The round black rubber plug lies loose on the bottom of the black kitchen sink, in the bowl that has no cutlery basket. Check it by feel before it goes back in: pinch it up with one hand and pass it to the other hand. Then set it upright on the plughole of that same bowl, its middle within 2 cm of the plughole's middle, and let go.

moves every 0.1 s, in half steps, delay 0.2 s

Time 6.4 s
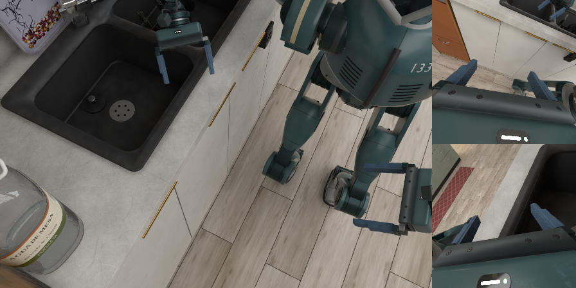C563 R479698394520560423402515486110e519639485 L569683310423557529533496594110e666703299

hold
R496500495500502500500
R491502490502506499500
R478506478504514499500
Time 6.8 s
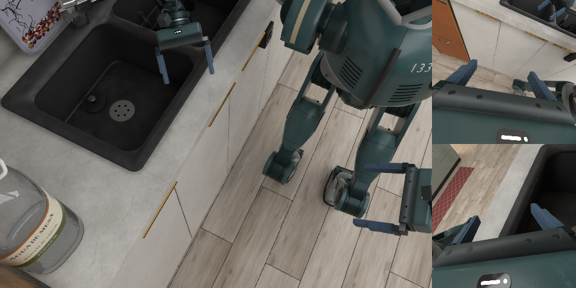C563 R479698394520561423402515486110e519639485 L569683310423557529533496594110e666703299

R464508465506522498487
R453510456506528498500
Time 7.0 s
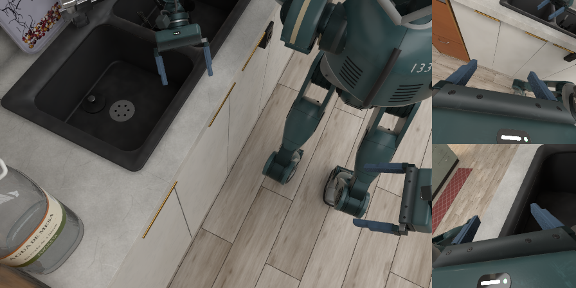C563 R477698392518561423402515489110e518639485 L569684310423557529533496594110e666703299

R444512455508534500475
R445514471508536500500
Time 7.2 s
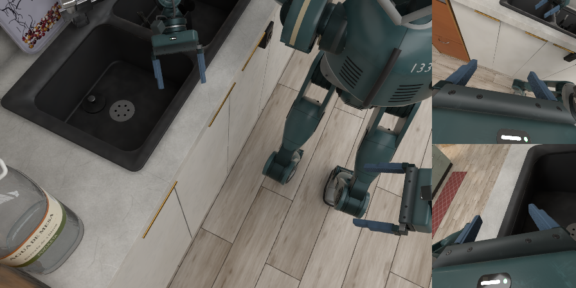C563 R473699388511563423401516499097e515637482 L569684310423557529533496594110e666703299

R446514496508538500467
R450512528508538500500
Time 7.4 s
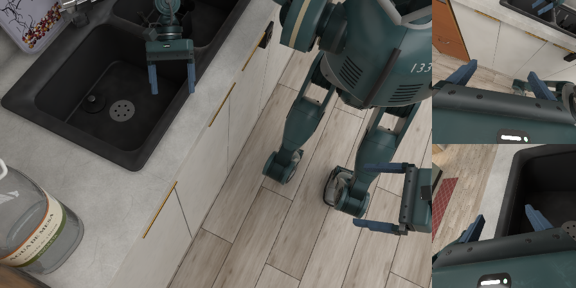C563 R467701383502565424402516512084e511635478 L569684310423557529533496594110e666703299

R454510554508538500480
R455512569508538498500
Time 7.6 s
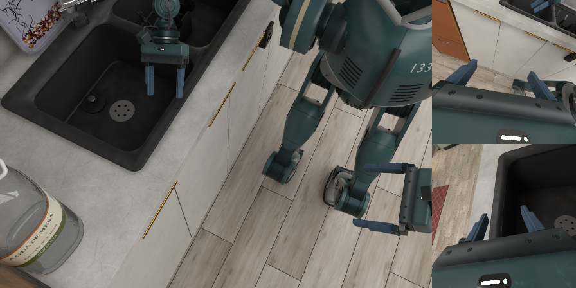C563 R463702383494567426404516522070e509631475 L569684310423557529533496594110e666703299

R453514571510538497500
R448520560510538499500
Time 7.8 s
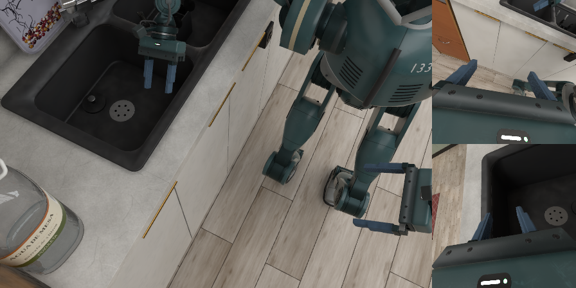C563 R456703391482570431409515539050e512628474 L569683310423557529533496594110e666703299

R442528548510538499500
R435538533510536499500
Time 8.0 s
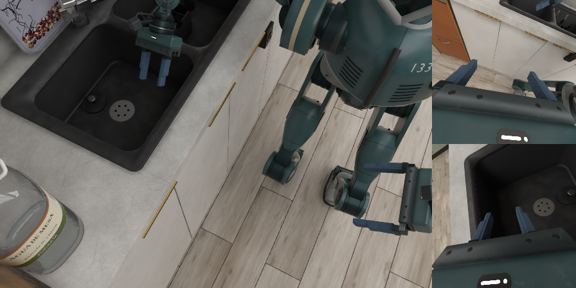C563 R451705398473572436416515552050e515625474 L569683310423557529533496594110e666703299

R429546520510536499500
R425550515508538500500
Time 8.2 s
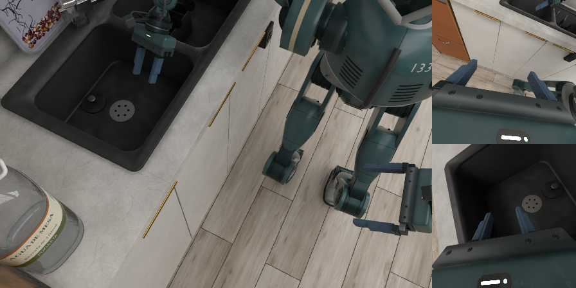C563 R445709403465575443424513564050e513623471 L569683310423557529533496594110e666703299

R425550513508538498500
R425550513508538498500
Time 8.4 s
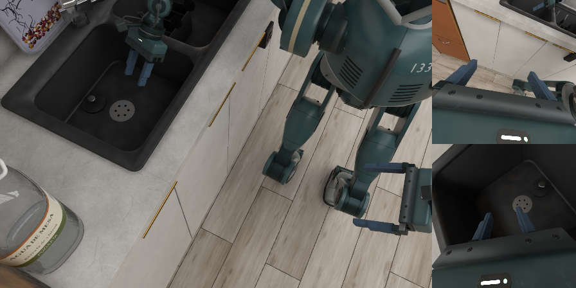C563 R439712404460576449431512572050e508621465 L569683310423557529533496594110e666703299

R426550513508538500500
R426550513510538499500
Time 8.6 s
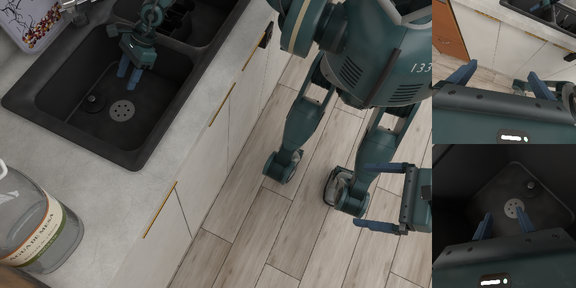C563 R429719406453578460445510583050e501621457 L569683310423557529533496594110e666703299

R426548513510536499500
R430550512508534498500
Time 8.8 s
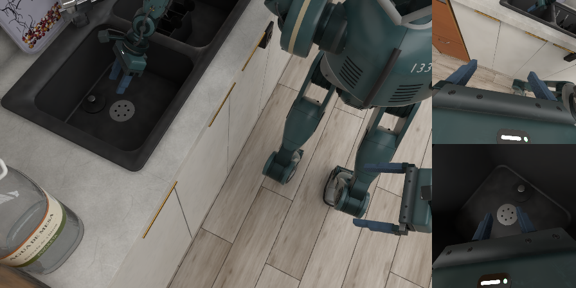C563 R422723408449579467454508589050e494622449 L569683310423557529533496594110e666703299

R434552510506532498500
R441550506506524498500
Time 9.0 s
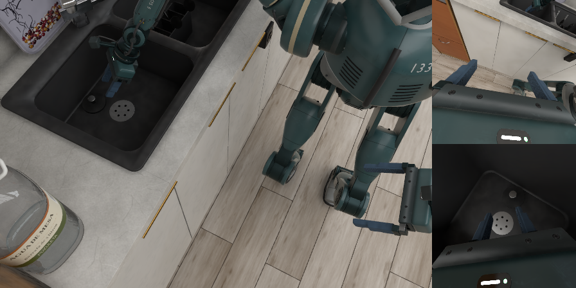C563 R412729409445581480470504595050e488625438 L569684310423557529533496594110e666703299

R454546502504516501500
R469536501
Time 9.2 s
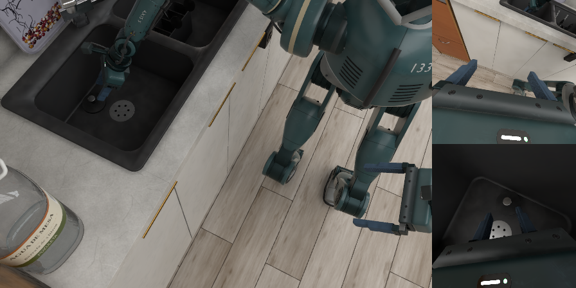C563 R405735411444582488481502598050e483629428 L569684310423557529533496594110e666703299

R481524500500504500500
R491512499
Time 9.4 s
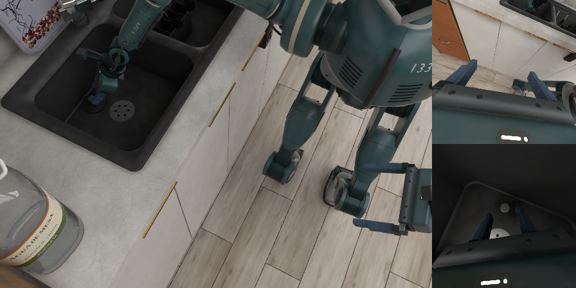C563 R401740411443582492486500599050e479635422 L569684310423557529533496594110e666703299

hold
hold
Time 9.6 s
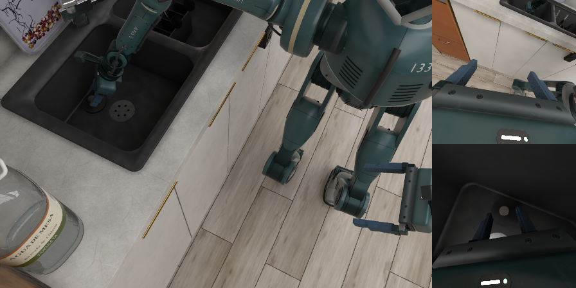C563 R399742411443582492487500599050e478638421 L569683310423557529533496594110e666703299

R500500500500498500495
R496504499
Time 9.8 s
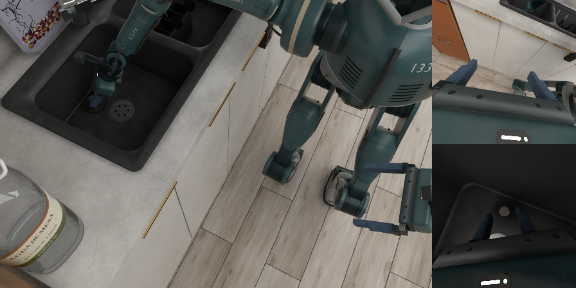C563 R399742411443582492487500599050e477639420 L569683310423557529533496594110e666703299

R491510499500500500486
R489518497
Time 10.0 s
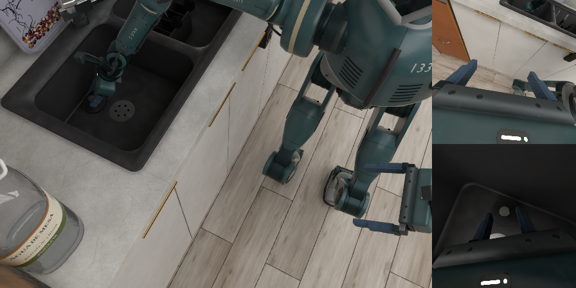C563 R399742411443582492486500599046e477639421 L569684310423557529533496594110e666703299

R487520498
R489516499
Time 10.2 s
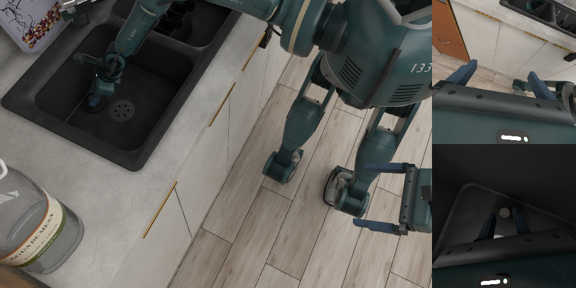C563 R398744411443582492486500599036e477640420 L569683310423557529533496594110e666703299

R493510498
hold
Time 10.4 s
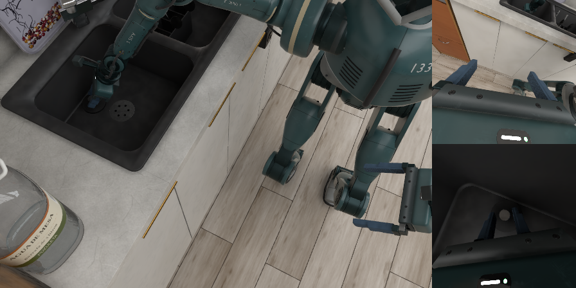C563 R396746410443582492486500599036e476643420 L569684310423557529533496594110e666703299

hold
hold
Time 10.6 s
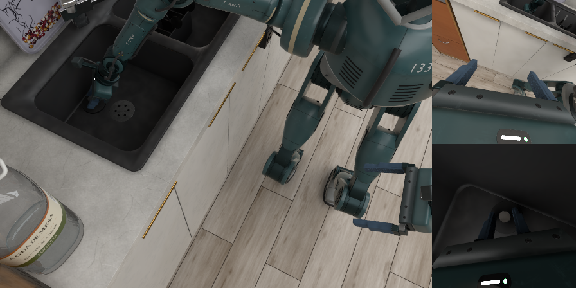C563 R396747410443582492486500599036e475644420 L569683310423557529533496594110e666703299

R500500500500500500481
hold
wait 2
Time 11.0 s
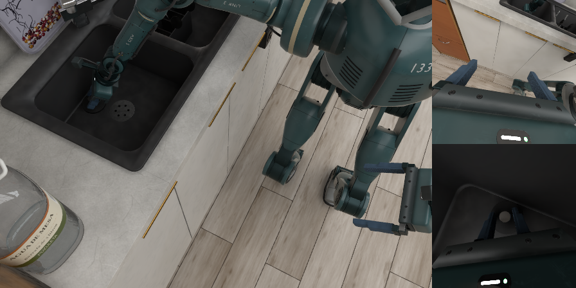C563 R396747410443582492486500599035e475644420 L569683310423557529533496594110e666703299

hold
hold
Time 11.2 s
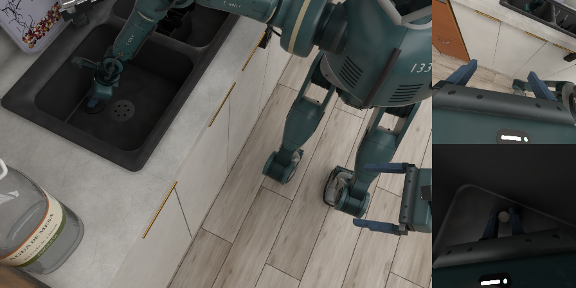C563 R396746410443582492486500599023e475644420 L569683310423557529533496594110e666703299

hold
hold
R500492500
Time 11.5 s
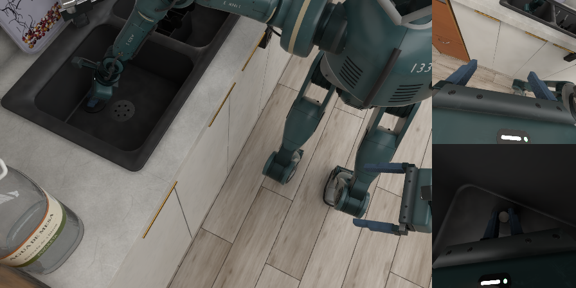C563 R396746410443582492486500599020e475644420 L569683310423557529533496594110e666703299

R502484499500498500500
R510468497500494500500
R521458493500488500500
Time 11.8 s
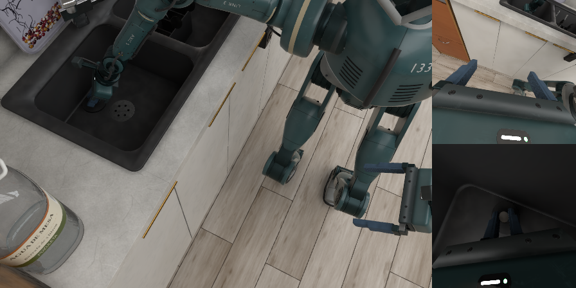C563 R396746410443582492486500599020e475644420 L569684310423557529533496594110e666703299

R536450487500480500500
R547448483501472502500
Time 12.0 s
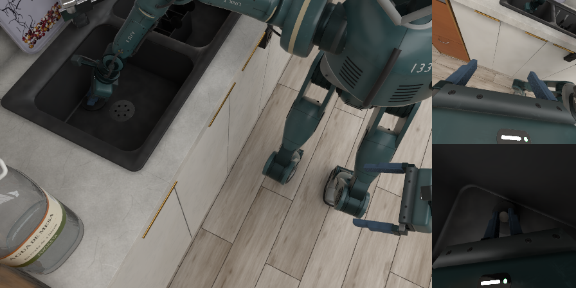C563 R397743410444582491484500599019e476641421 L569684310423557529533496594110e666703299

R556448478501466502500
R562450476502464499500
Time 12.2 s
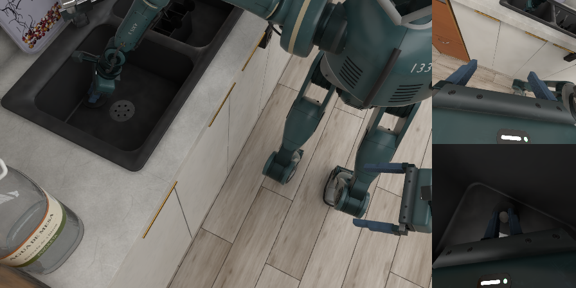C563 R399739409444582488480500598019e479636424 L569684310423557529533496594110e666703299

R564450478502464499500
R564452478500462500500
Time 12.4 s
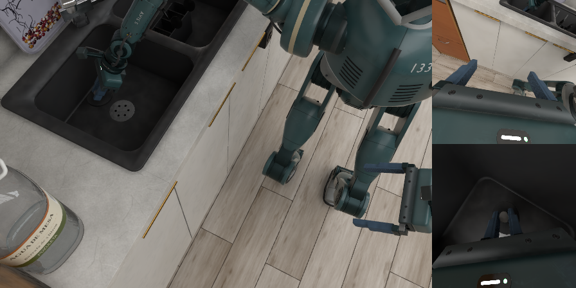C563 R406732406446582480466500594019e483630431 L569684310423557529533496594110e666703299

R566452477500462500500
R566452477499462498500 L499500503500500500475
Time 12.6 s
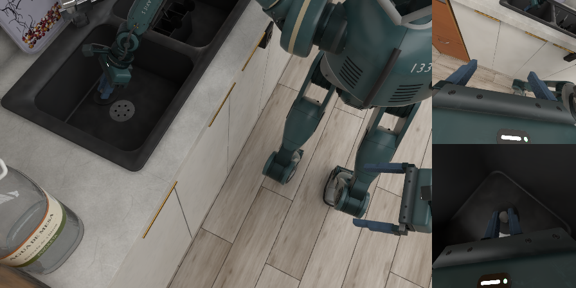C563 R412728404448582475456500590019e487625436 L569684310423557529533496594110e666703299

R566450477499462498500 L494500508
R566452477500464500500 L488502521500500500460
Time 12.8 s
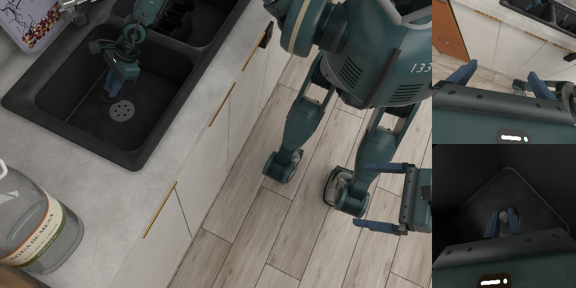C563 R420722401453582466441500581019e492622443 L569683310423557529533496594110e666703299

R567452479500464500500e546476534 L475504539499502503465
R569450478500462500500e546480532 L462506558499504504463
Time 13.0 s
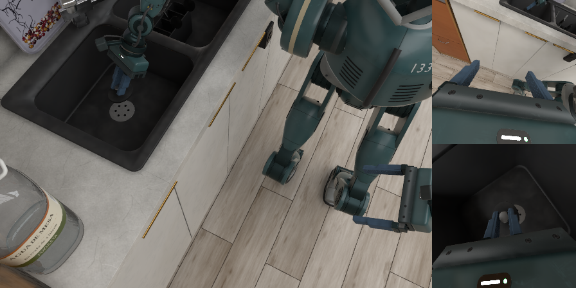C563 R428717399459582460430500572019e497619448 L568684310423557530533495594096e666703299

R567452479500462500500e544486534 L450506574501504504500
R567454479500464500500e540492534 L442506583501504504500
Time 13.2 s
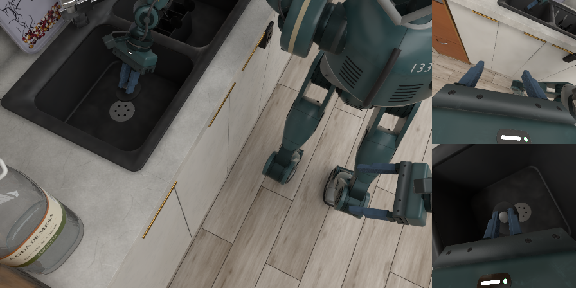C563 R435712396464582455421500562019e502617452 L566684314423556530533496594078e663704299

R569456478499464498500 L438508582501504504500
R572458477499462498500 L433506580499504504500
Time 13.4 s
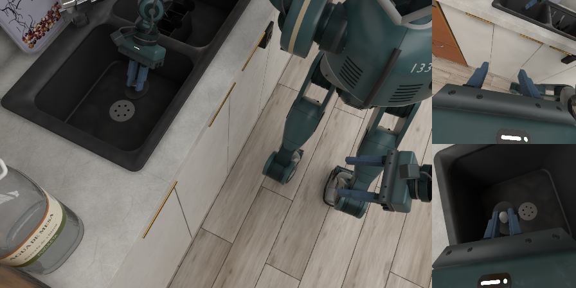C563 R442706394471582450413499550019e507615455 L560685322423555531535496594060e658705299

R577470478499462498500e526516544 L429504573499504504500
R581480479500462500500e519530553 L424502572501504504500
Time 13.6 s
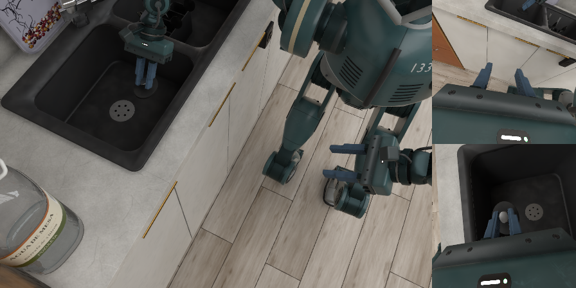C563 R450701392478582447407500538019e511614459 L553686331422554533537496593050e650706299

R586490479500462500500e511542553 L422502571501504504500
R588498481500464500500e504548551 L421504569501504504500
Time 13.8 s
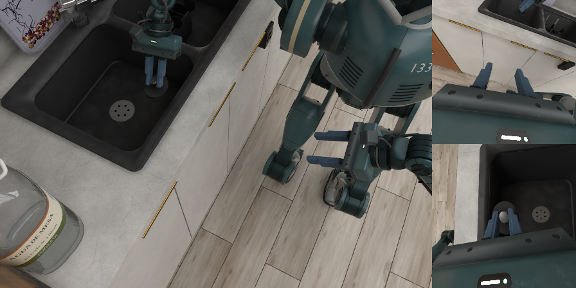C563 R458698389486582444403500524019e514615463 L546686340422553534538497592050e641706299

R586506479499466498500e495550544 L421504569502504506500
R576512480499470498500e489538526 L421504569500504506500
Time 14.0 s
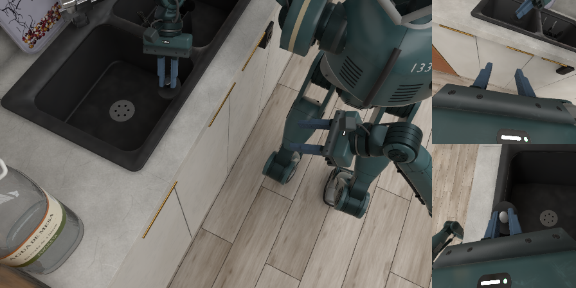C563 R467696387494582443401500510019e516619469 L537686347422552535540498592050e632705301

R560522483500478500500e488520510 L420506567499504504500
R543530489500488500500 L421508563501504504500
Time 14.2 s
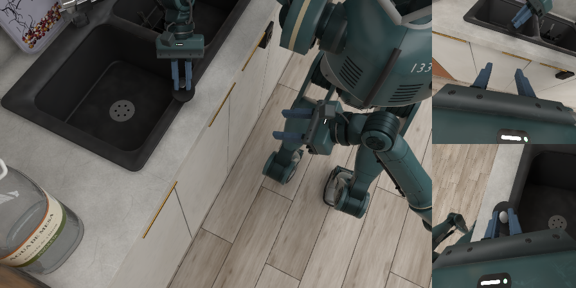C563 R476697385501582442400500498019e516625474 L529687355422550537541498591050e622705304

R525532492 L428512556501504504500
R511528496 L437514545501504504500
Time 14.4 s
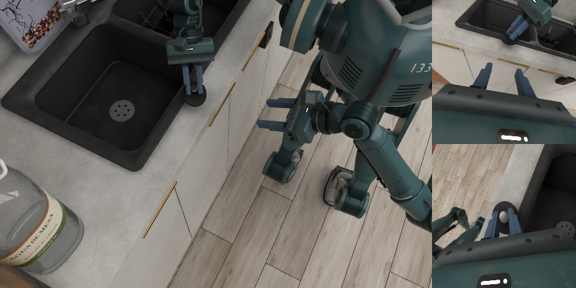C563 R483699383506582443401500489019e515627475 L520687363422549538543499590050e614704308

R504518499 L455514529
R502510499500498500500 L473512515
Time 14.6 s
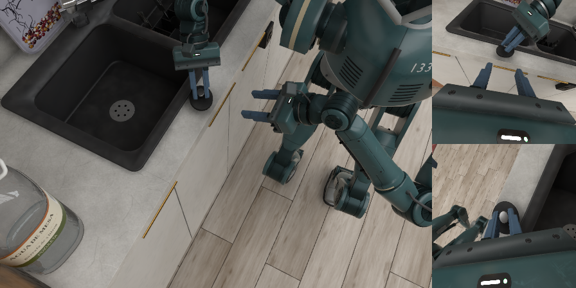C563 R486703382507582443401500487019e513627475 L513689369422548539545499590050e607704312

L489508504
hold
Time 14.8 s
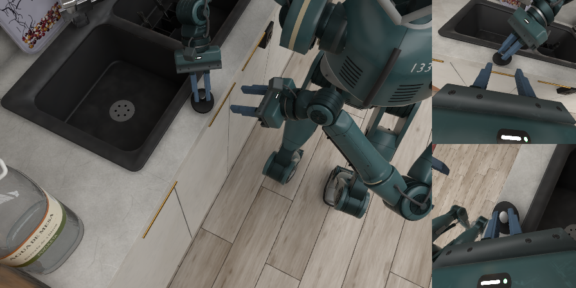C563 R487705382507582443401500487019e512627474 L507690373422547540546500589050e603704315

L499500498
hold
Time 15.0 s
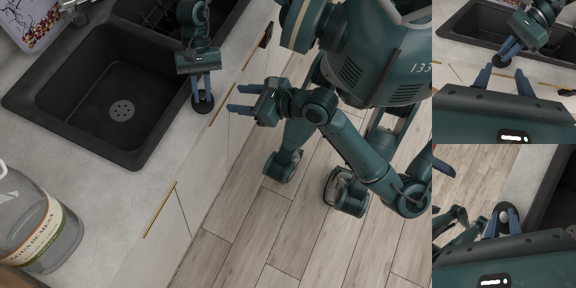C563 R487705382508582443401500486019e512628474 L506691374422547540546500589050e602704316

R500500500500500500521
hold
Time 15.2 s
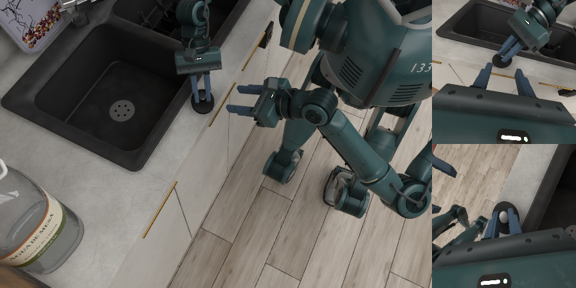C563 R487705382508582443401500486019e512628474 L506691373421547540545500589050e603704316

hold
hold
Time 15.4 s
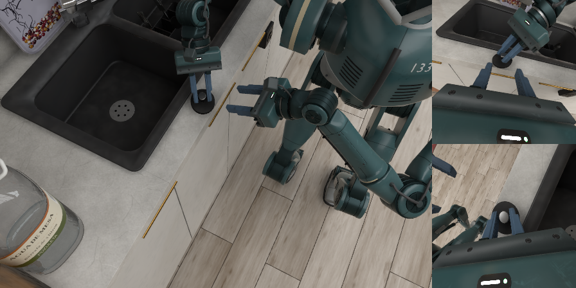C563 R487705382508582443401500486028e512628474 L506691373421547540545500589050e603704316

R500500500500500500521
R500494500
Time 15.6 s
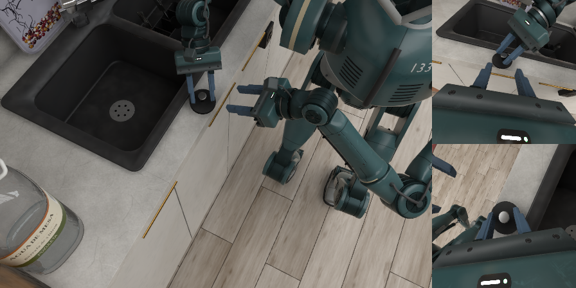C563 R487705382508582443401500486040e512628474 L506691373421547540545500589050e603704316

R500484500500500500519
R498470501500496500500
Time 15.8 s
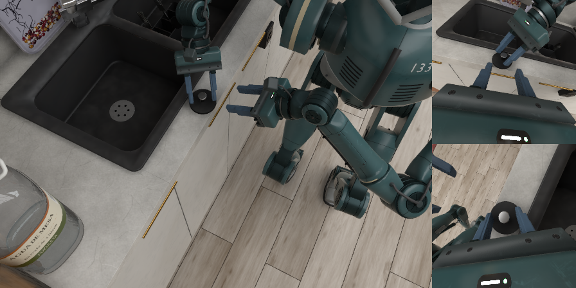C563 R487705382508582443401500486053e512628474 L506691373421547540545500589050e603704316

R497462503500492500508 L498502501
R495464506500484500500 L494504502
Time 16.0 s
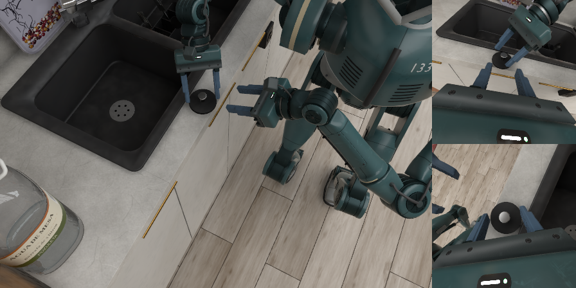C563 R487703382508582443401500486067e513627474 L506691373421547540545500589050e603704316

R494466508500476500507 L489506506
R490472509500470500500 L480512510
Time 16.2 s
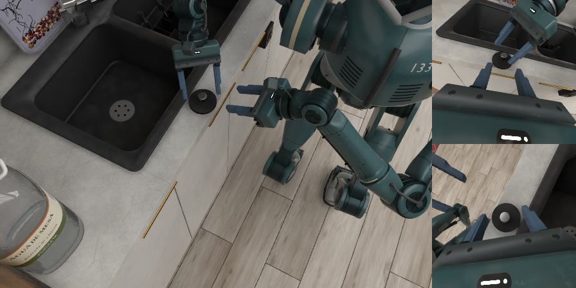C563 R487700382510582443401500483074e514628476 L506691373421547540545500589050e602704316

R489476512500466500507 L472518517
R489478512500464500500 L464522520
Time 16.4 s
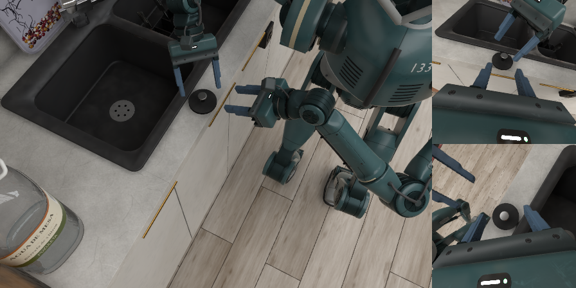C563 R486695383516582445404500472081e513631477 L504692374421547540545500589050e602704317

R492480513500466500500 L459524521
R491482511500470500500 L462524518
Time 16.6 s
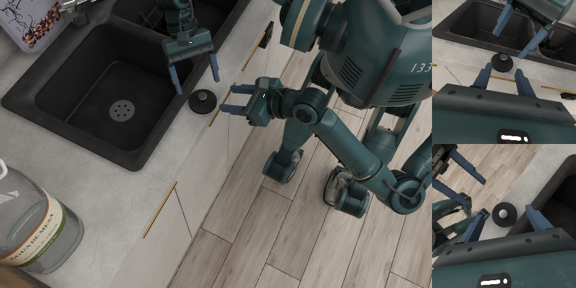C563 R484693385523582447408500460089e510634477 L501694376422547540545500589050e600704319

R493482511500474500500 L467520517
R494488508500482500500 L476514512
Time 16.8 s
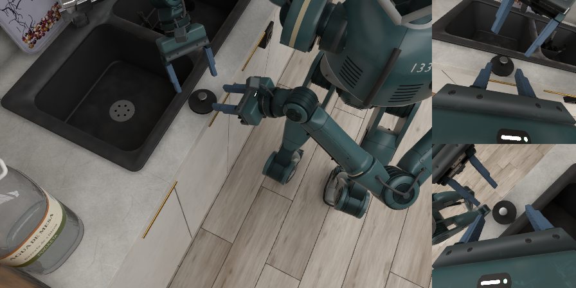C563 R483691386529582451414500449089e507636477 L496697378422547540546500589050e598704321

R497494503500488500500 L486508509
R498496501 L493504504
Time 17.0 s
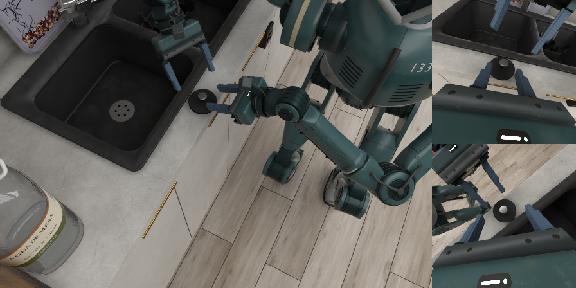C563 R483689387533582454419500442089e505638476 L493699380422547540545500589050e596705324

hold
Le502494493
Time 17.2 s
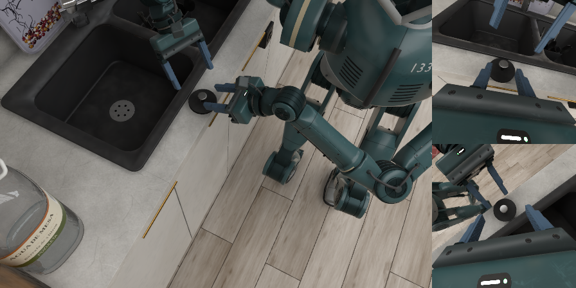C563 R482688387535582455421500439089e503639476 L492700381421547540545500589050e595704325

hold
hold
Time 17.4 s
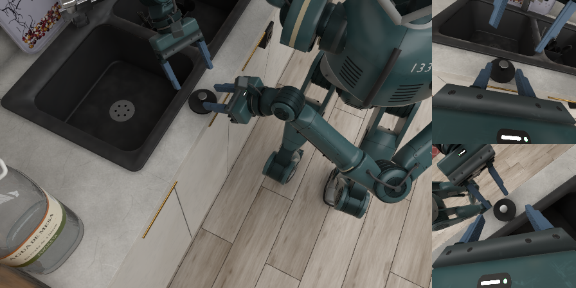C563 R482688387535582455421500439089e503639476 L492700381421547540545500589050e594705325

L491506505
L482512508500500500486
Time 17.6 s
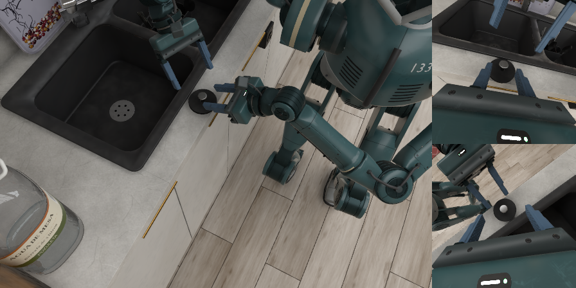C563 R482688387535582455421500439089e503639476 L492700381421547540545500589050e595704324

L471520515e485490511
L466522517e480478510
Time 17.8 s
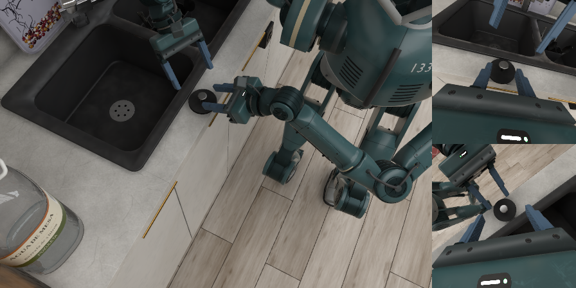C563 R482688387535582455421500439089e503639476 L490700381421547540545500589050e594704325

L471516513e484482509
L483510507
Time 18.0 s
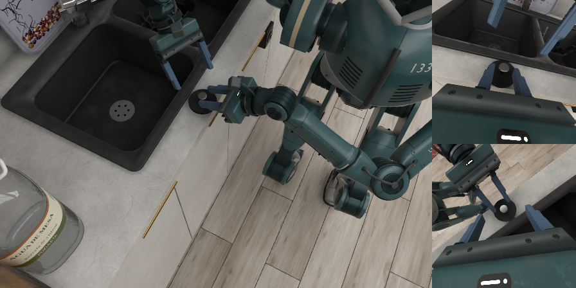C563 R482688387535582455421500439089e503639476 L487703383421547540545500589036e593703326

L493506504
R500500500
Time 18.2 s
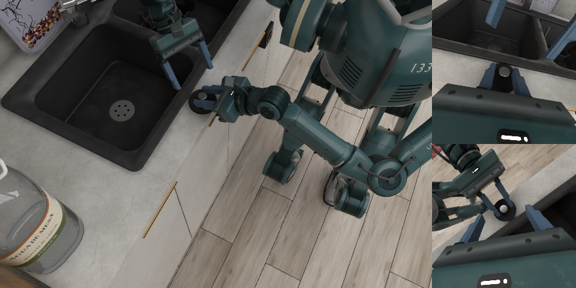C563 R482688387535582455421500439089e503639476 L485704384421547540545500589036e591700327

hold
L500500500500500500481
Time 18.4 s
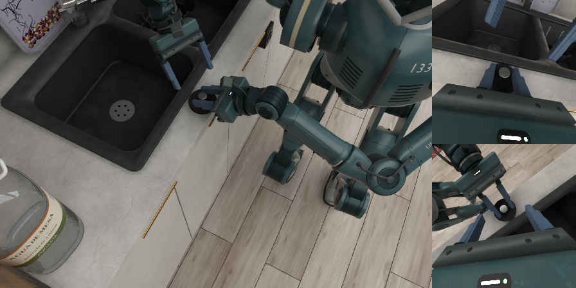C563 R482688387535582455421500439089e503639476 L484705385421547540545500589036e590700328

hold
hold
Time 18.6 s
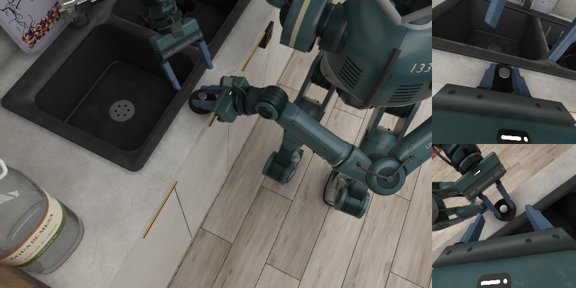C563 R482688387535582455421500439089e503639476 L484705385421547540545500589036e590700328

hold
L500498500
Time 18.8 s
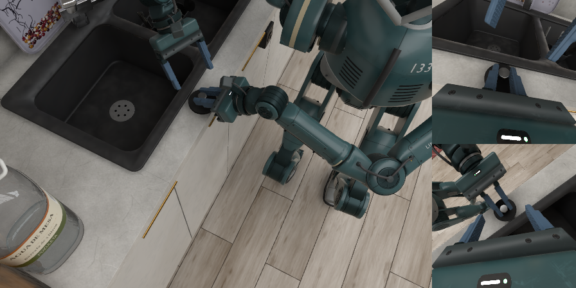C563 R482688387535582455421500439089e503639476 L484705385421547540545500589023e590700328

L500492500500504500500
L500482500500506500500
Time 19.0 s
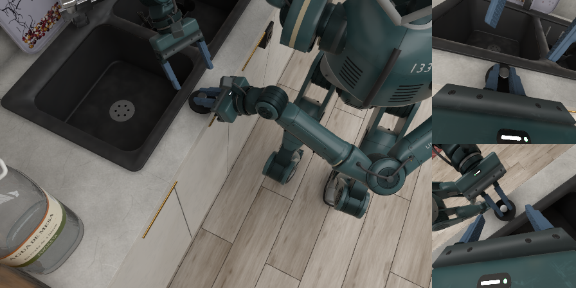C563 R482688387535582455421500439089e503639476 L484705385421547540545500589021e590700328

L499468503500514500500
L498456507500522500500e489446485
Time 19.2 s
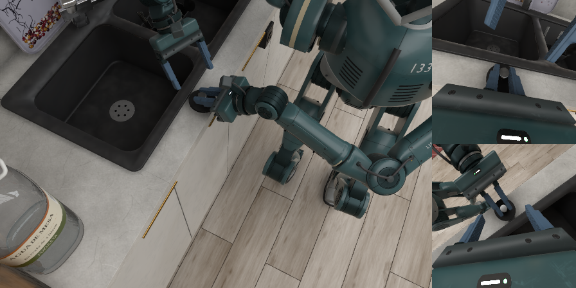C563 R482688387535582455421500439089e503639476 L484704384422547541547500588020e590700328

L499450509500528500500e490414474
L498452507500528500500e488396476
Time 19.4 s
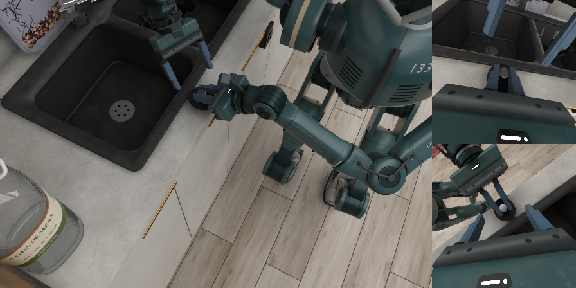C563 R482688387535582455421500439089e503639476 L483700385425547546552500585020e589698328

L497462505500522500500e493408485
L497474503500514500500e498426492
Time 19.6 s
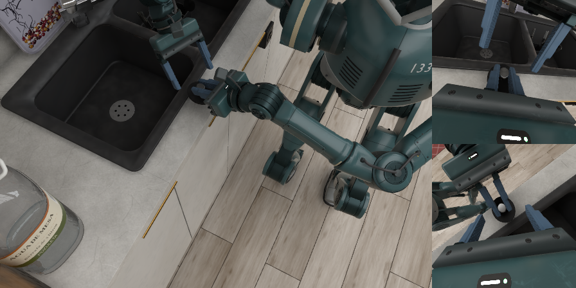C563 R482688387535582455421500439089e503639476 L483695386430547553561500580019e588689325

L499488503e499464498
Le500492500
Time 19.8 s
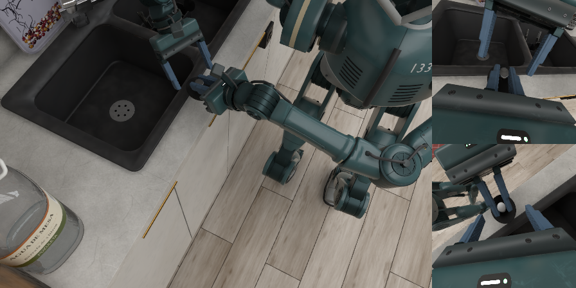C563 R482688387535582455421500439089e503639476 L483691386433547557565500576019e587678323

hold
hold
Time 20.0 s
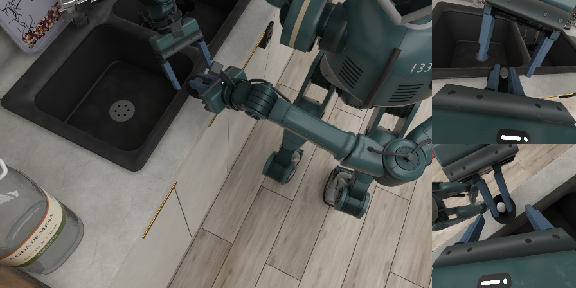C563 R482688387535582455421500439089e503639476 L482690386434547559567500574019e586674323

R503508497
R508518491500500500497
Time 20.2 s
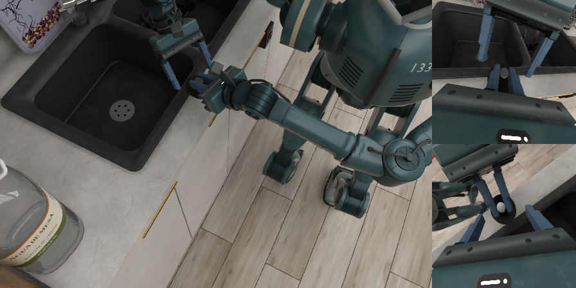C563 R482688387535582455421500439089e503639476 L482690386434547559567500574019e586674323

R512528486
R516532484500500500497
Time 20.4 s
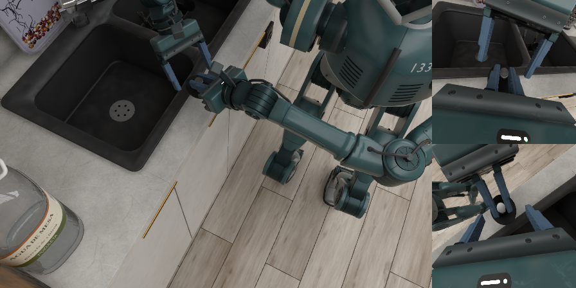C563 R483690387535582455421500439088e503639476 L482690386434547559567500574019e586674323

R513526488
R506514492500500500497
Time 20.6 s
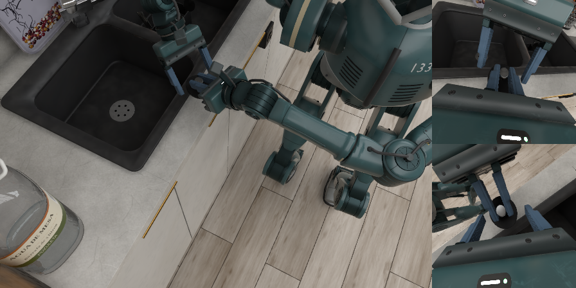C563 R484693385535582455421500439082e502640475 L482690386434547559567500574019e586674323

R503506495
R499502498500500500497
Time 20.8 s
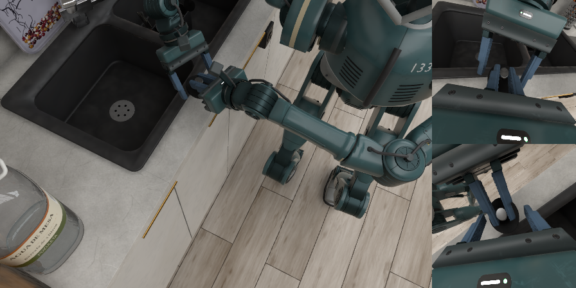C563 R485695384535582455421500439079e501640475 L482690386434547559567500574019e586674323

R500500500
R501500502500500500497
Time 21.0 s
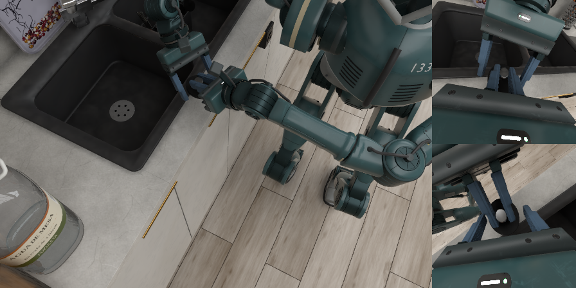C563 R486696384535582455421500439076e501640474 L482690386434547559567500574019e586674323

hold
R500500500500500500497
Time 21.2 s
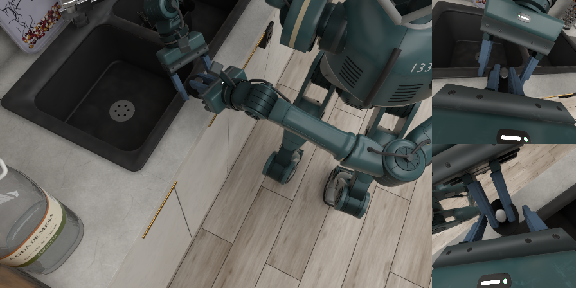C563 R486696384535582455421500439073e501640474 L482690386434547559567500574019e586674323

hold
R500500500500500500497
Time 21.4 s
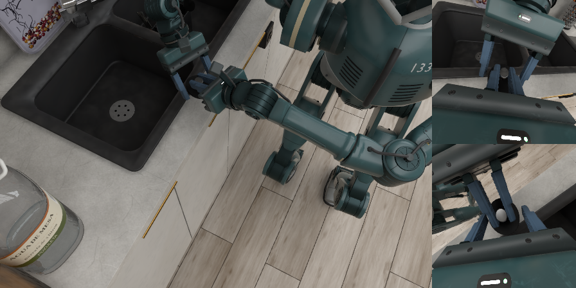C563 R486696384535582455421500439070e501640474 L482690386434547559567500574019e586674323

hold
R500500500500500500497
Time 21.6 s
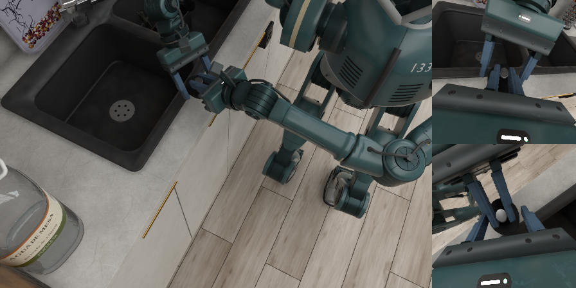C563 R486696384535582455421500439067e501640474 L482690386434547559567500574019e586674323

hold
R500500500500500500497
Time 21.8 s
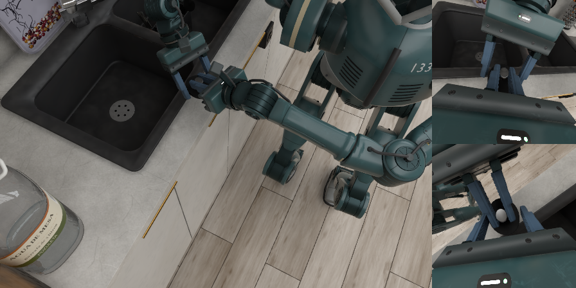C563 R486696384535582455421500439067e501640474 L482690386434547559567500574019e586674323

hold
R498500501500500500497
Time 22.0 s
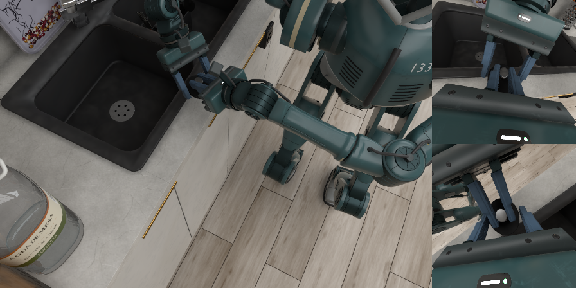C563 R486696384535582455421500439062e501640474 L482690386434547559567500574019e586674323

hold
R499500498500500500497
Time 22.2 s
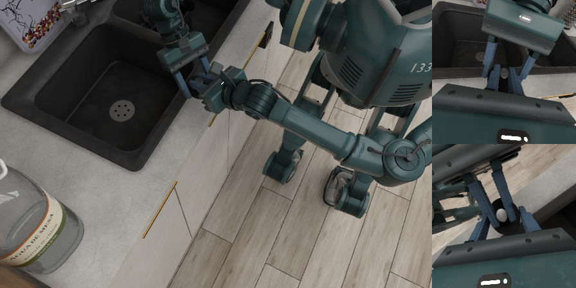C563 R486696384535582455421500438061e501640474 L482690386434547559567500574019e586674323

hold
R500500500500500500497
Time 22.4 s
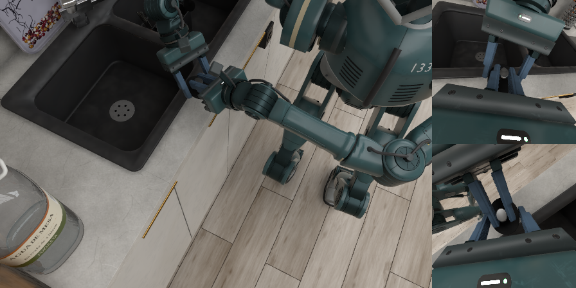C563 R486696384535582455421500438060e501640474 L482690386434547559567500574019e586674323

R500500500500500500497
R500500500500500500497
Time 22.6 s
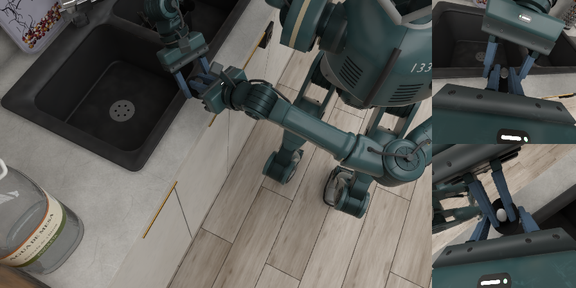C563 R486696384535582455421500438059e501640474 L482690386434547559567500574018e586674323

R499500498500500500497 L500498500500502500509
R499500498500502500497
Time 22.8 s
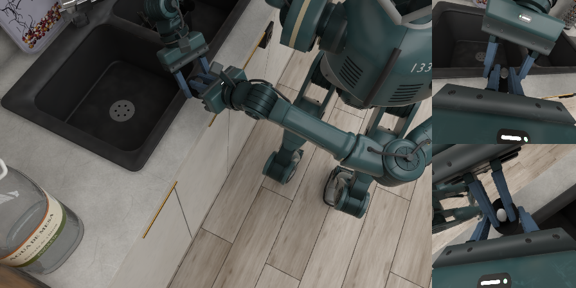C563 R486696384535582455421500438058e501640474 L482690386434547559567500574018e586674323

R500500500500500500497 L500500500
R501500502500500500500
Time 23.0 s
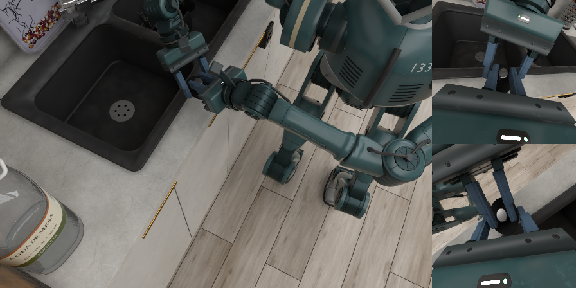C563 R486696384535582455421500438057e501640474 L482690386435547559567500574027e586674323

R500500500500500500497 L501500497
L506496492
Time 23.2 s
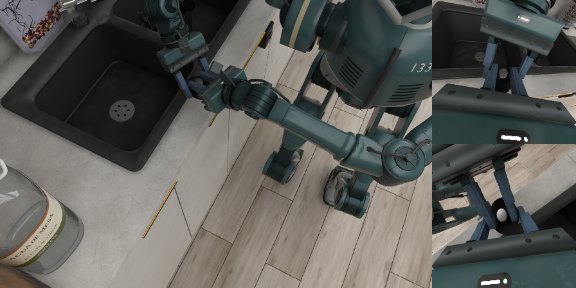C563 R486696384535582455421500438057e501640474 L482690386435547559567500574027e586674323

R498500501 L515490487
R490500503500504500497 L529484480
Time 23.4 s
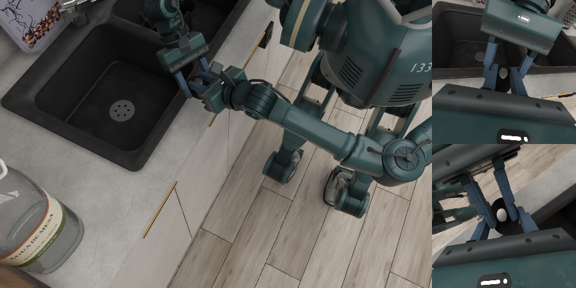C563 R486696384535582455421500439057e501640474 L483690386435547559567500574027e586674323

R477504507502510499500 L544478474
R458508513504518501500 L562480470
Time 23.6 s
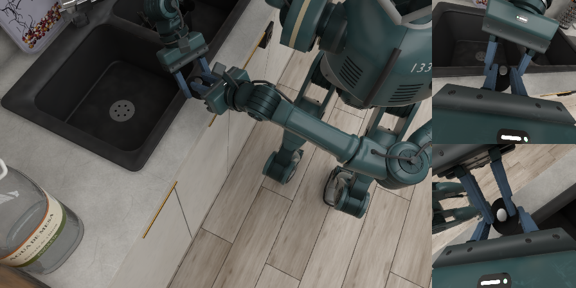C563 R485696384535582455421500439057e501640474 L485688384435547559567500574027e588674322

R437512520506524500500e505486494 L573484473
R420516525506530500497 L579488479500500500500e562480445
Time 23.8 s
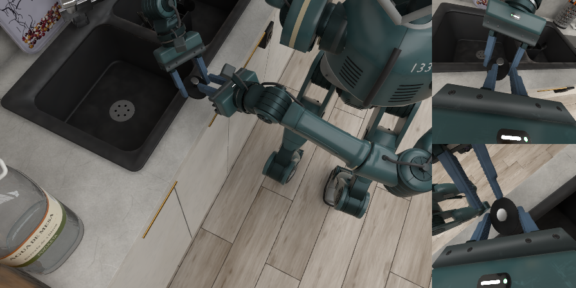C563 R482696385533582454418501443057e501640474 L490686381435547559567500574027e591672317

R410518528507536502500 L576490482
R408522529507538502500 L559492488
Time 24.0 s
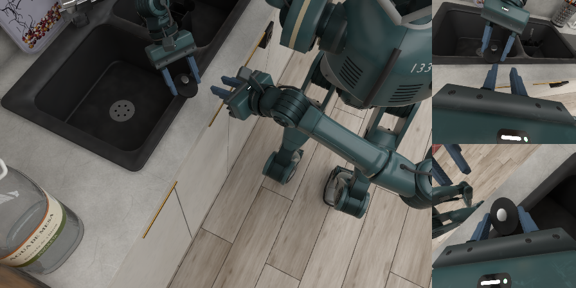C563 R475698387528583453413502451056e502639474 L498684378435547559567500574027e597671311

R410528528509538501500 L537496492
R414540525509538501500 L516498497
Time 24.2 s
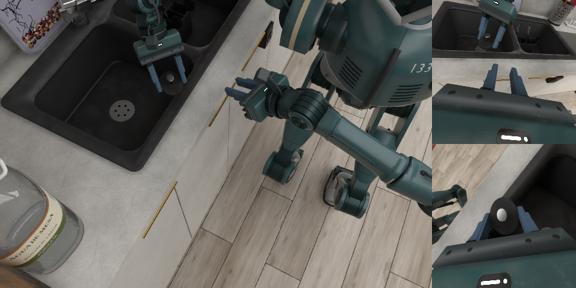C563 R465700390521585452407503464056e501638473 L506683376434547559567500574027e604668305

R421550521507538502500 L504500499
R426562519507538502500
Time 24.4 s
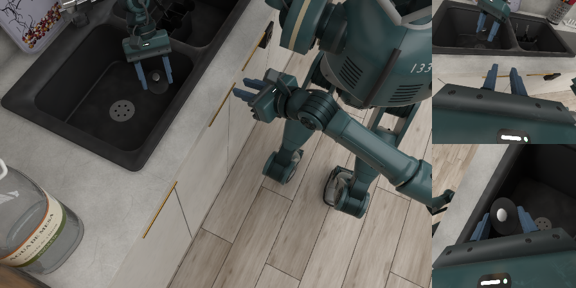C563 R455703393514586452403504477056e500638471 L509683375434547559567500574027e608668303

R432570517509538501500
R434574517509538501500
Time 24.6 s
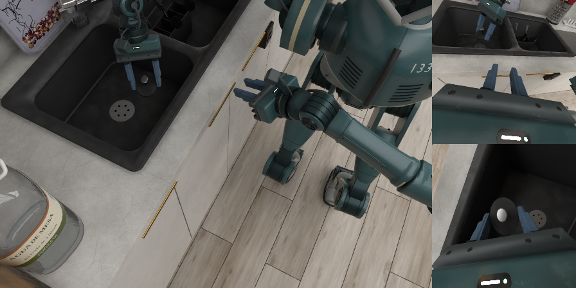C563 R449708395509587452401504488056e497638470 L510683376435547559567500574027e608668303

R433574515509538501500
R434574517507538502500
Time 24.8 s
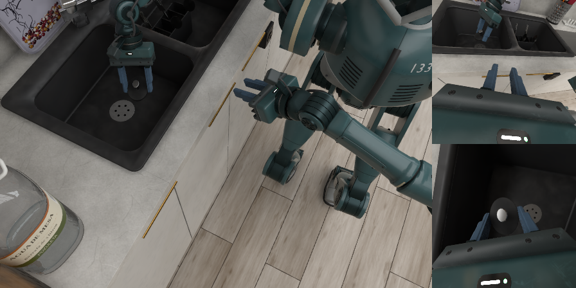C563 R440717397501589455400503505056e494640467 L510683375435547559567500574027e608668303

R436574516506536500500
R442574516506534500500
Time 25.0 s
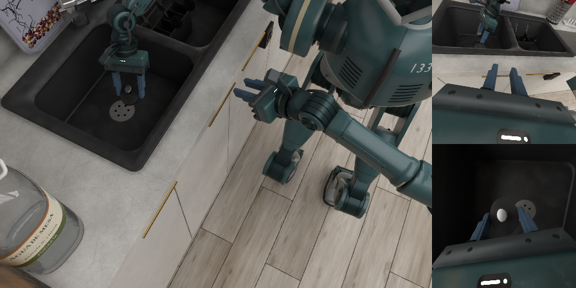C563 R433725399494591458402503519056e491642464 L510683376435547559567500574027e608668303

R451572511507530502500
R469566508505522503500
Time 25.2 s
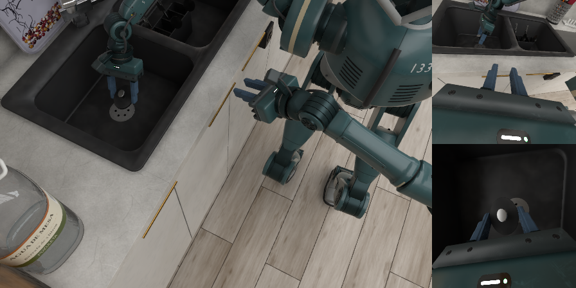C563 R428731401490591460404502529056e487646461 L510683376435547559567500574027e608668303

R482560504503514501500
R492548502
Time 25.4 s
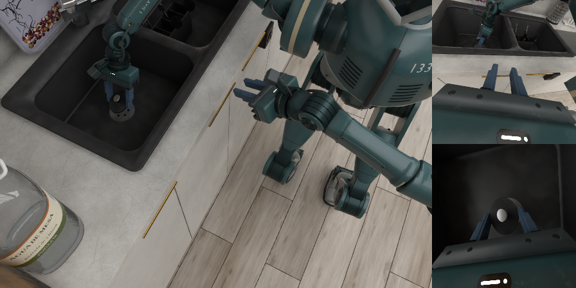C563 R421741402485592465409501542056e483650458 L510683376435547559567500574027e608668303

R498534501500502500500
R500520500
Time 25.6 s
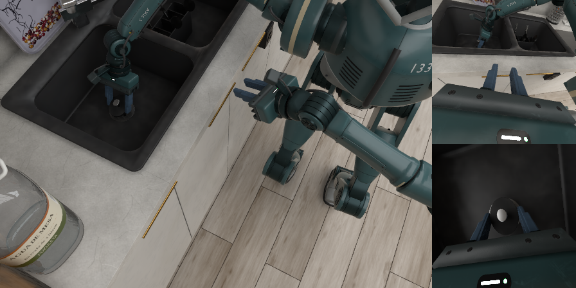C563 R420747402483593466411500545056e481654457 L510683376435547559567500574027e608668303

R500510500
R500504500
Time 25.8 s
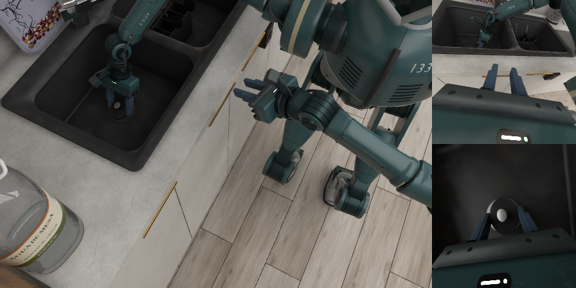C563 R420750403483593466411500546056e481656456 L510683376435547559567500574027e608668303

hold
R500502500502500499497
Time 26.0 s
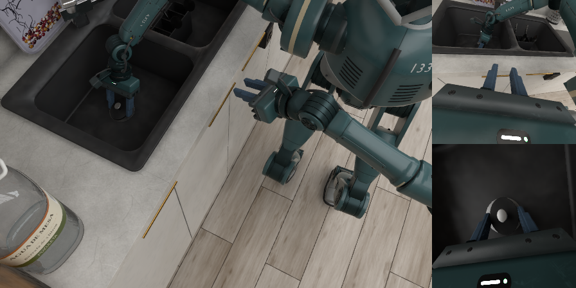C563 R420751403483592466411500546056e480657456 L510683376435547559567500574027e608668303

hold
R500502500500500500500
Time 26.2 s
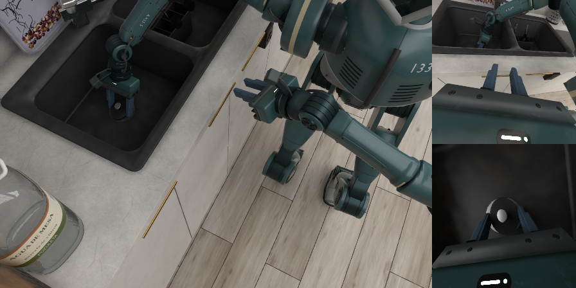C563 R420751403483592466411500546056e480657456 L510683376435547559567500574027e608668303

hold
hold
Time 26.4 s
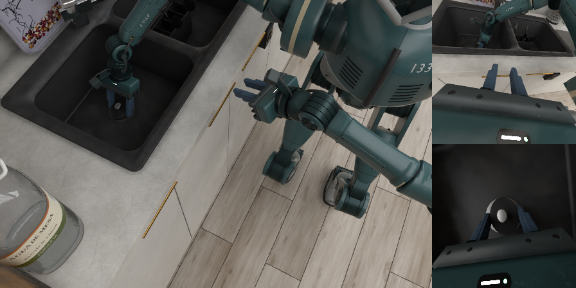C563 R420751403483593467411500546056e480657456 L510683376435547559567500574027e608668303

R500502500500500500538
hold
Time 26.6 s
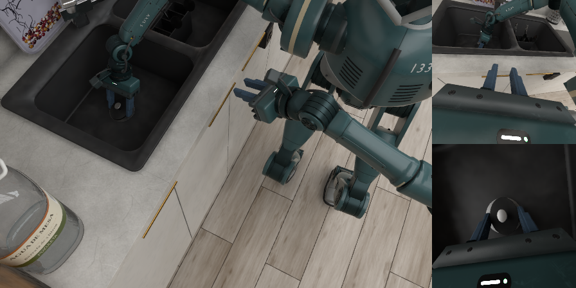C563 R420751403483593466411500546056e480657456 L510683376435547559567500574027e608668303

hold
hold
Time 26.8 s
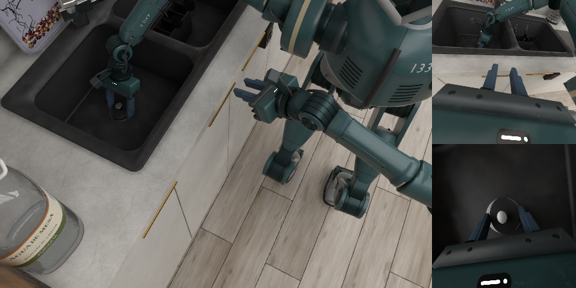C563 R420751402483592466411500546064e480657456 L510683376435547559567500574027e608668303

hold
hold
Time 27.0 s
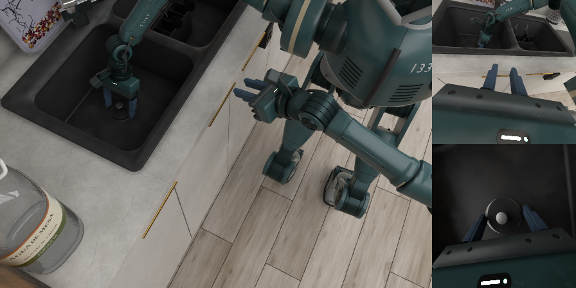C563 R419751403482593466411500546082e480657456 L510683376435547559567500574027e608668303

hold
R501498497
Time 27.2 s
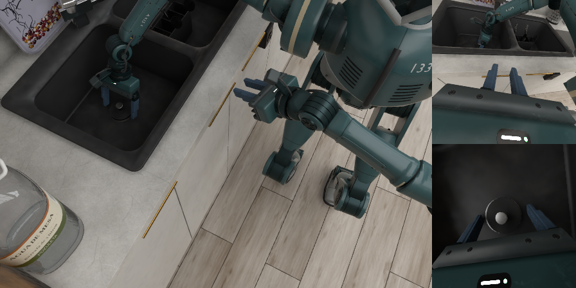C563 R419751403482593466411500546094e480657456 L510683376435547559567500574027e608668303

R501490497
R500470500
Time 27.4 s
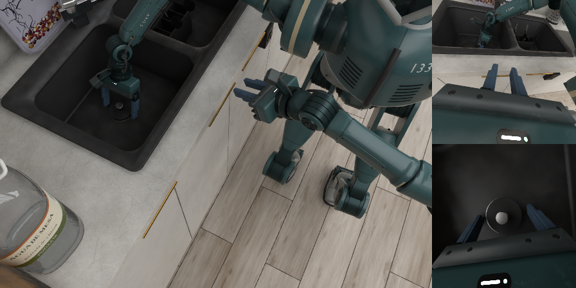C563 R420751403482593466411500546094e480657456 L510683376435547559567500574027e608668303

R503448501
R511430501
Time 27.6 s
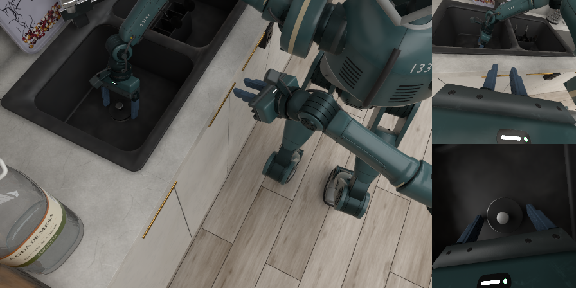C563 R420750402483593466411500546094e480656456 L510683376435547559567500574027e608668303

R519418500
R526410502
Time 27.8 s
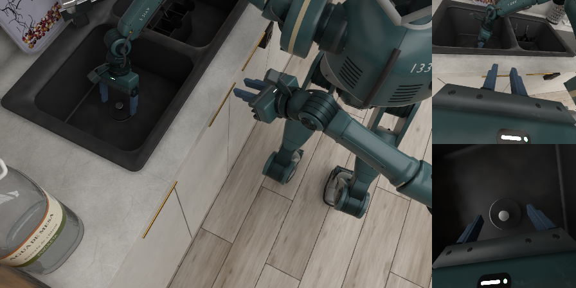C563 R420743403482592466411500546094e482653457 L510683376435547559567500574027e608668303

R535410504
R539408504
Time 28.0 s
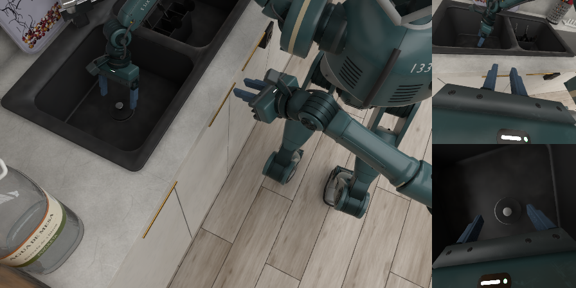C563 R423734403482592466411500546094e485646458 L510683376435547559567500574027e608668303

R539410504
R535420504
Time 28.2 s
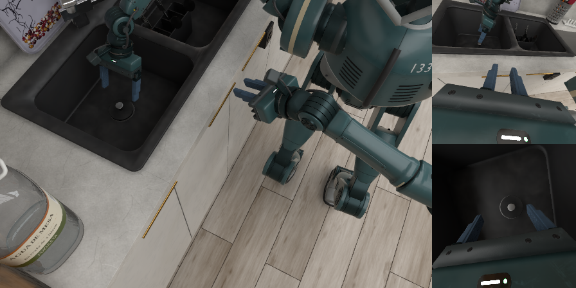C563 R427724403482592466411500546094e489639460 L510683376435547559567500574027e608668303

R530432501
R521452502501498497500
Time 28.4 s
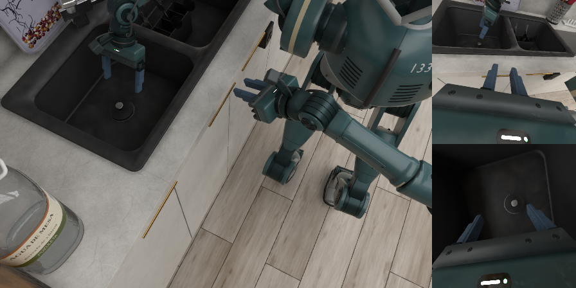C563 R431714404482592466411500546094e495632461 L510683376435547559567500574027e608668303

R513470502
R504488501
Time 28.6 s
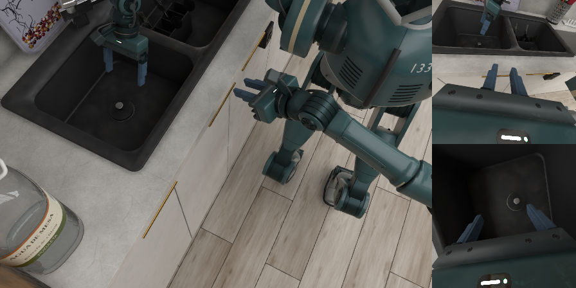C563 R433707404482592466411500546094e499628463 L510683376435547559567500574027e608668303

hold
hold
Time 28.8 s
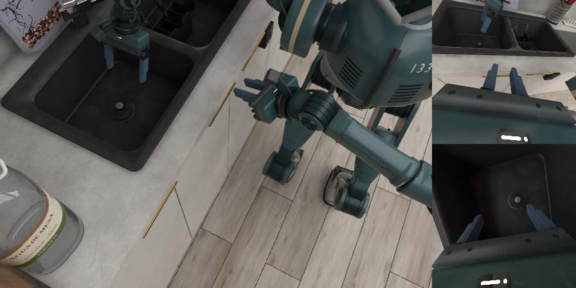C563 R435705404483593467411500546094e501627463 L510683376435547559567500574027e608668303

R500500500
R500500500
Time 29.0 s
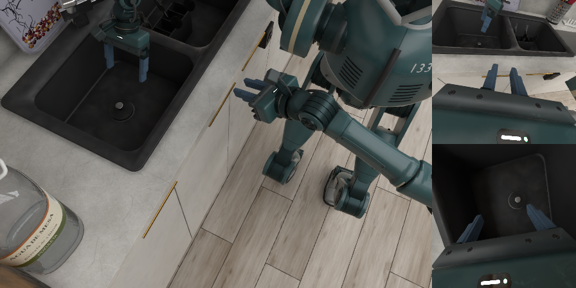C563 R435705404483593467411500546094e501626463 L510683376435547559567500574027e608668303

hold
hold
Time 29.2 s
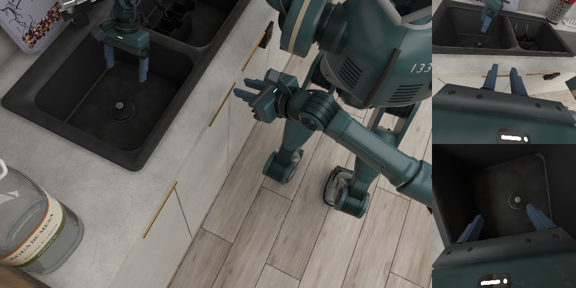C563 R435705404483593467411500545094e501626463 L510683376435547559567500574027e608668303

hold
hold
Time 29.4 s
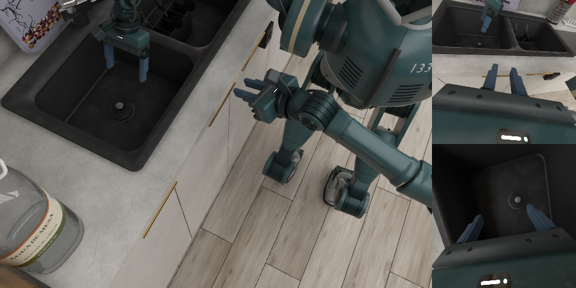C563 R435705404483593467411500545094e501626463 L510683376435547559567500574027e608668303

hold
hold
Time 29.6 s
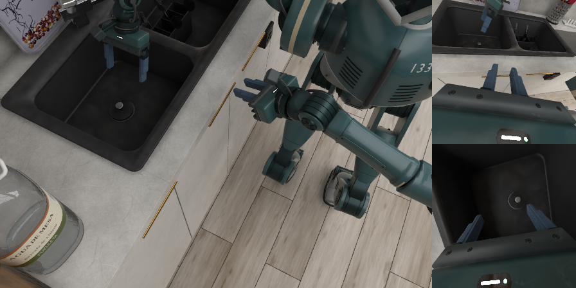C563 R435705404483593467411500546094e501626463 L510683376435547559567500574027e608668303

done
